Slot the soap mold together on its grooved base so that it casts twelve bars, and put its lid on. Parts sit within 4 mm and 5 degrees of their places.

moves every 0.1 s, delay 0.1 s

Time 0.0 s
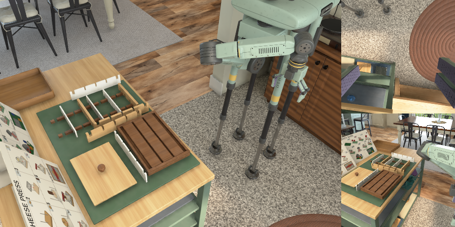C544 R629714504500600500570500428120e545678527

hold
B503498500
B511494500
B521489500
B531484500
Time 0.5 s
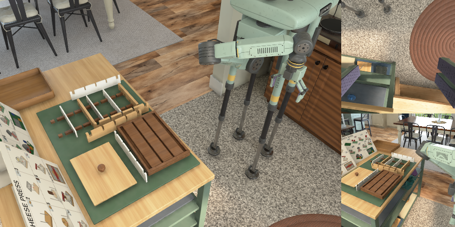C544 R626714504500600500570500428120e543678527

B540479500
B548474500
B554471500
B556470500
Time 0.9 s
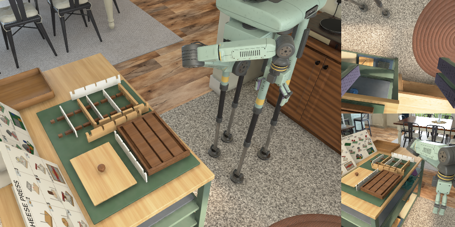C544 R606714498500600500570500428120e525678522

B556470500
B555470500
B554471500
B548475500
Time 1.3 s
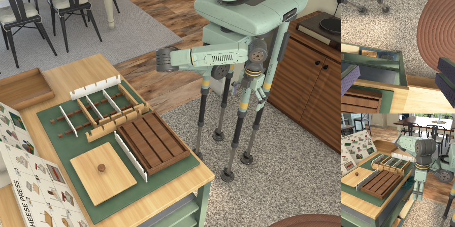C544 R579714490500600500570500428120e498678514

B541478500
B533482501
B524487501
B514493500
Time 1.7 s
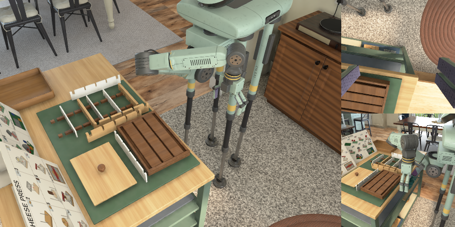C544 R560714484500600500570500429120e478679508

hold
hold
R485504496500508500460 B500500500
R467509491500517500460
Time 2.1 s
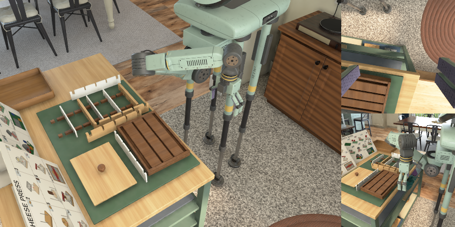C544 R558714483500600500569500428120e474679506

R452513487500524500460
R447515486500527500460
R443516485500529500460
R442515484500529500460
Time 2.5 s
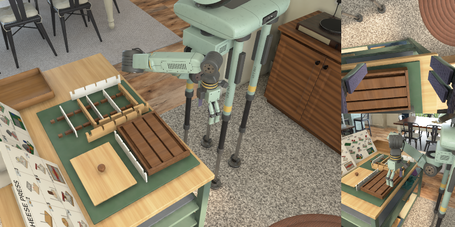C544 R536720478501600500538500408098e462683519

R442515484500530501460
R443515484500529501460
R442516484500529501460
R443516484500529501460
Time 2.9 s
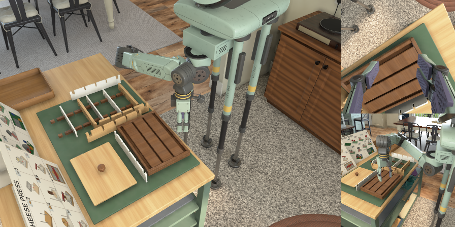C544 R511727471501600500495500400061e453689534

R444515484500529501467
R443515484499529501500
R443516484499530501500
R444516484500529501500
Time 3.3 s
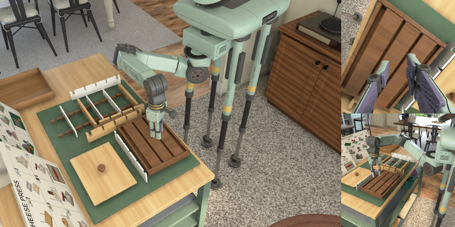C544 R486734464501600500452500412025e450692544

R445516484500528501500
R449517485500526501500
R461517489499520501500
R474515492499514502500
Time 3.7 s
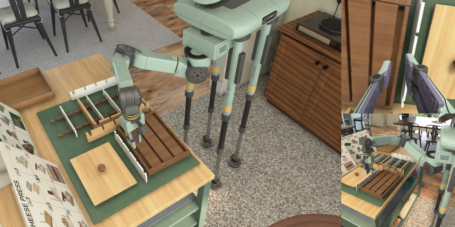C544 R463741458501600501421501438024e449694546

R487508495
R497502498500502501500
hold
hold
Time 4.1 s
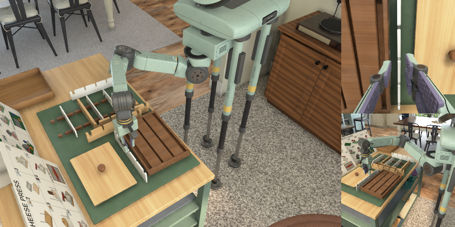C544 R458744457500600500416500446024e448696546

R500509497500499500500
R500519496
R500521497500499500500
R500517499
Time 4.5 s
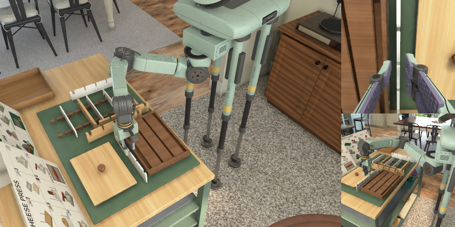C544 R458749456500600500416500445024e448698545

R500512501
R500508500
R500504500
hold
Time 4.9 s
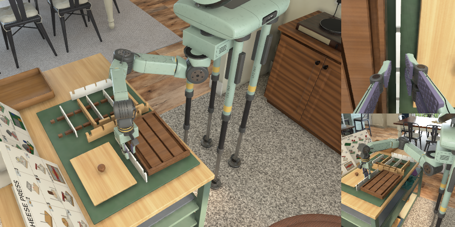C544 R458754456500600500417500445024e447700545

hold
R500500500499500500476
hold
R500500500500500500500
hold
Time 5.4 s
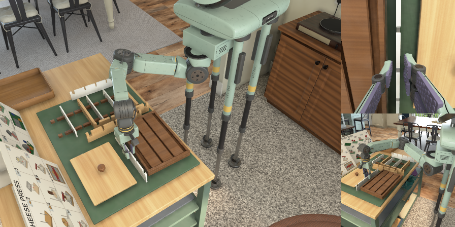C544 R458754456500600499417499445012e447701545

hold
hold
hold
hold
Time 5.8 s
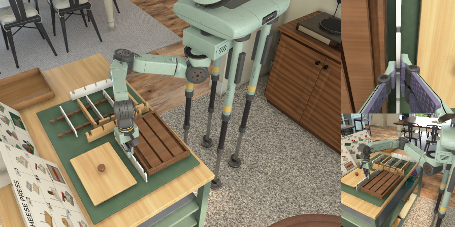C544 R458754456500600499417499445005e447701545

R500487500
R501472501
R505457504
R512452511
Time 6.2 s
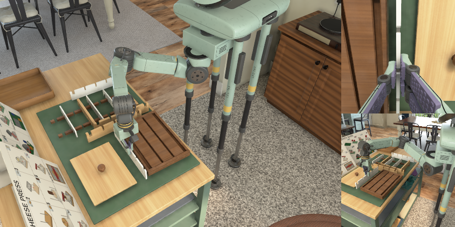C544 R458747456500600499417500445005e448698545

R524461523499501499500
R535477533
R541490539499501499500
R543499541499501499500
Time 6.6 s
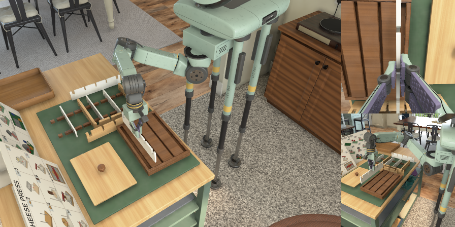C544 R470732467500600497416498446005e450690553

R539509538499501498500
R535518533
R522524520500500498500
R507524507500500499500
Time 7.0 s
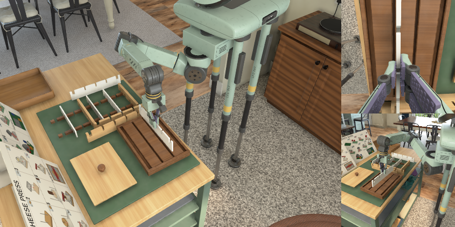C544 R486737482500600496416498447005e450689566

R501517501
hold
hold
hold
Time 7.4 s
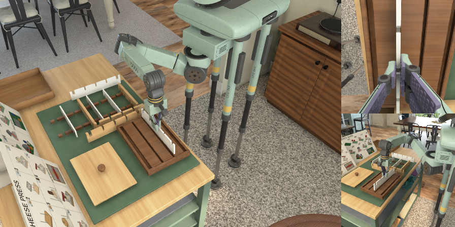C544 R487742483501600496415499447005e449692567

R499504499
R499507499
R499509500
R499509501
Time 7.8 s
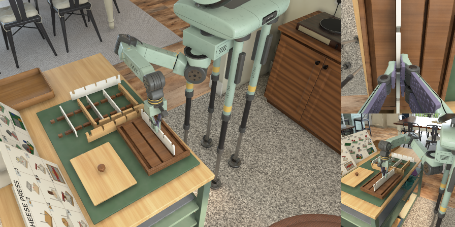C544 R487745483501600496415499447005e449693567

R499507502
R498505502
R499504501501500500500
R499505500502500501500
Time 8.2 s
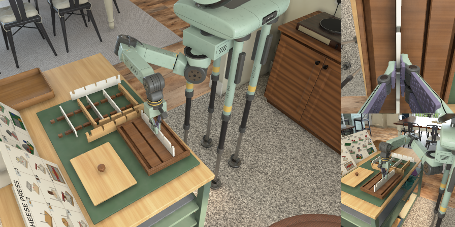C544 R486747483502600495415499447005e448695568

R500506499502500502500
R500507499502500502500
R500506499
R500505499
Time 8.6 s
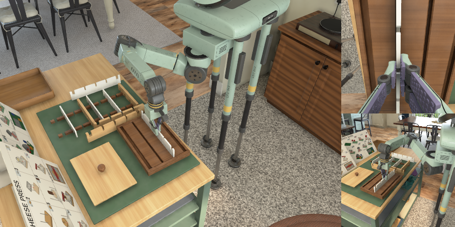C544 R487749483500600499415499447005e448694565

hold
hold
R500503500501500500518
R500501500
R500499499
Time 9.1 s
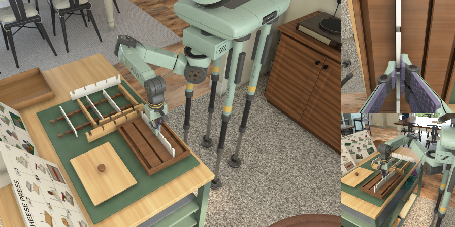C544 R487749483500600499415499447007e448694565

hold
hold
hold
hold
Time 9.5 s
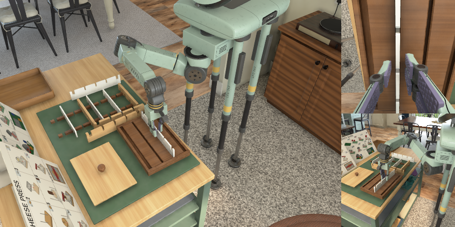C544 R487749483500600500415500447024e448694564

hold
R499484501500501500500
R496470502500504500495
R483471505500514500500
R469481509500525500500
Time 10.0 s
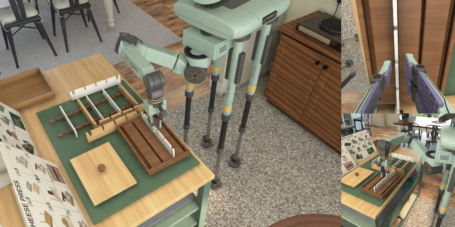C544 R485741483500600499413499451020e449691566

R462489511500531500500
R462494512500532500500
R463497512500531500500
R463498512500531500500
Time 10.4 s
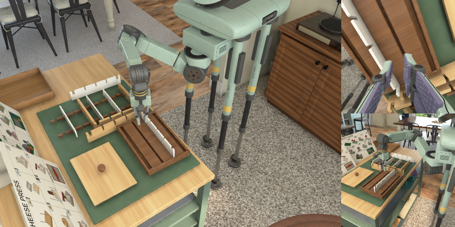C544 R469736488500600499400500495019e452686576

R462500512500531500500e502504515
R462501512500531501500e498512511
R462503511500531501500
R463504511500531500500
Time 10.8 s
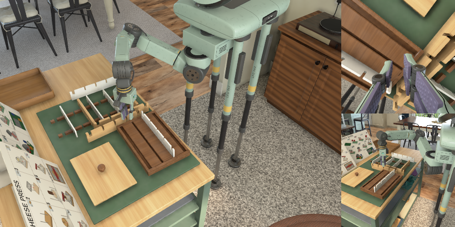C544 R452736494500600499409500542019e454688583

R462507512500531500500
R464511511501529500500
R473515508501523500500
R483517505500515501500
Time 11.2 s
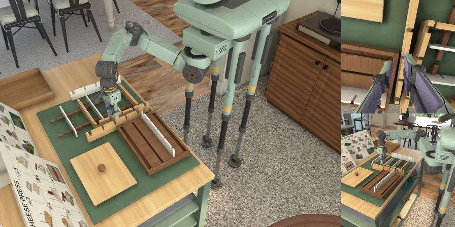C544 R437740499501600500436500577019e455688586

R492512503500507501500
hold
hold
hold
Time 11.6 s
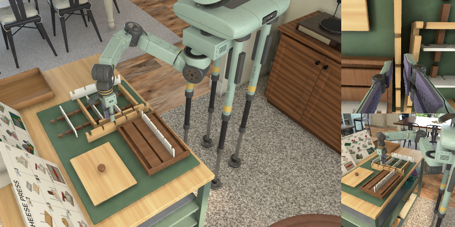C544 R434744500500600500444500583019e455689587

R500509500
R500519500
R501524500500499500500
R501524500
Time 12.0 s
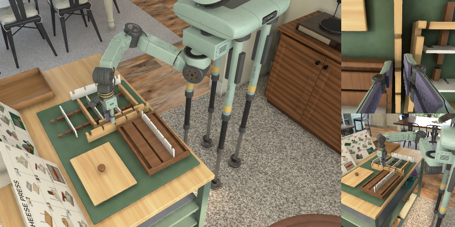C544 R434749500500600500444500583019e454691587

R500519500
R500513500
R500507500
hold
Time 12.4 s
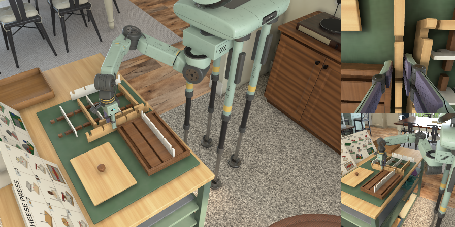C544 R434757500500600500443500582019e453694588

hold
R500499500500500500481
hold
hold
hold
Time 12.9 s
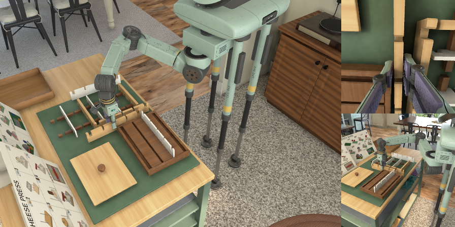C544 R434757500500600500443500582014e453694588

hold
hold
hold
hold
R500488500
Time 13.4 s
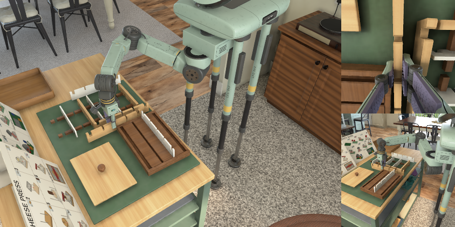C544 R434757500500600500443500582011e453694588

R500473500
R500458500
R502451500500499500500
R513452498499492500500
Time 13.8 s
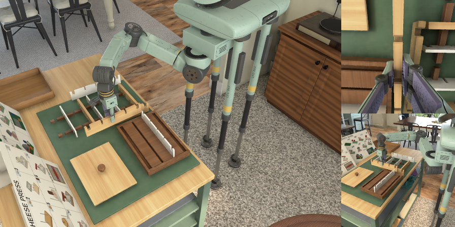C544 R434744500500600500443500582011e454690587

R526462495499483500500
R537477494500476500500
R544489493500471499500
R547496492500469499500
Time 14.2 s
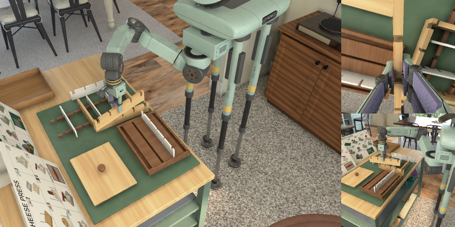C544 R449729497500600499418501558011e457684586

R546498492500469499500
R547499492499469499500
R547500492499470499500e491510486
R547501492499470499500
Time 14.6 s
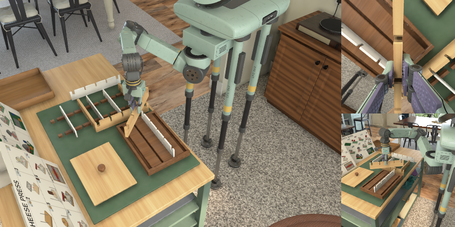C544 R467729494500600498402501521011e455685584

R547503492499469499500
R547506492499469499500
R547511492499470499500
R542521493499472499500
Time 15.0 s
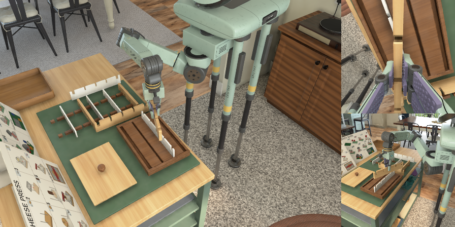C544 R488731491502600497403501474011e451689574

R535530494499477499500
R523531496499485500500
R510525498499493500500
R503513500
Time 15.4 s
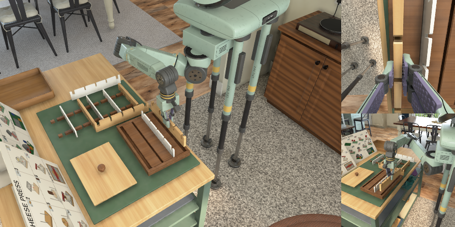C544 R501744488503600497415500447011e448695563

R500504500
hold
hold
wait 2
R500503501501500500500
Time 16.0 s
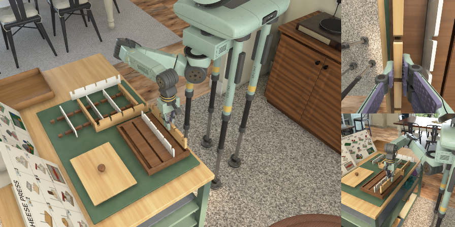C544 R501745488503600497415501447011e447696564

R500506502
R500508501
R500509501500501500500
R499507502
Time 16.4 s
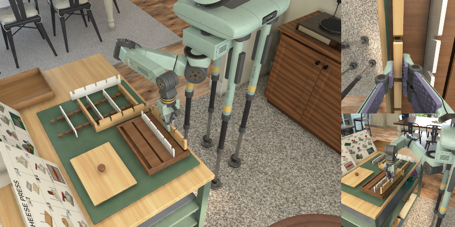C544 R501748489503600498415501447012e447697564

R499504502
R499504502501500500500
R500505501502500501500
R500507500503500501500
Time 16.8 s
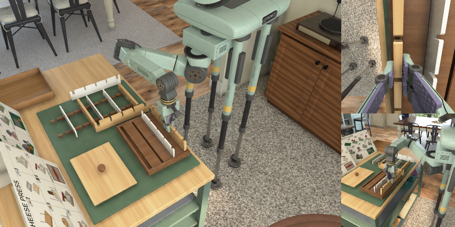C544 R501750489502600498415501447011e447697563

R500507500503500501500
R500505500
R500504501
hold
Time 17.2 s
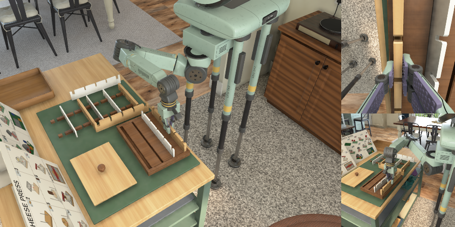C544 R501752489502600500415501447012e447697562

R500503500
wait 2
R500502500501500501518
R500501500
R500500500501500500500
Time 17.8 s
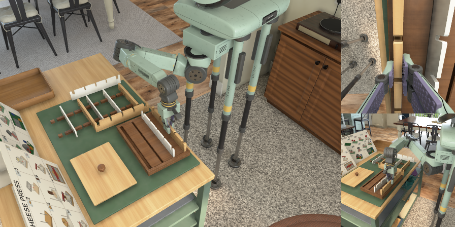C544 R501752489501600500415501447013e447697561

hold
hold
hold
hold
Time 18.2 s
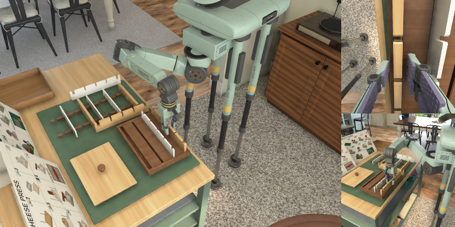C544 R501752489501600501415502447030e447697561

hold
R500483500
R498467501500498500500
R484465507500488500500
R468472513500476500500e501504527
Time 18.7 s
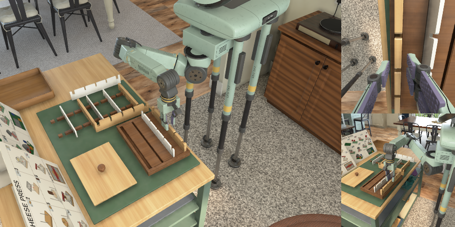C544 R500743489501600501417501444030e448694561

R459483517500470500500e502506536
R456492519500467500500e506500541
R456497519500467500500e509497541
R455499519500466500500e510498537
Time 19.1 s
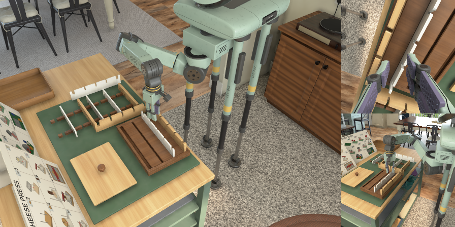C544 R482736497501600501450501413030e449695576

R456500519500466500500e513494534
R457500519500467501500e512496530
R456501519500466501500e511497526
R455503519500466501500e508504522
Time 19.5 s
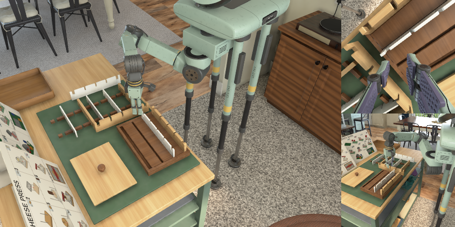C544 R463736505501600501498501400030e454694591

R456507519500466501500e507506519
R459511517499468500500e505509516
R468517513499475500500e505505512
R482519508500485501500e505499508
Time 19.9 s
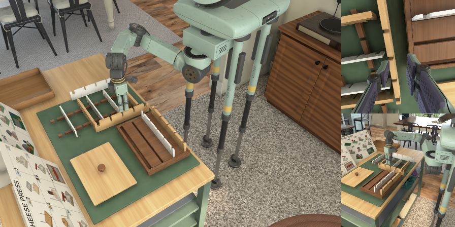C544 R443741514501600500547499412030e458697601

R492512503e503498504
R498504500500498501500e501498501
Re500499500
hold
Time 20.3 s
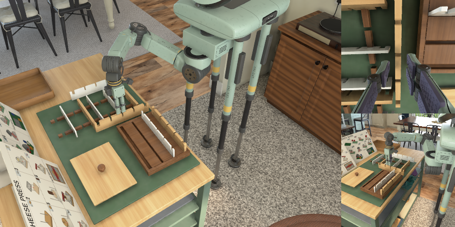C544 R441744514500600500553500415030e459697602

R500501500
R500509500
R500518500
R499523500
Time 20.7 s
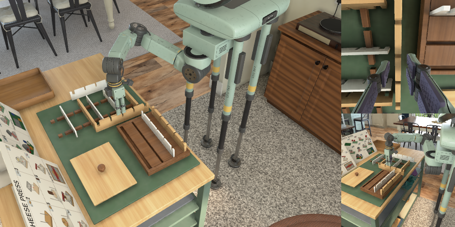C544 R441747514500600500552500415030e458697602

R500524500
R500520500
R500513500
R500506500
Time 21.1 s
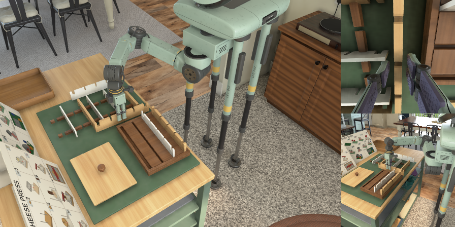C544 R441756514500600500552500415030e457702603

hold
hold
R500500500500500500470
hold
hold
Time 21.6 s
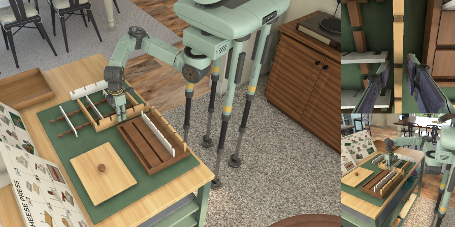C544 R441757514500600500552500415027e457703603

hold
hold
hold
hold
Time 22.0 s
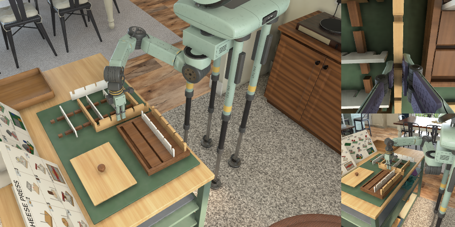C544 R441757514500600500552500415012e457703603

hold
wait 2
R500486500
R500470500
R500454499500501500500
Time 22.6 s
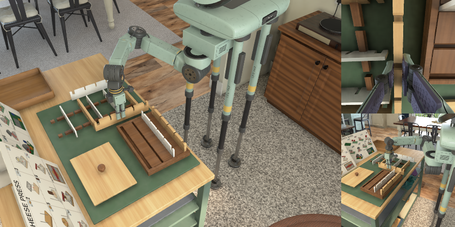C544 R441753514500600500552500415011e458702603

R502448496500504500500
R507459485500515500500
R512474474499526500500
R514486468499532499500e500473475
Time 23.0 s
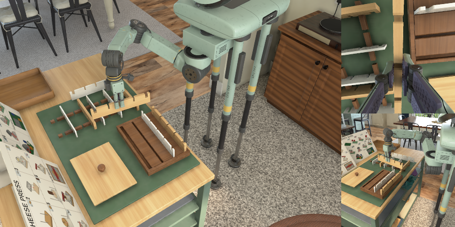C544 R443734510500600500538500408011e459692599

R515493467499534499500e495485473
R515497467499534499500e491495472
R515499467499533499500e489501471
R515500468499533499500e490502471
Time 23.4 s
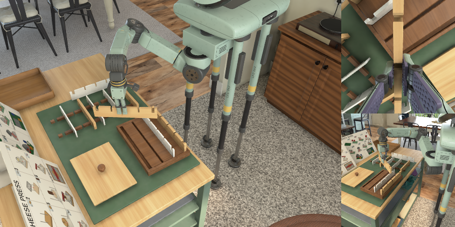C544 R449731496501600498489499401011e457684587

R515502468499533499500e491504472
R514504468499533498500e492505470
R514508469500533498500e494502471
R515515469500533498500e492509471
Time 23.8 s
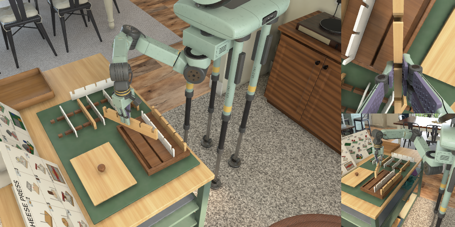C544 R456734480502600498437500422011e452686570

R513522471499530499500e493511474
R509527479499521499500e495511483
R505525490499511500500
R502515497499504500500
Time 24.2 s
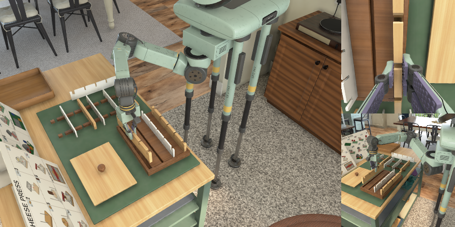C544 R460743471502600497416500445011e450689562

hold
hold
R500499501
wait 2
R500503501501500500500
R500507501
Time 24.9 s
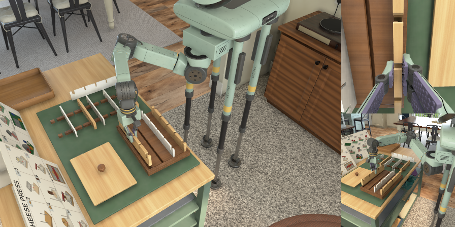C544 R461745470502600496415500447011e449691562

R500509500
R500509500
R499506501
R498504502
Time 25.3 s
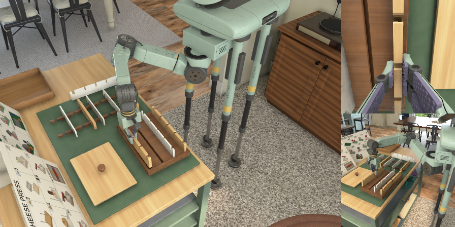C544 R461749471502600497415500447011e449692562

R499504502501500500500
R500505501502500501500
R500506500502500501500
R500506500502500501500
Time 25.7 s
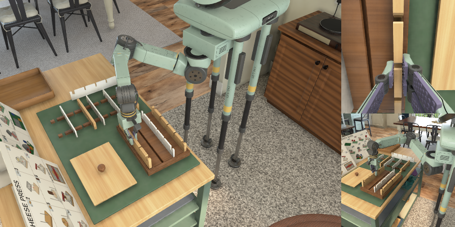C544 R460750471502600498415500447011e449692562

R500505500502500501500
R500504500
hold
hold
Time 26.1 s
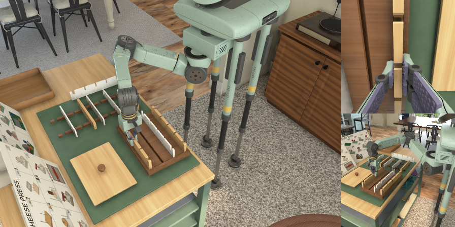C544 R461752471500600500415500447011e449692560

R500502500501500500518
R500501500
hold
hold
hold
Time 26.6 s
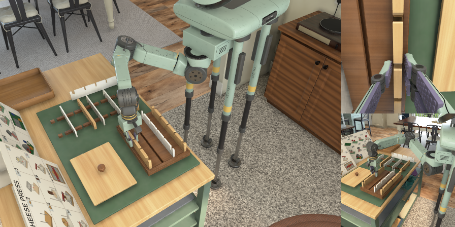C544 R460752471501600500415501447024e449692560

hold
hold
hold
R500483500
R498467503500502500494
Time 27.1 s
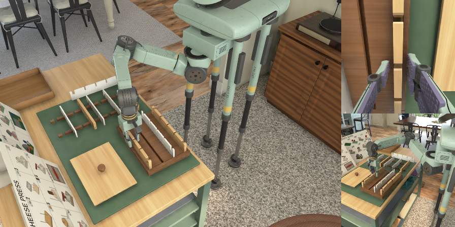C544 R461751471501600501415501447030e449692560

R490464518500508500500
R480472534500515500500
R473482545500520500500
R471491550500522500500
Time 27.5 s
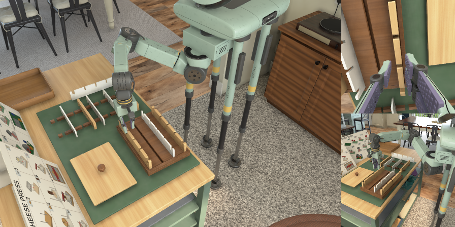C544 R455737481500600500408500461024e452686568

R470497552500522500500
R469499553501523500500
R470500552501523500500
R469501553501523500500
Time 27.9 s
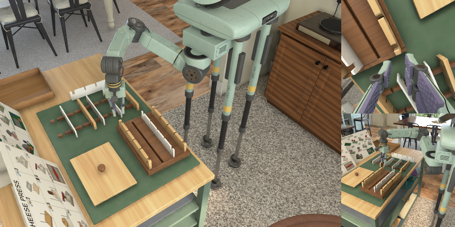C544 R442736504500600500400500495024e457685589

R470500551500523500500
R470500552500523500500
R469500552501523500500
R469500552501523500500
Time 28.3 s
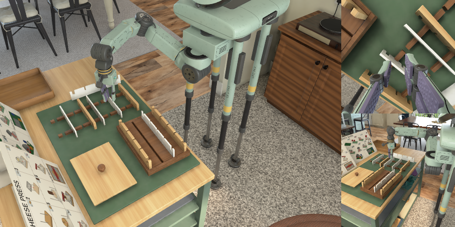C544 R427736530501600499406501534024e468686609

R470500552501523500500
R470501553501523501500
R470501552501523501500
R469503552500523500500
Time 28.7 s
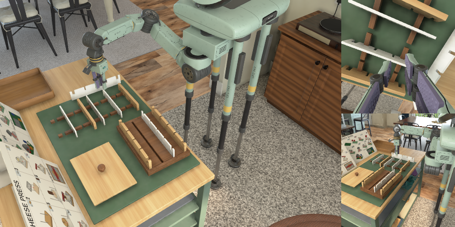C544 R415736550500600500421500561024e474686616

R471507549500521500500
R474512546501520501500
R481517533501515501500
R489519518501508501500
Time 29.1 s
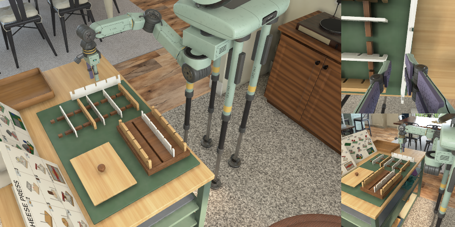C544 R403740571500600500443500582024e477688621

R495513507501503501500
hold
R500500500500500500500
hold
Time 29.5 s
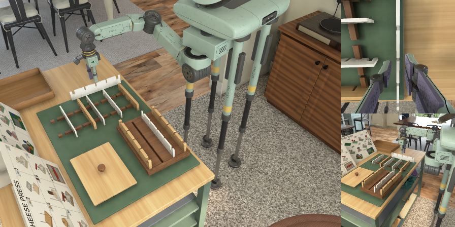C544 R401744574500600500447500585024e477691622

hold
R500510499
R500520499
R500525499
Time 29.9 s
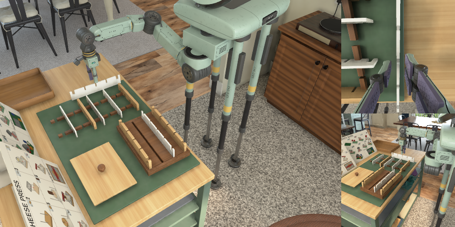C544 R401748574500600500447500585024e477693623

R500524499
R500519500
R500513500
R500507500
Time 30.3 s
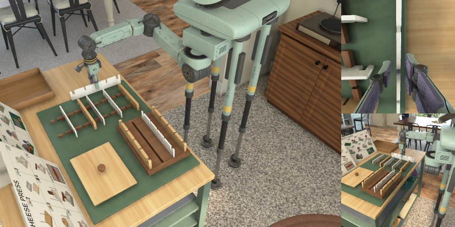C544 R401756573500600500447500585024e476696623

hold
hold
R500499500500500500476
hold
R500500500
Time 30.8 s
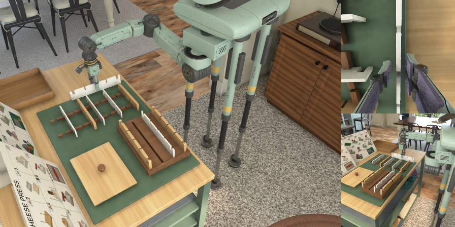C544 R401757573500600500447500585022e476697624

hold
hold
hold
hold
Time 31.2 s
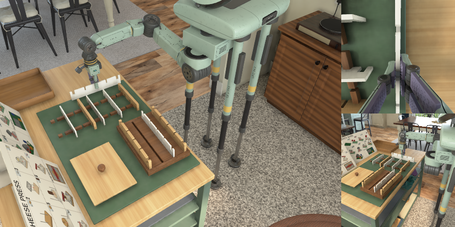C544 R401757573500600500447500585006e476697624

hold
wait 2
R500487500
R501472498500499500500
R507459491500496500500
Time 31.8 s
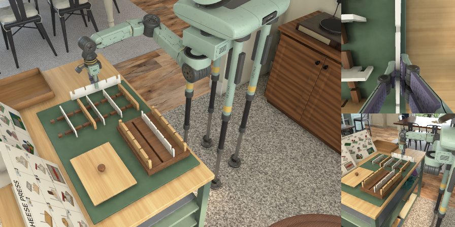C544 R401756573500600500447500585005e476696623

R514455482500492500500
R523462470500486499500
R530475461500481499500
R534487455499479499500
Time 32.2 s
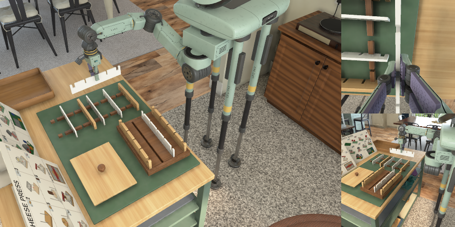C544 R407738566500600500437500578005e478688621

R535494453499479499500
R536498451499478499500
R536499452499478499500
R537500452499478499500
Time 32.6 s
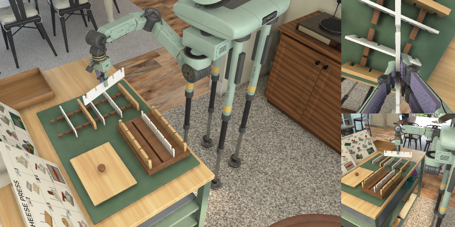C544 R422734545500600500416500554005e475685617

R536500453499478499500
R535500453499478499500
R535500453499478499500e475510474
R537500451498478499500e472514469
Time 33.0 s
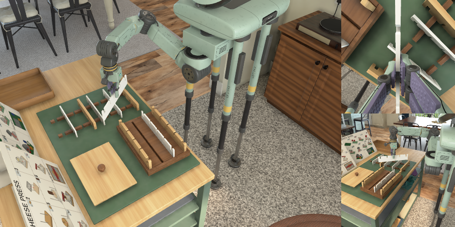C544 R438734525501600499403502523005e469685609

R535501453498478500500
R536500452498478500500
R536500452499478500500
R536502453499478499500
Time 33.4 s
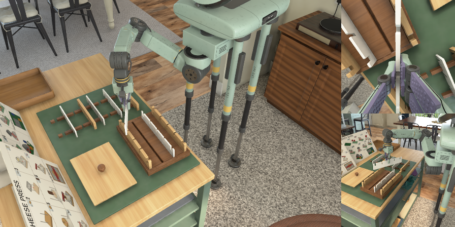C544 R454734504502600498401502489005e458687594

R535505454498479499500
R533511456498480500500
R529518461498482500500
R519522474499488500500
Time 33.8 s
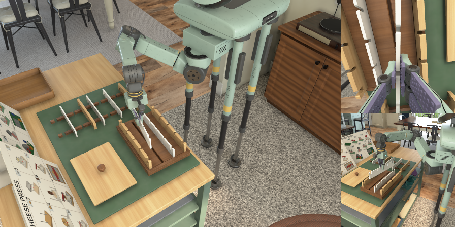C544 R471738481503600498411502455005e450688568

R510523487499494500500
R503514496
hold
R500500500500500500500
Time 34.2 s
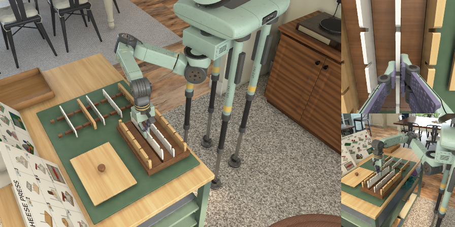C544 R475746476503600497415501447005e449691564

hold
hold
R499503501
R499506501
R500509501
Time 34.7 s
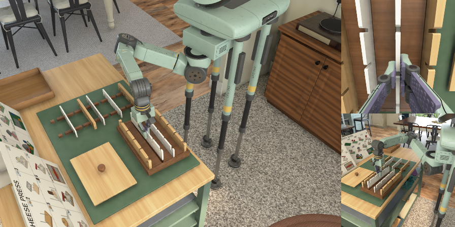C544 R475747476503600497415501447005e449692564

R500509501
R499506501
R498504502
R499504502501500500500
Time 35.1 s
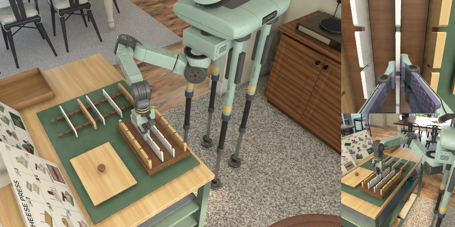C544 R475749476503600497415501447005e449693565

R500505500502500501500
R500507500503500501500
R500507500502500501500
R500506500501500501500
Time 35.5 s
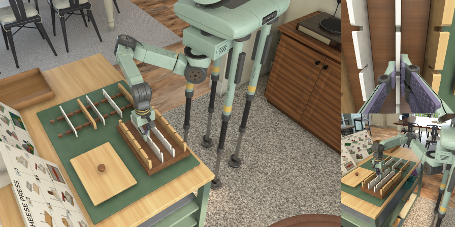C544 R475751476502600499415502447005e448693563

R500505500
hold
R500504500501500500500
hold
hold
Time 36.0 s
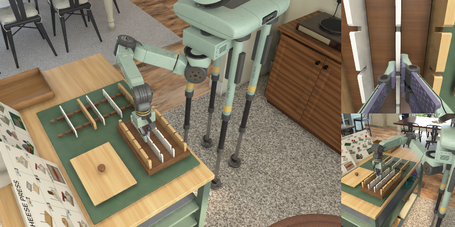C544 R475752476501600500415501447005e448693562

R500503500501500500518
R500501500
hold
hold
hold
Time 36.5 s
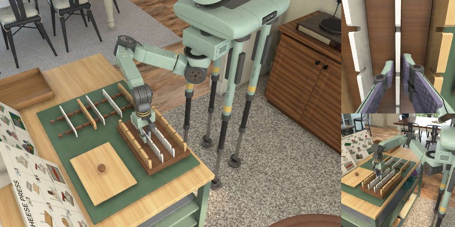C544 R475752476502600501415502447019e448693562

hold
hold
hold
R500484500
R499469503500500500506
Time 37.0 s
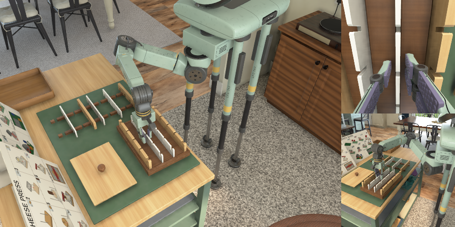C544 R475752476501600501415502447024e449693562

R494465516
R488470532
R484479545500499500500
R482490552
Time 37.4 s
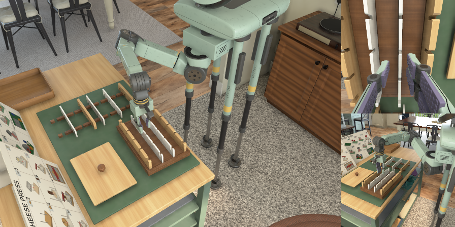C544 R472739483501600501415501447030e451688570

R480497555
R480500556500499500500
R481501555
R480500554e529502553
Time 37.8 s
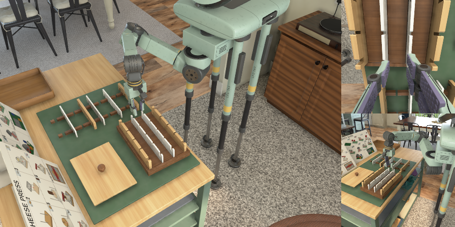C544 R463736509501600499416500446030e458695600

R480500555e534499550
R481501556501499500500e538499548
R480503555e539501543
R480506555501499501500e538505538
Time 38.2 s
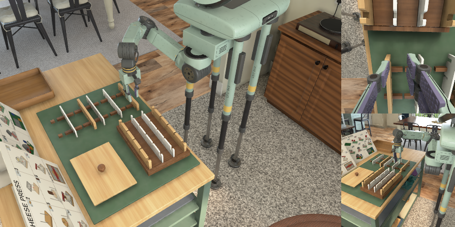C544 R456736530501600499416500445030e470694617

R482513550e538503532
R484520544e533506526
R489523530e520511517
R495522514
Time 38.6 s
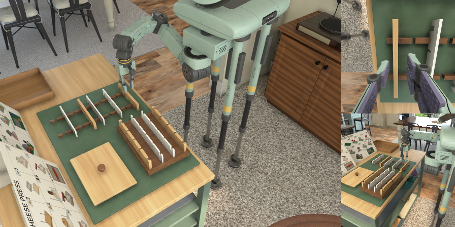C544 R448741552500600500417500444030e487697632

R498514504
hold
R500500500
hold
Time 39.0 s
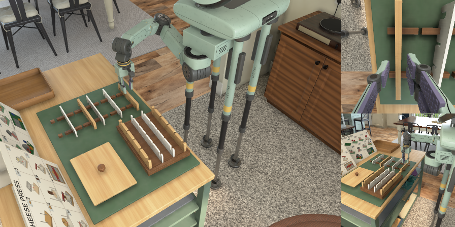C544 R446747556500600500417500444030e489700634

R500501500
R500510500
R500519500499500500500
R500522500
R500521500
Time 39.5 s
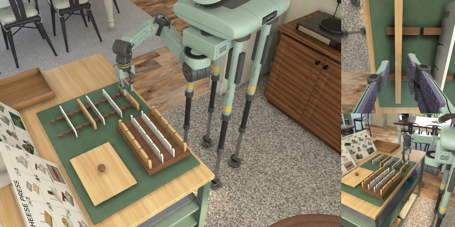C544 R446751556500600500417500444030e489702635

R500516500
R500511500
hold
R500501500
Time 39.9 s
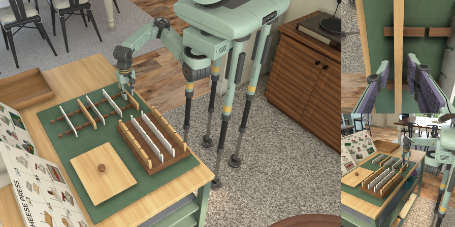C544 R446759556500600500417500444030e489706635

R500500500500500501470
hold
hold
hold
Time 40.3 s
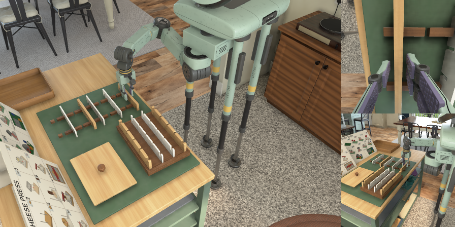C544 R446759556499600500417499444025e489706636

hold
hold
hold
hold
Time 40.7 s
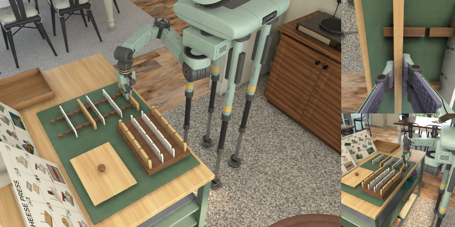C544 R446759556499600500417499444012e489706636

hold
hold
R500486500
R501470498500499500500
R504456492500496500500
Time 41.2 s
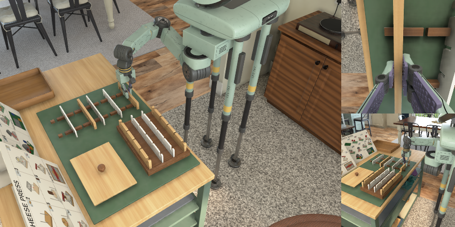C544 R446755556499600500417499444011e489705635

R509451483501493499500
R515456469501487499500
R521467456500481500500
R526481448500478500500
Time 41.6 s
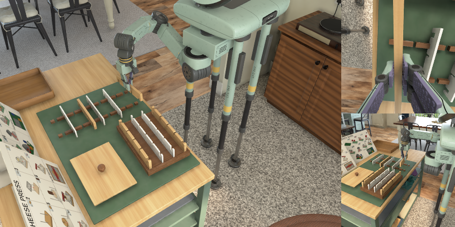C544 R451736546499600500426500432011e485695630

R528491445500477499500e466485462
R528497444499476499500e466487457
R528499443499476500500
R528501444499476500500
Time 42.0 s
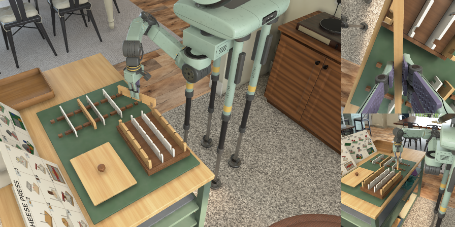C544 R463732522500600500454500411011e470688613

R528501443499476499500
R528501444499476499500
R528500444499476500500e481492438
R528500444499476500500e483499434
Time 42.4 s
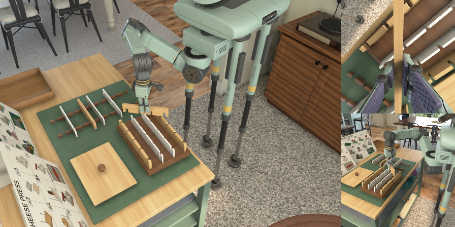C544 R475732498500600500488500401011e457684588

R527501444499476500500e483513429
R527502444499476500500e490513428
R528502444499476500500
R527503446499477500500
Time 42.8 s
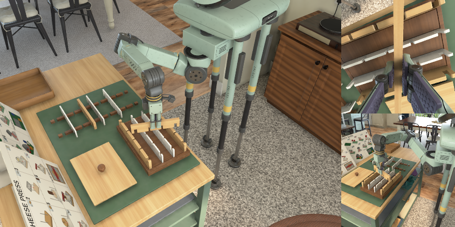C544 R487732473500600500524500403011e451686558

R525507449499479500500
R519512460499484500500
R512514475499489500500
R505509488
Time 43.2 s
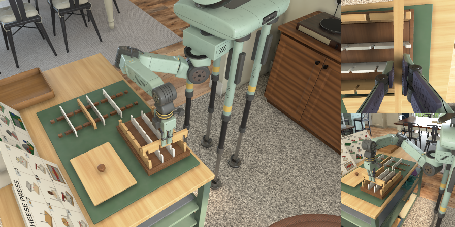C544 R497736454500600500550500414011e454689533

hold
hold
hold
R499506500500499500500
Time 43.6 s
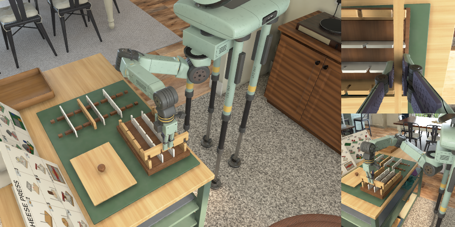C544 R498737452500600500552500415011e454690530

R499513500
R499515500
R500514500
R500512500500500500500
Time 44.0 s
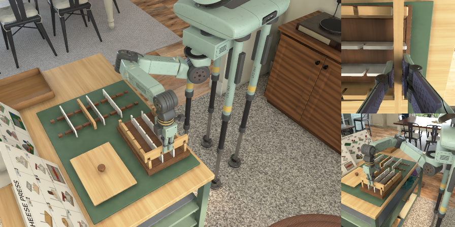C544 R497742452500600499553499415012e453692531

R499508500
R498505502500499500500
R497504504500498500500
R498503503500501500500
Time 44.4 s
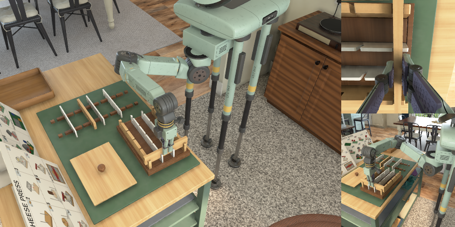C544 R497745453500600499554499416011e453694531

R499503501500504500500
R499505500500502501500
R500506500501499501500
R500505500
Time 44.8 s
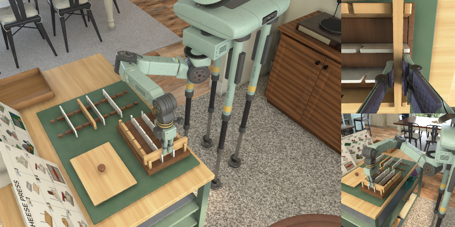C544 R497747453500600499553499415012e452695531

hold
hold
hold
R500504500
R500507500
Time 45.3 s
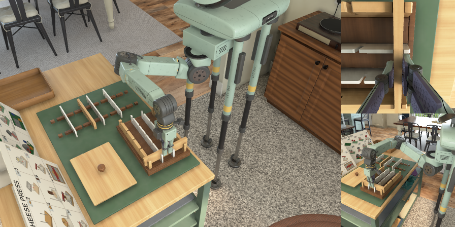C544 R497747453500600500553499415011e452695531

R500508500
R500507500
R500506499
R500506499
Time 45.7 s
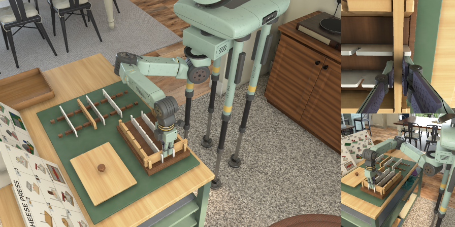C544 R497750453499600499553500415011e452696531

hold
hold
R500502500500500499518
R500501500
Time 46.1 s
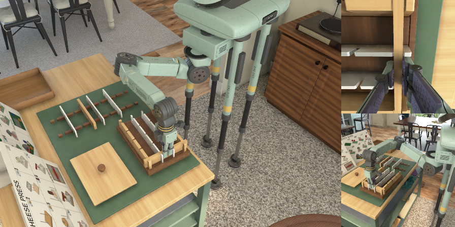C544 R497751453499600499553500415011e452696531

hold
hold
hold
hold
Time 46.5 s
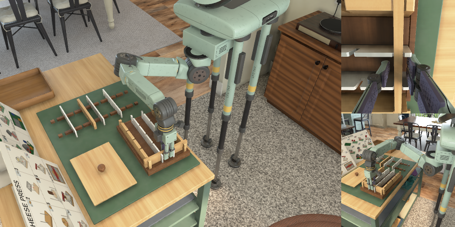C544 R497751453500600499553499415030e452696531

hold
hold
R499483500
R496466502500501500500
R481465513500508500500
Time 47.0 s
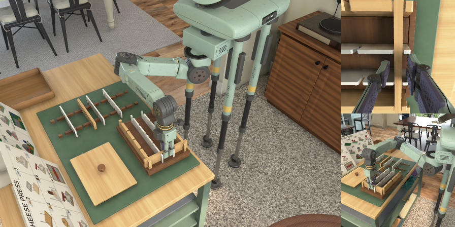C544 R497746453500600499553499415030e452695531

R464474525500516500500
R453485533500521500500
R450493536501522500500
R448498536501523500500
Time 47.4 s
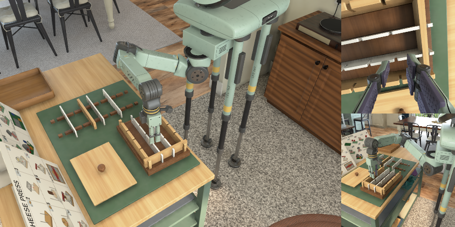C544 R478736466500600499527499404030e450690551

R448500536501523500500
R450500535500522500500
R448500536500523501500e504499543
R449500536501523501500e506498538
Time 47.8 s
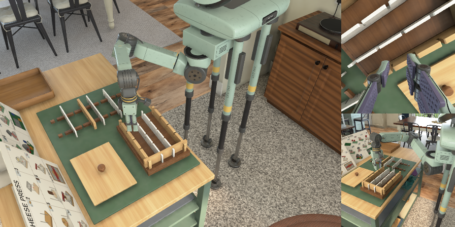C544 R459736480500600499497499400030e449691567

R449500536501523500500e507500534
R448501536500523500500e507501530
R449500535500522500500
R449500536501523500500
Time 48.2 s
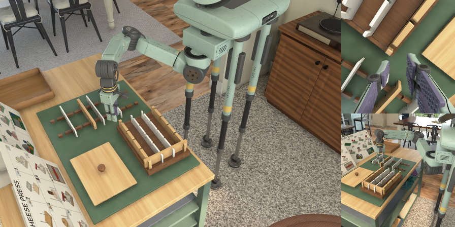C544 R433736498500600499459499409030e453692585

R450501535501522501500
R449502535501523501500
R449505535500522501500
R451511534500522501500
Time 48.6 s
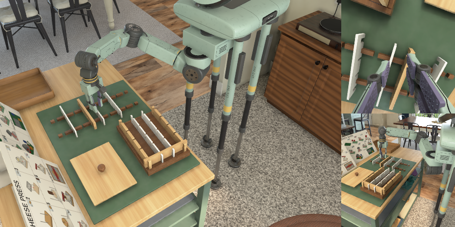C544 R411737514500600500431500428030e455693591

R457518530500519500500
R470524520501513501500
R485524509501507501500
R495515502
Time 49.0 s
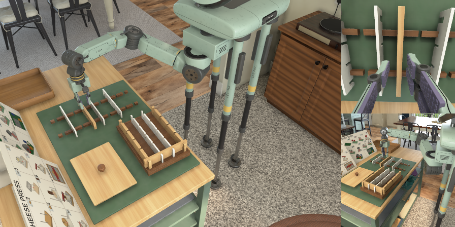C544 R398745523500600500418500443030e454696592

hold
R500501500
hold
R500501500
R500509500
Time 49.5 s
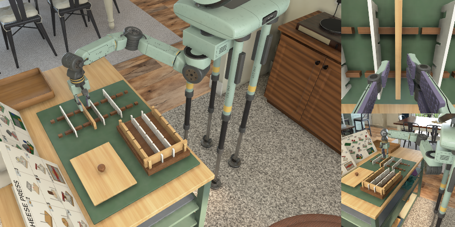C544 R397747523500600500417500444030e454698593

R500519500
R500523499499500500500
R500520499
R500516500
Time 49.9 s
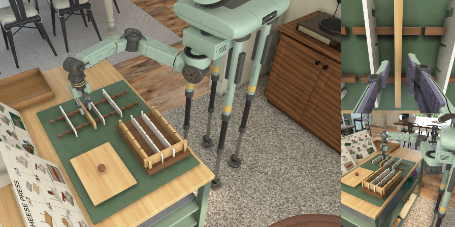C544 R397754523500600500417500444030e453701594

R500511500
R501505500
hold
R500500500
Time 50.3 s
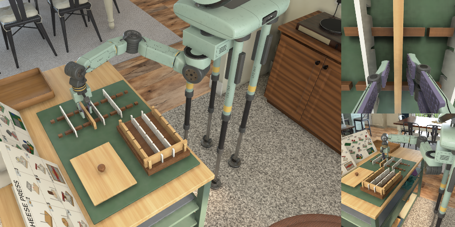C544 R398759523500600500417500444030e453704594

R500500499500500500470
hold
R500500500
hold
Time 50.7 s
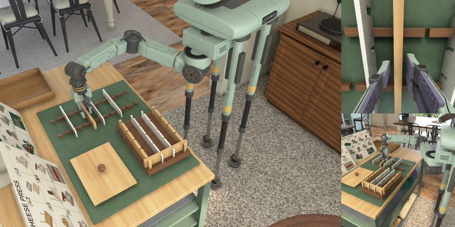C544 R398759523500600500417500444023e453704594

hold
hold
hold
hold
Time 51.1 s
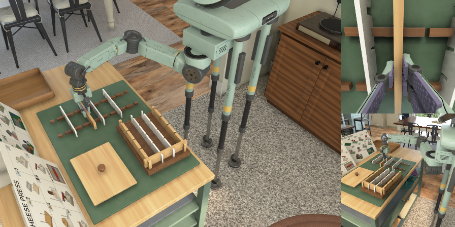C544 R398759523500600500417500444011e453704594

R500487500
R501472500
R504457499500502500500
R509449498500507500500
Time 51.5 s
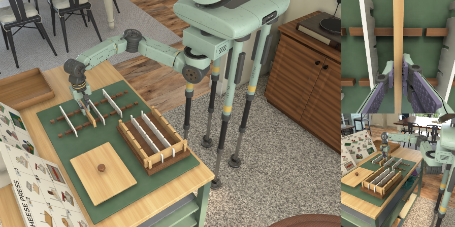C544 R398753523500600499417499444011e453701594

R523455494500517500500
R537468491501526500500
R544482490501530500500
R546490490500532499500
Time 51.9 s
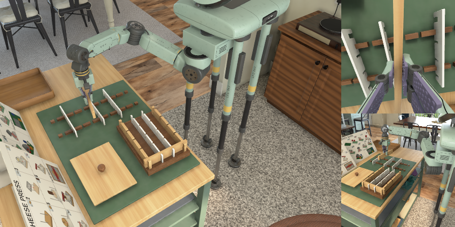C544 R407735520499600500406499465011e457690594

R547496489499533499500e509490509
R546499489499532499500e505497507
R546501488499532499500e502502505
R545501489500532499500e501501502
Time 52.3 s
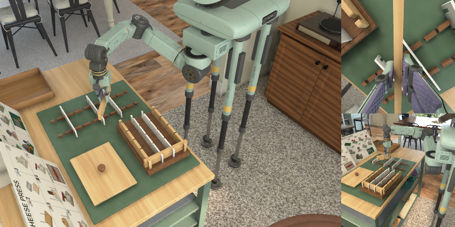C544 R428732516499600500401499513011e462685599

R547501489500533499500e499502500
R545501489500532499500e499499499
R547504488500532499500e498499496
R544507489500531499500e497500494
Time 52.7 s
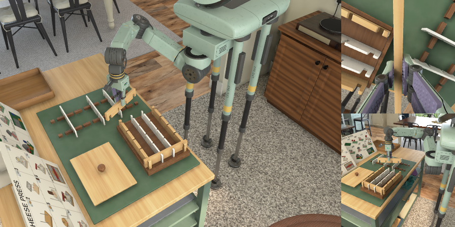C544 R448732511499600500419499558011e462685599

R534510492499524499500e498500496
R524512494499517499500e496504497
R512509497500509499500e496506497
hold
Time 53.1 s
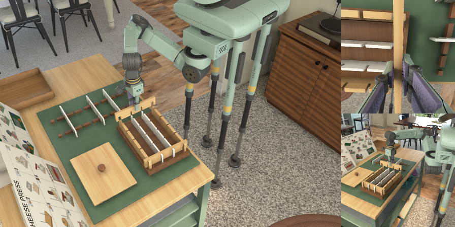C544 R463736507499600500445500583011e461685597

R500500500500500500500
hold
hold
R499505500
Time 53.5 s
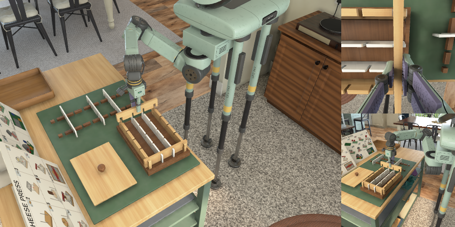C544 R464737507500600500447500585011e460686597

R499511499
R500514499
R500514500
R500511501
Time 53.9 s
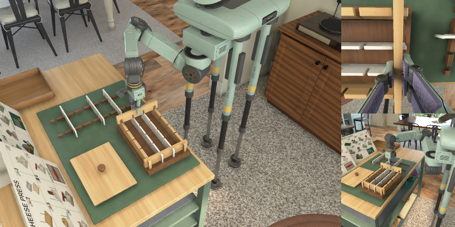C544 R464741507500600500447500585011e460687596

R500508500
R501505498500499500500
R503504496500498500500
R502503496499500500500
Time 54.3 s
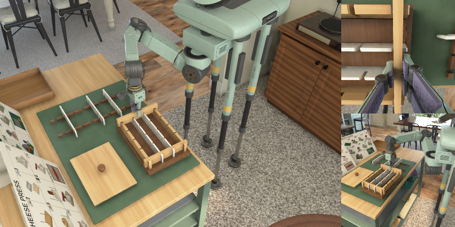C544 R464745506499600500446500584011e459688596

R501503498499503500500
R500504500
R500506501500500500500
R500507500
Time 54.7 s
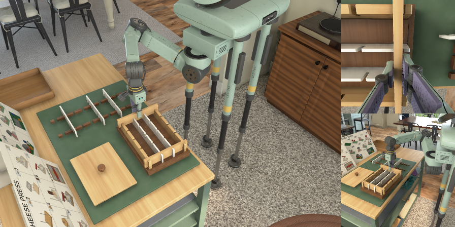C544 R464745506499600499447500585011e459688596

R500504500
hold
hold
R499504500501499498500
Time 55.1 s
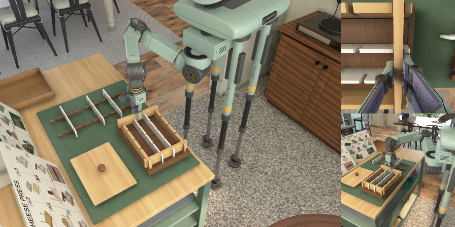C544 R464747506499600499447500585011e459689596

R499507500501499497500
R500508500501500498500
R500508500
R500507500
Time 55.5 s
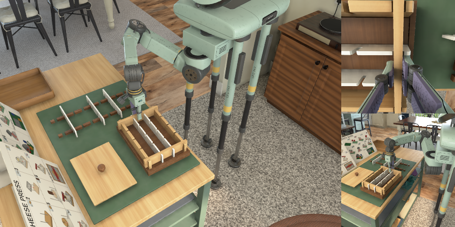C544 R464749506501600501447500585011e458690596

R500505500
R500503500
hold
hold
R500502500500500500518
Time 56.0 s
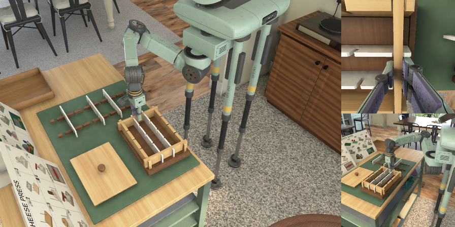C544 R464751506501600501447500585011e458690596

R500501500
hold
hold
hold
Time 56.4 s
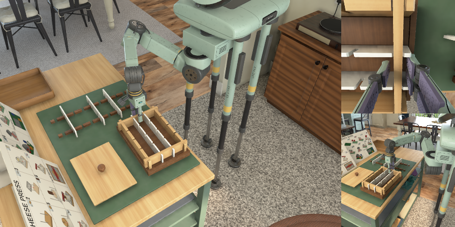C544 R464751506501600501447500585029e458691596

hold
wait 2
R500485500
R499471501500498500494
R491469509500489500500
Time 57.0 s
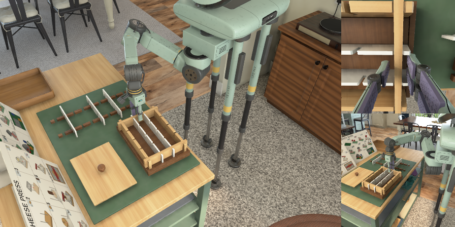C544 R464746506501600500446500584030e458690596

R483475516500480500500
R478483521500474499500
R476492523500471500500
R475497524500470500500e505514518
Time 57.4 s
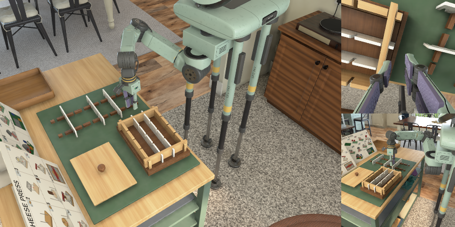C544 R457737513501600500423501564024e460691601

R475498525500470500500e509506518
R475498525500469500500e512499518
R476500524500469500500e512498516
R476501523500470501500e512497514
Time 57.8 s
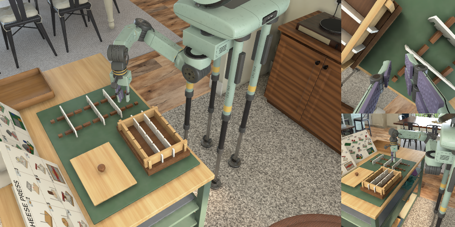C544 R446736524501600500403501523024e464695609

R476502523500470501500e511500514
R476504523500470501500e511499513
R476507524500469501500e510501512
R477512523500470501500e506510511
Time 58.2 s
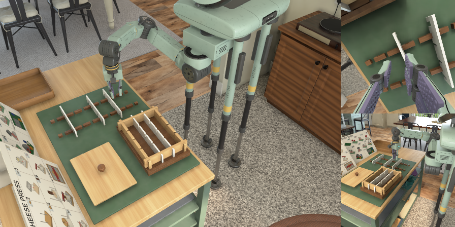C544 R435737534500600500402500478024e469695615

R478517521500473500500e505511510
R484521515500480500500e506503508
R491520509500489501500e505502506
R497513504500495501500e502503503
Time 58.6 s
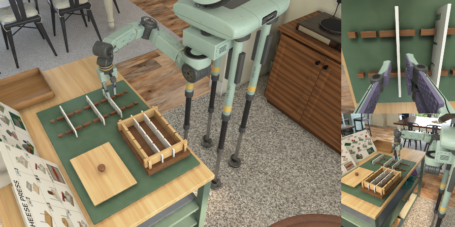C544 R427746542500600500416500445024e472698620

R499505501
hold
hold
R500510500
R501519500
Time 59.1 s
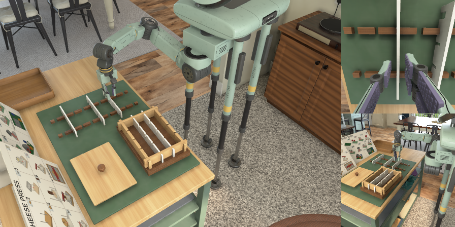C544 R427747543500600500417500444024e472699620

R501523500
R501521500
R500516500
R500510500
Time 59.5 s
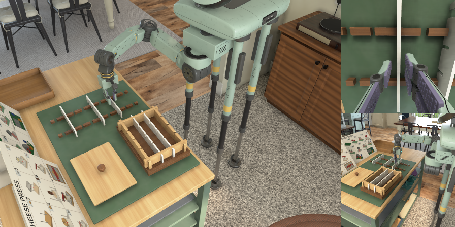C544 R427757543500600500417500444024e471703621

R500506500
hold
hold
R500499500500500500476
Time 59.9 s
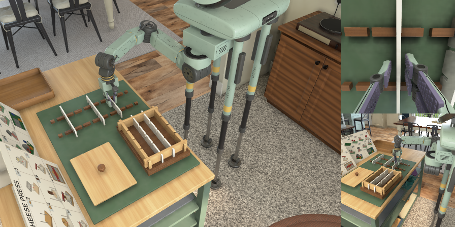C544 R427759543500600500417500444024e471704621

hold
hold
hold
hold
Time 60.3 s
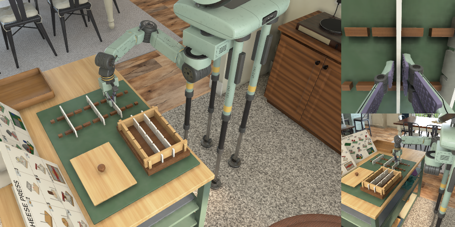C544 R427759543500600500417500444009e471704621

hold
hold
hold
R500487500
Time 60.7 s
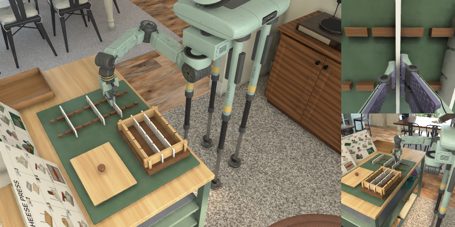C544 R427759543500600500417500444005e471704621

R501471498
R505457494500497500500
R511451486501492500500
R520457475501485500500
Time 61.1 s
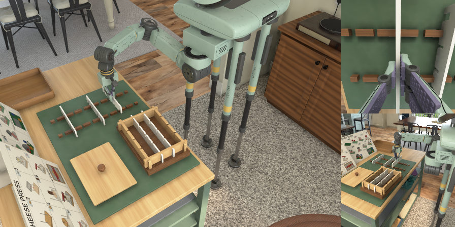C544 R428748542500600500418499443005e472699620

R529467464500480500500
R535480457500476500500
R537490455501473500500
R538497454501473499500
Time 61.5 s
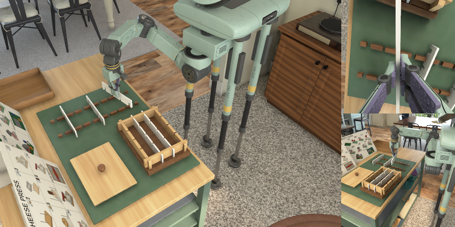C544 R440733527499600500437499422005e467691611

R538500454500473499500
R538500453500473499500
R538500453500473500500e482494454
R539500452500473500500e484494450
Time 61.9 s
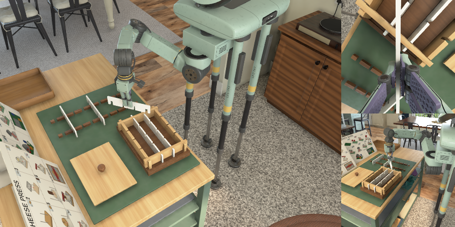C544 R456732507499600502474501403005e457690594

R538500453500473499500e486497448
R538501453500473499500e489498445
R538502453500473499500
R537504455500474500500
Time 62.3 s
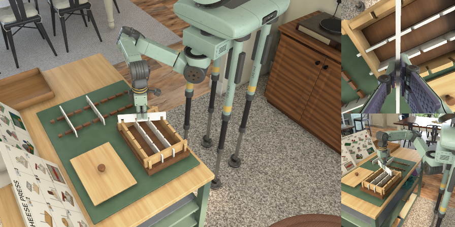C544 R473732486499600502515502401005e451687571

R535507458500476500500
R526511469500482499500
R516512480499488499500
R507509490
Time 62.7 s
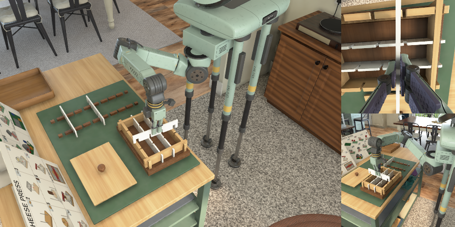C544 R487735468498600503549504413005e451688547

R502503497499498500500
R500500500500500500500
hold
R499501500
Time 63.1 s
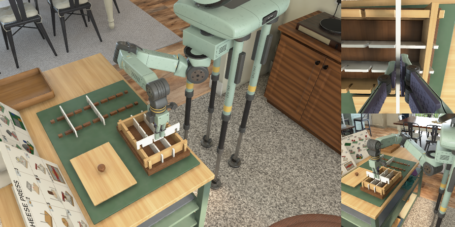C544 R489737466499600502553502415005e451690545

R499506500
R499511500
R499514501500501500500
R499514501
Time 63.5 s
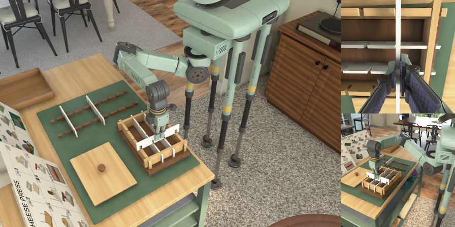C544 R489740466499600502553503415005e450691545

R499511500
R500508500
R499505502500498500500
R497503504
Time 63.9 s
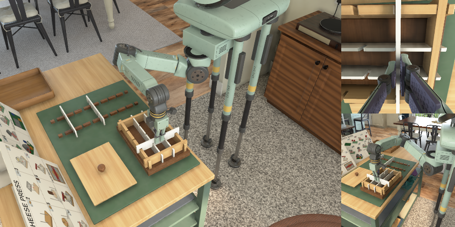C544 R489744466498600502552503415005e449693545

R498503503500501500500
R499503501500504500500
R500505500501502500500
R500507499501500500500
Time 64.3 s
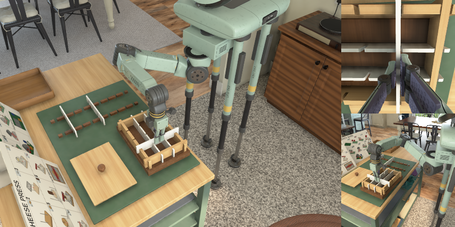C544 R489745467499600501552502415005e449694546

R500507500
hold
hold
R499501501500500501500
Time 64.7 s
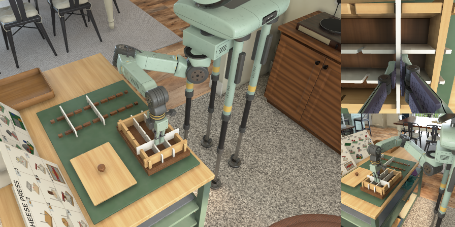C544 R489747467499600502552502415005e449694546

hold
hold
R499504500
R499507500
R499508501
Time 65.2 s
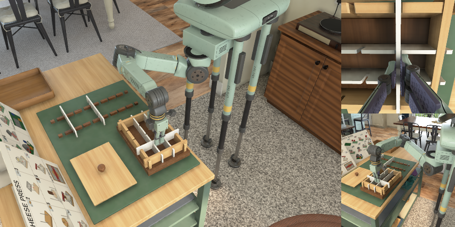C544 R489748466499600502552502415005e449695546

R500507501
R499507500
R499507500
hold
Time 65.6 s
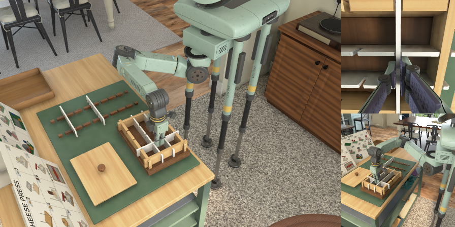C544 R489750467499600502552502415005e448696545

hold
R499503501501501500518
R499501501
hold
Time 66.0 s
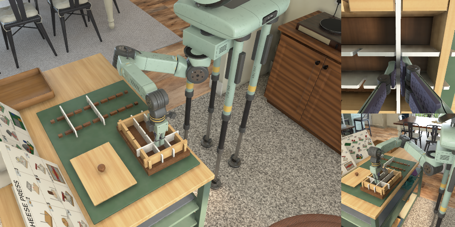C544 R488750467499600502552503415008e448696545

hold
R501501499
hold
hold
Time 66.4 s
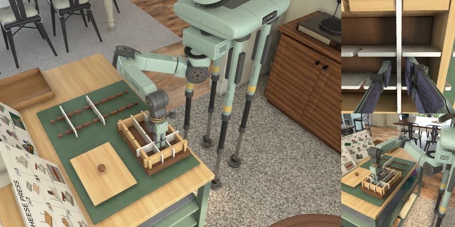C544 R489751467499600503552503414024e448696545

hold
R500483500
R497468502500501500500
R484465512499508501500
R469473524499516501500
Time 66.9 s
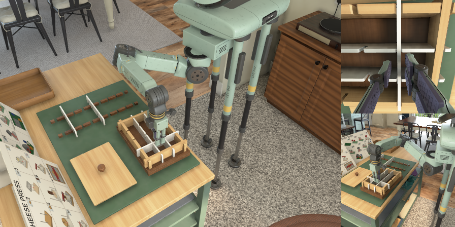C544 R488744467499600503551503414024e449693546

R458484532500522500500
R453493536500525500500e502496550
R453498536500526500500e505497549
R452499537500526500500
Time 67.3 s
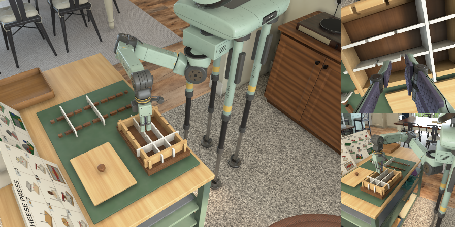C544 R472736480499600502523502403024e450690565

R451500537500526500500
R452500537500526501500
R453500536500525501500
R453500536500525501500
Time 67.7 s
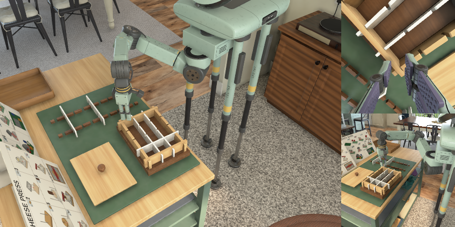C544 R451736496500600501484501401024e453690584

R453501536500525501500
R452501537500526500500
R453502536500526500500
R453505535500525501500
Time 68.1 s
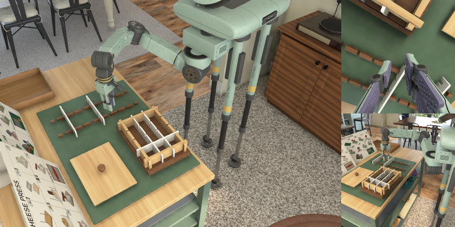C544 R427736514501600501443501418024e458692598

R455513534500524501500
R461519529499521501500
R473524520500514501500
R487523509500507501500
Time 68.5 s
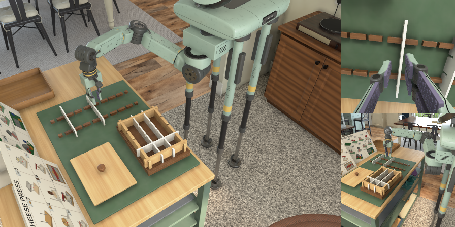C544 R411741527500600500421500439024e459695602

R496514502
R499505501
hold
hold
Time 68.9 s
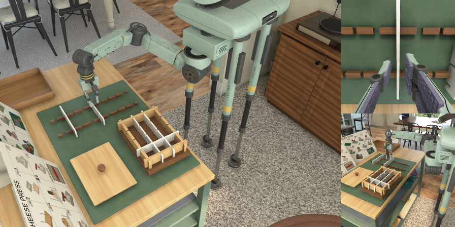C544 R407747530500600500417500444024e459698603

hold
hold
R501510499
R501520499
R501523499
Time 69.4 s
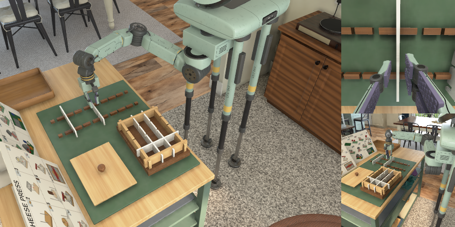C544 R407751529500600500417500444024e459700603

R500521500
R500516500
R500511500
R500505500
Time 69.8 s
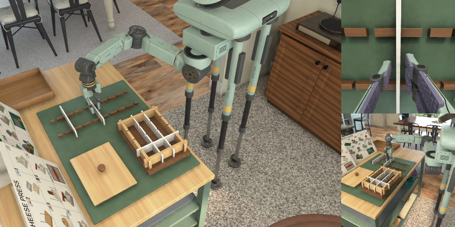C544 R407759529500600500417500444024e458703604

hold
hold
R500500500500500500476
hold
hold
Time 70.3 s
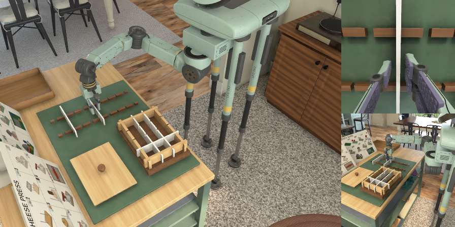C544 R407759529499600500417499444024e458703604

hold
hold
hold
hold
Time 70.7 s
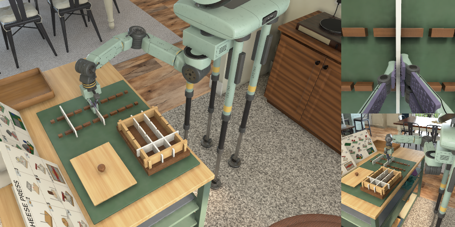C544 R407759530500600500417500444006e458703604

hold
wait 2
R500486500
R502470499
R508455494500496500500
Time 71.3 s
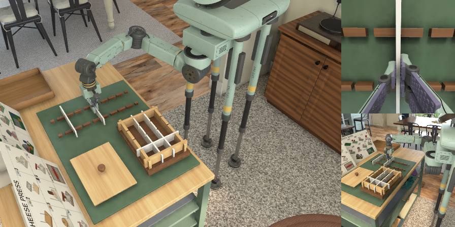C544 R407757529500600500417500444005e458702604

R517450488501490499500
R530455480501482499500
R541468473500475500500
R547482468500471500500
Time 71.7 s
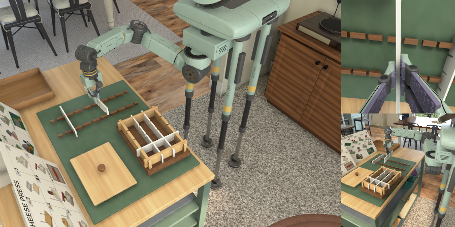C544 R415737524500600500426500432005e459693601

R551491465500470499500e495494486
R552498465500469499500
R552500464500469499500
R551501464500469499500
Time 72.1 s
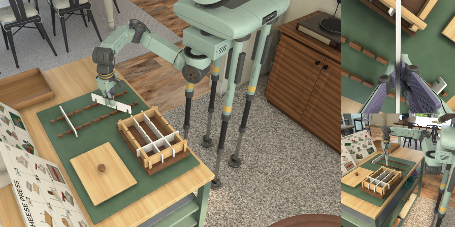C544 R436732510499600500463500407005e458690595

R553501464500468499500
R551501466500469499500
R552501465500469499500
R551504465500470499500
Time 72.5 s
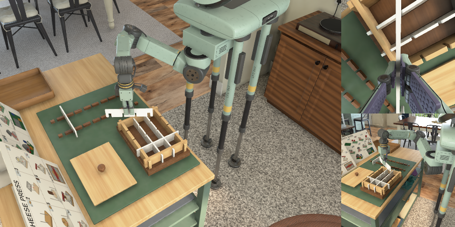C544 R461732492499600501515501401005e451690577

R547507468499472500500e494500458
R536511476499479500500
R523513485499487499500
R511509492500493499500
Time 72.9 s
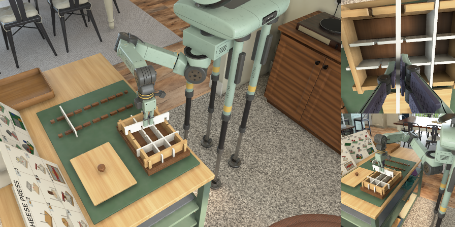C544 R478735481498600500548501412005e449690564

hold
hold
hold
hold
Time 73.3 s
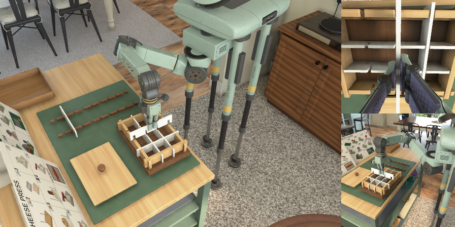C544 R481737479499600500553501415005e449692561

R499507500
R499513500499501499500
R499515500
R500514500
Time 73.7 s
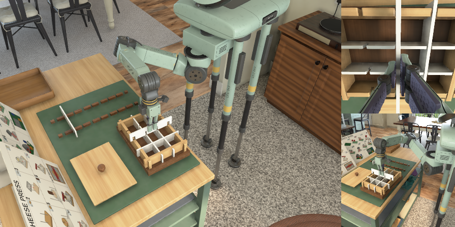C544 R481741479500600499553499415005e448694562

R500511500
R499508500
R498505502500498500500
R497504504
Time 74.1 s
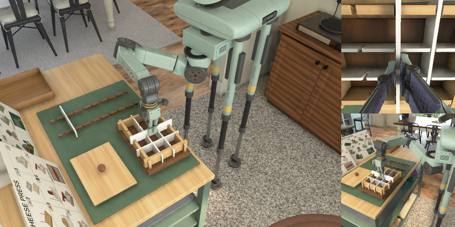C544 R481745479500600499553499415005e447696563

R497503503501501500500
R499503501500503501500
R499505500500502501500
R499507500500500501500
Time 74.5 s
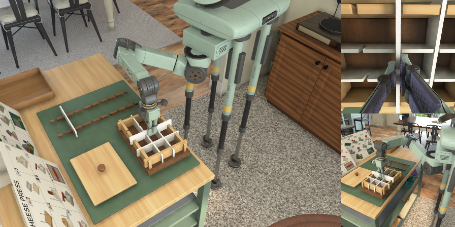C544 R481746480500600499552499415005e447696563

hold
hold
R499501500500500501500
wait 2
R500504500
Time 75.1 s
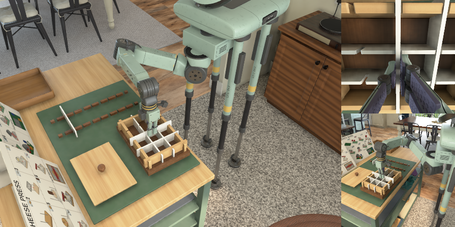C544 R481747480501600500553500415005e447697563

R500507500
R499508500
R499507500
R499507500
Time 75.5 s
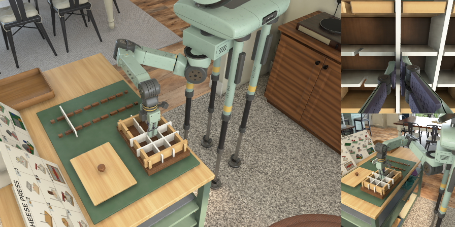C544 R481749480500600499553500415005e447698563

R499507500
hold
hold
R499503500501500500518
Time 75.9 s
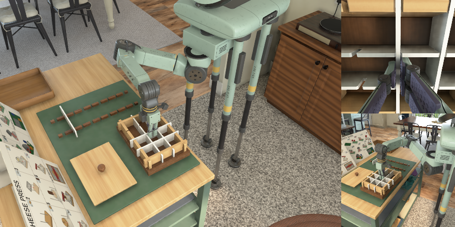C544 R481751480500600499553499415005e447698563

R499501500
hold
hold
hold
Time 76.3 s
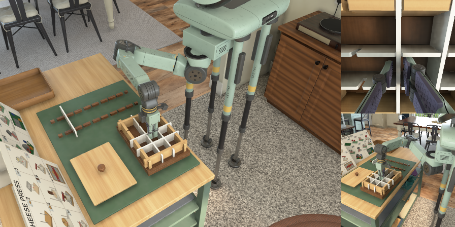C544 R480751480500600500553500415022e447698563

hold
hold
hold
R500483500
R497467501500502500500
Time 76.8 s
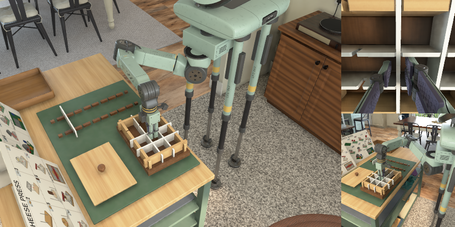C544 R480750480500600500553500415024e447698563

R479465506500510500500
R458474512500518500500
R445486516500523500500
R442493517500525500500
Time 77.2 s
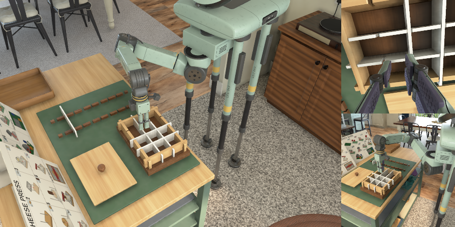C544 R468737483500600500536500407024e449693568

R440498518500526500500
R441500517500525500500
R440501518500526501500e504497514
R440501517500526501500e504495509
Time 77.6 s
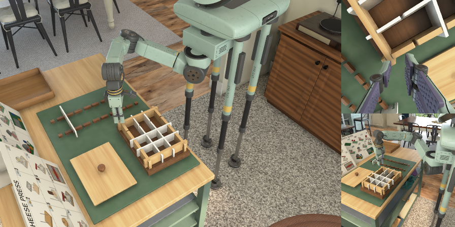C544 R442736491501600500498500400024e450693578

R440500517500525501500e502498504
R441500517500525501500
R440500517500526501500
R441501517500526501500
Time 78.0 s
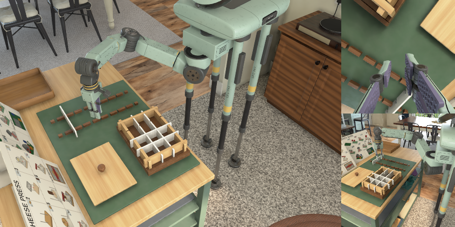C544 R416736499501600500461500408024e451693580

R440502517501526501500
R441505516501525501500
R445512515500523501500
R451519513500521502500
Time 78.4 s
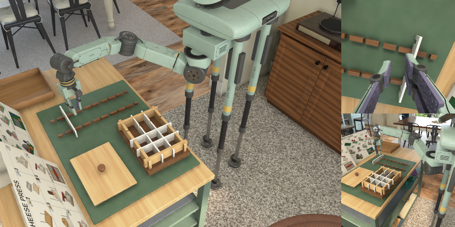C544 R391737506501600500429501430024e449694573

R465524509500515502500
R481524504501508501500
R493515501
hold
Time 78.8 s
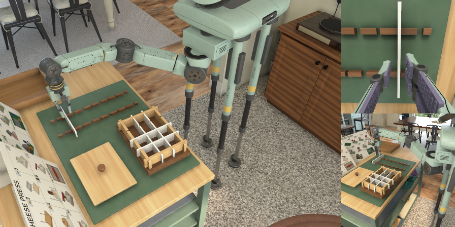C544 R378747510501600500417501445024e447699566

R500500500
hold
R500502499
R500510499499500501500
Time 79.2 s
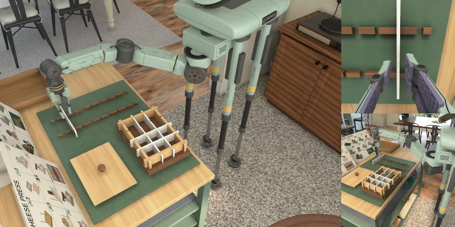C544 R378747510500600500417500444024e447700566

R500519500
R500523500
R500522499
R500516500
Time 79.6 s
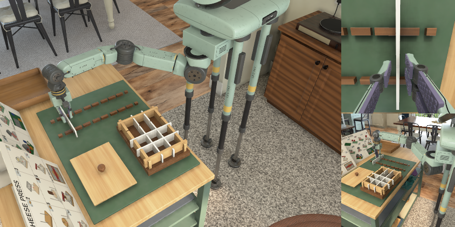C544 R378755510499600500417499444024e446703569

R500511501
hold
hold
hold
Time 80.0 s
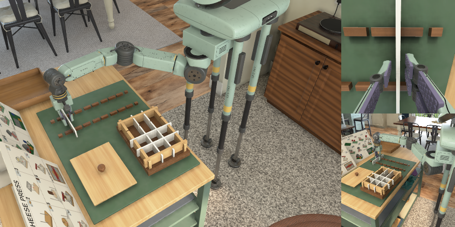C544 R378759510499600500417499444024e446706570

R500500500500500500476
hold
hold
hold
hold
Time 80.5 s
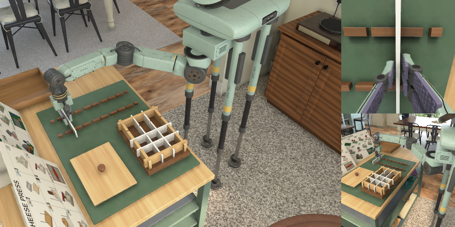C544 R378759510499600500417499444009e446706570

hold
hold
hold
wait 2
R500487500
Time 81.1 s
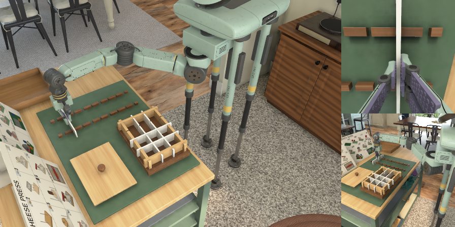C544 R378759510499600500417499444005e446706570

R501472499
R508458498500504500500
R517452497500508500500
R531456495500515500500
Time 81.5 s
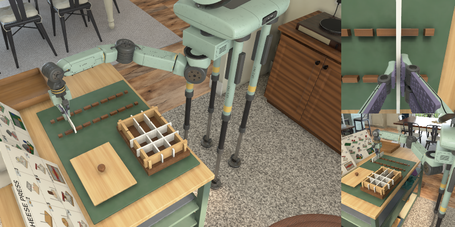C544 R379748509499600499416499446005e447700569

R543467493500521499500
R552479491500526499500
R556489491500528499500
R559496490500529499500
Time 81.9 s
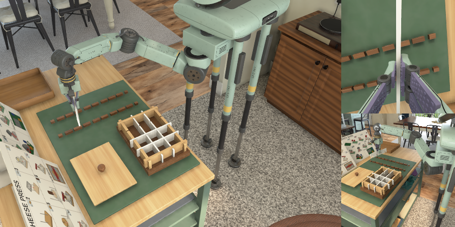C544 R396733507498600500404498473005e451690577

R559499490500529499500
R559501489500529499500e507493514
R558501490500528499500e504497510
R560501489499529499500e501503507
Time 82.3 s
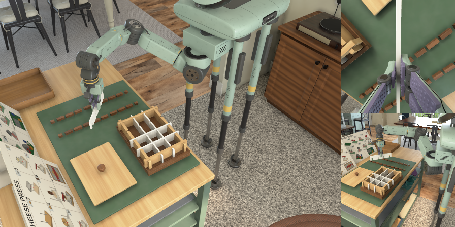C544 R422732502498600501401498515005e456684585

R560500490499530499500e501500503
R559501490500529498500e498502498
R559502489500529498500e497501493
R557505489500528499500e495504490
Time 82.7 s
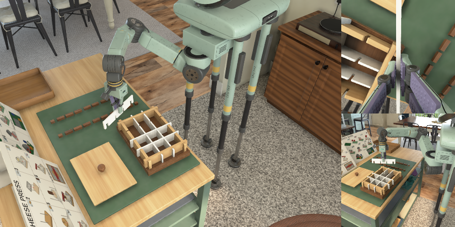C544 R447732498498600501417498556005e456684586

R553507490500526499500e496501488
R540511493499520499500e495505489
R526512495499513499500e492512491
R513509497500506499500e493511494
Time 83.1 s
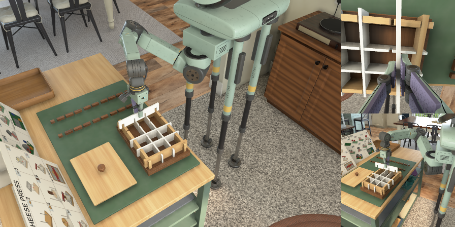C544 R469735494498600501443498582005e455684582

Re497505497
hold
hold
R500506499
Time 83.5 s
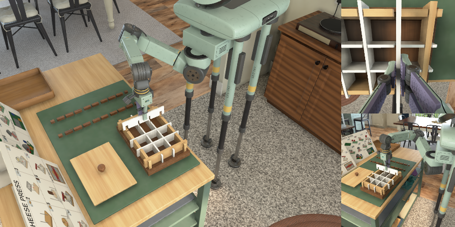C544 R472738493499600501447499585005e453687580

R501512499499500500500
R501515499
R501514500
R501512500
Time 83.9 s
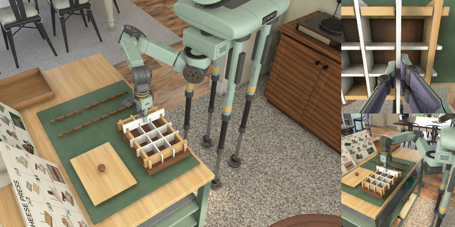C544 R472743493500600500447500585005e452689580

R500508500
R501505498500498500500
R503504496
R502504496500501500500
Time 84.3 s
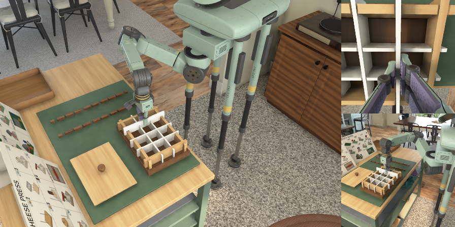C544 R473745493499600500446499584005e452690580

R501503499500504500500
R500506500500502499500
R500508500500500499500
R500508500
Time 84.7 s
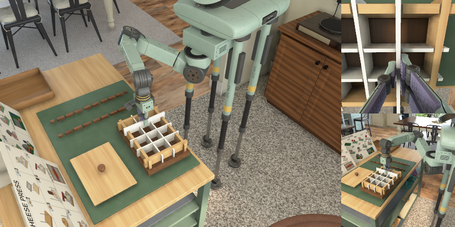C544 R473746492499600500447499585005e452690579

hold
hold
hold
R500504500
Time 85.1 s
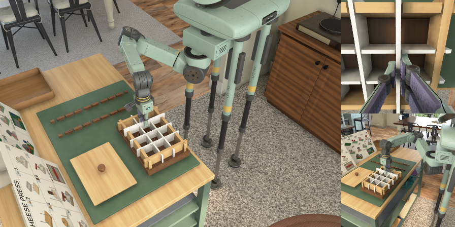C544 R473747492499600501447499585005e452691579

R500508500501500498500
R500509499
R500507499
R500506500
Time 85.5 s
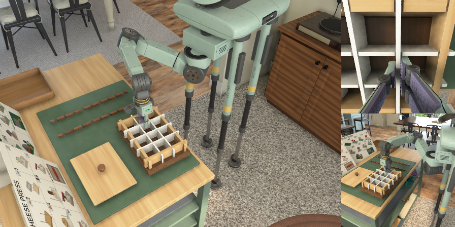C544 R473750492501600502447499585005e451692579

R500506500
R500505500
hold
hold
R500502500500500500518
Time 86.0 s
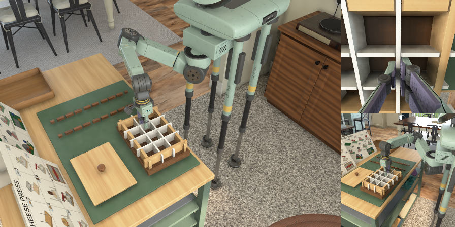C544 R473751492501600502447499585005e451693579

R500501500
hold
R500499500
hold
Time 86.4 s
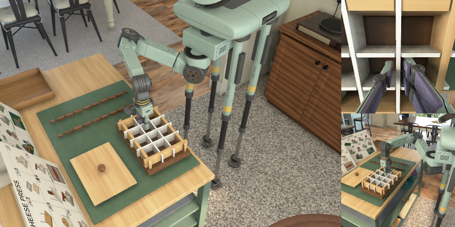C544 R473751492501600502447499585021e451693579

hold
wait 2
R500484500
R499468498500499500532
R493463490500492500500
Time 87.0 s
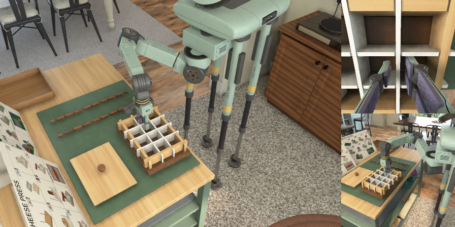C544 R473748492501600501447499585024e451691579

R485466480500483499500
R478478471500475499500
R473489465500470500500
R471497462500468500500
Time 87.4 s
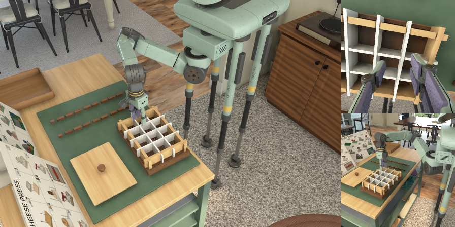C544 R467734485501600501429500571048e451689571

R470500461499467500500
R471501462499468500500
R471501462499469501500
R471502461499468501500e504499464
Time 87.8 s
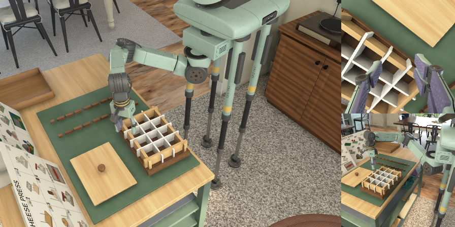C544 R452733466502600502403501524056e448694550

R471503462499468501500e506498465
R470504462498468501500e506504463
R470509462498468501500
R471519464499469501500
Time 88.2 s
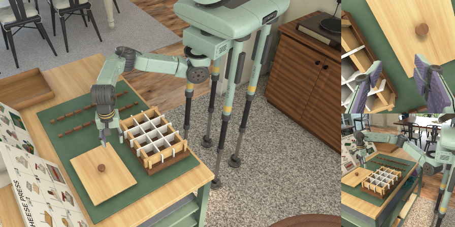C544 R441734452501600501402501483056e450694538

R476526468499473502500
R483529478499481502500
R491527489499491501500
R497516496499497501500
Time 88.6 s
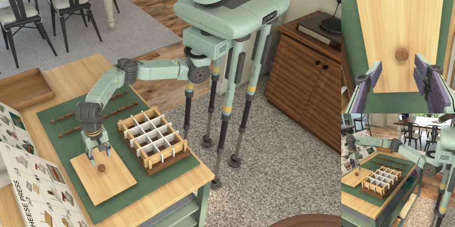C544 R431743439500600501415501447056e453700524

hold
R500500500
hold
hold
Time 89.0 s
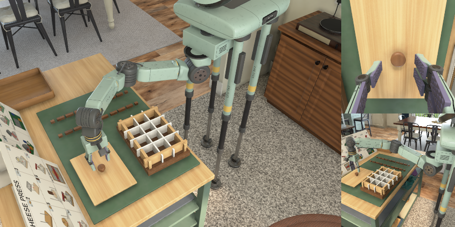C544 R430747438500600500417500445056e453702524

hold
R500510500
R500520500500499500500
R500524500
R500521500
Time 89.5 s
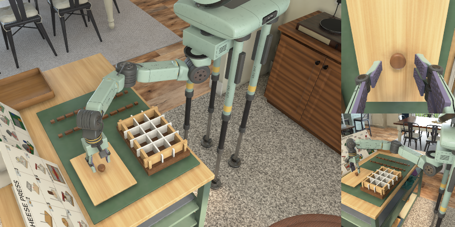C544 R430753438500600500417500444056e452706525

R499515500
R500511501
R500505501
hold
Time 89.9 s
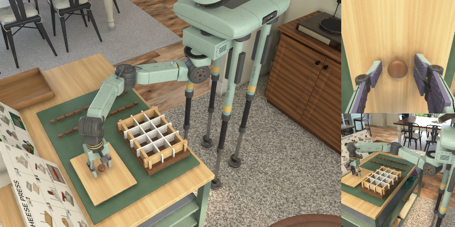C544 R430759438500600500417500444056e451708525

hold
R500500500500500500460
R500500500500500500460
R500500500500500500460
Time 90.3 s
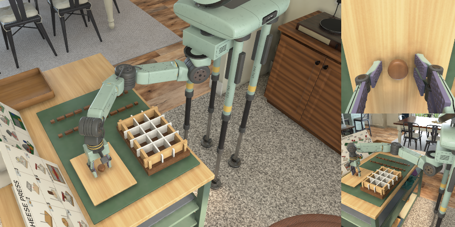C544 R430759438500600500417500444054e451708525

R500500500500500500460
R500500500500500500460
R500500500500500500464
hold
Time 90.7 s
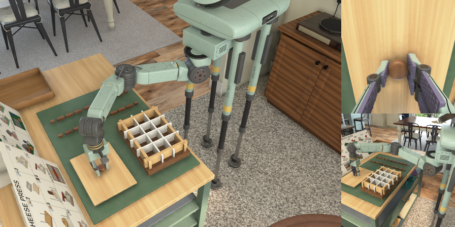C544 R430759438500600500417500444030e451708525

hold
hold
hold
R500487500
R501474500
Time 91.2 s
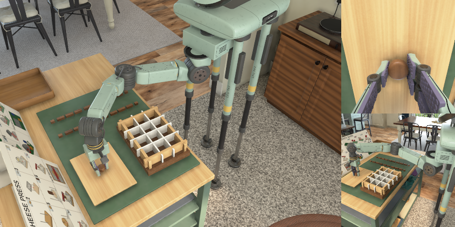C544 R430757438500600500417500444030e451707525

R505459504500500500500
R511452509
R521454518500501500500
R531464525
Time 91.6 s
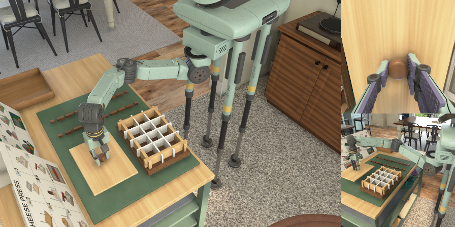C544 R435739442500600500417499445030e452698529

R538476531
R541487535
R543494536501501499500
R543497536
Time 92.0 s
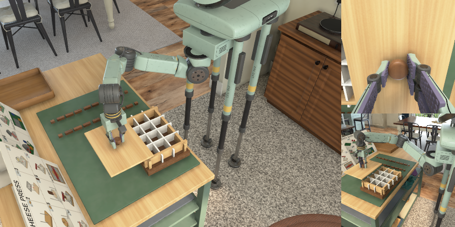C544 R450732455499600499417499445030e450694540

R544500536500501499500
R543501536500501499500
R542502535
R538504531e499502520
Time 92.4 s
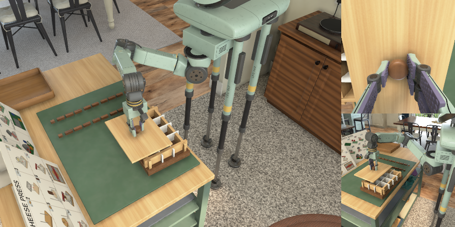C544 R469732470499600499416498446030e449692555

R530508525e498506515
R520510517501501499500
R510507507
hold
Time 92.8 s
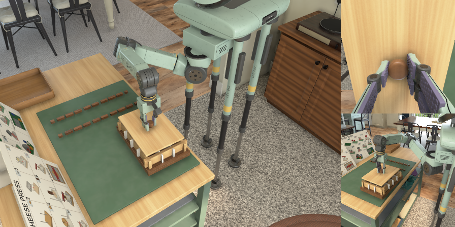C544 R480736480499600500415499447030e448693561

hold
R500499500
hold
R500502501499500500500
R500505501
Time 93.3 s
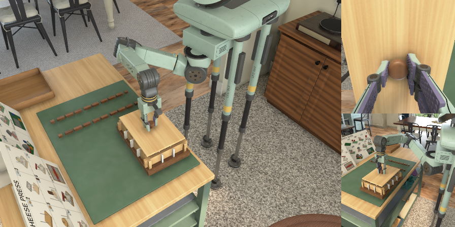C544 R481736480500600500415500447030e448694561

R500507501
R500507500
R500507500
R500505500
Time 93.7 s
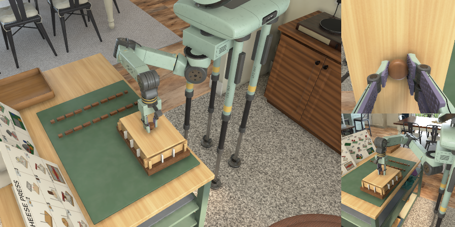C544 R481740480500600499415499447030e447696562

R500503500
R501502500
hold
hold
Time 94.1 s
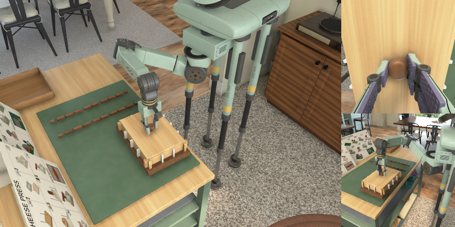C544 R481741480500600499415499447030e447696562

R500502500500500500526
hold
hold
R500500500
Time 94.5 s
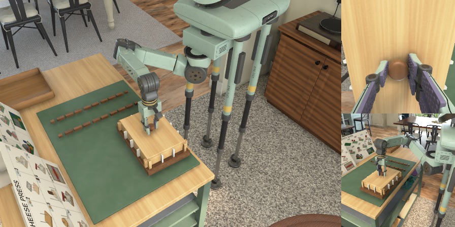C544 R481742480500600500415500447036e447696562

hold
hold
hold
hold
R500496500500500500540
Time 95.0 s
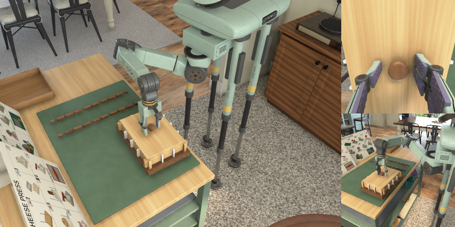C544 R481742480500600499415499447056e447696562

R500489500500500500540
R500480500500500500540
R500471500500500500540
R500464500500499500540
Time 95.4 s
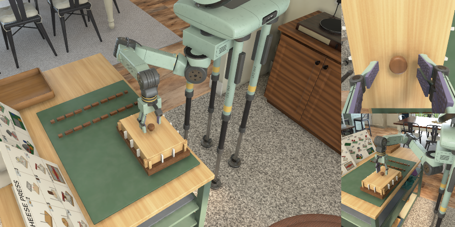C544 R481735480500600499415500447071e448694562

R500461500500499500540
R500465500500500500536
R500471500
R500482500
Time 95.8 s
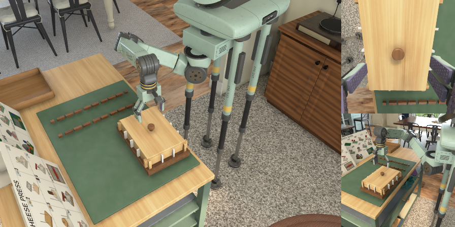C544 R481720480500600499415499447106e451687561

R500492499
R500499500
hold
hold
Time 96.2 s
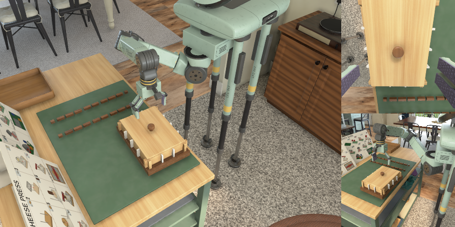C544 R481716480500600499415499447120e452685560

hold
hold
hold
hold
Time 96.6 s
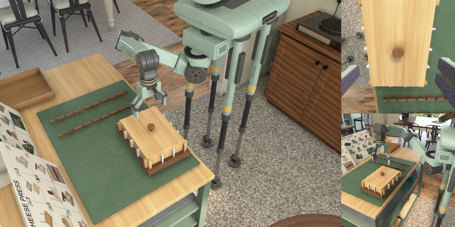C544 R481716480500600499415499447120e451685560

hold
hold
hold
hold
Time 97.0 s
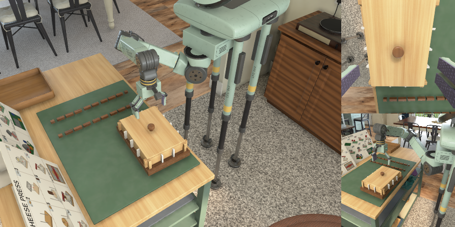C544 R481716480500600499415499447120e451685560

done
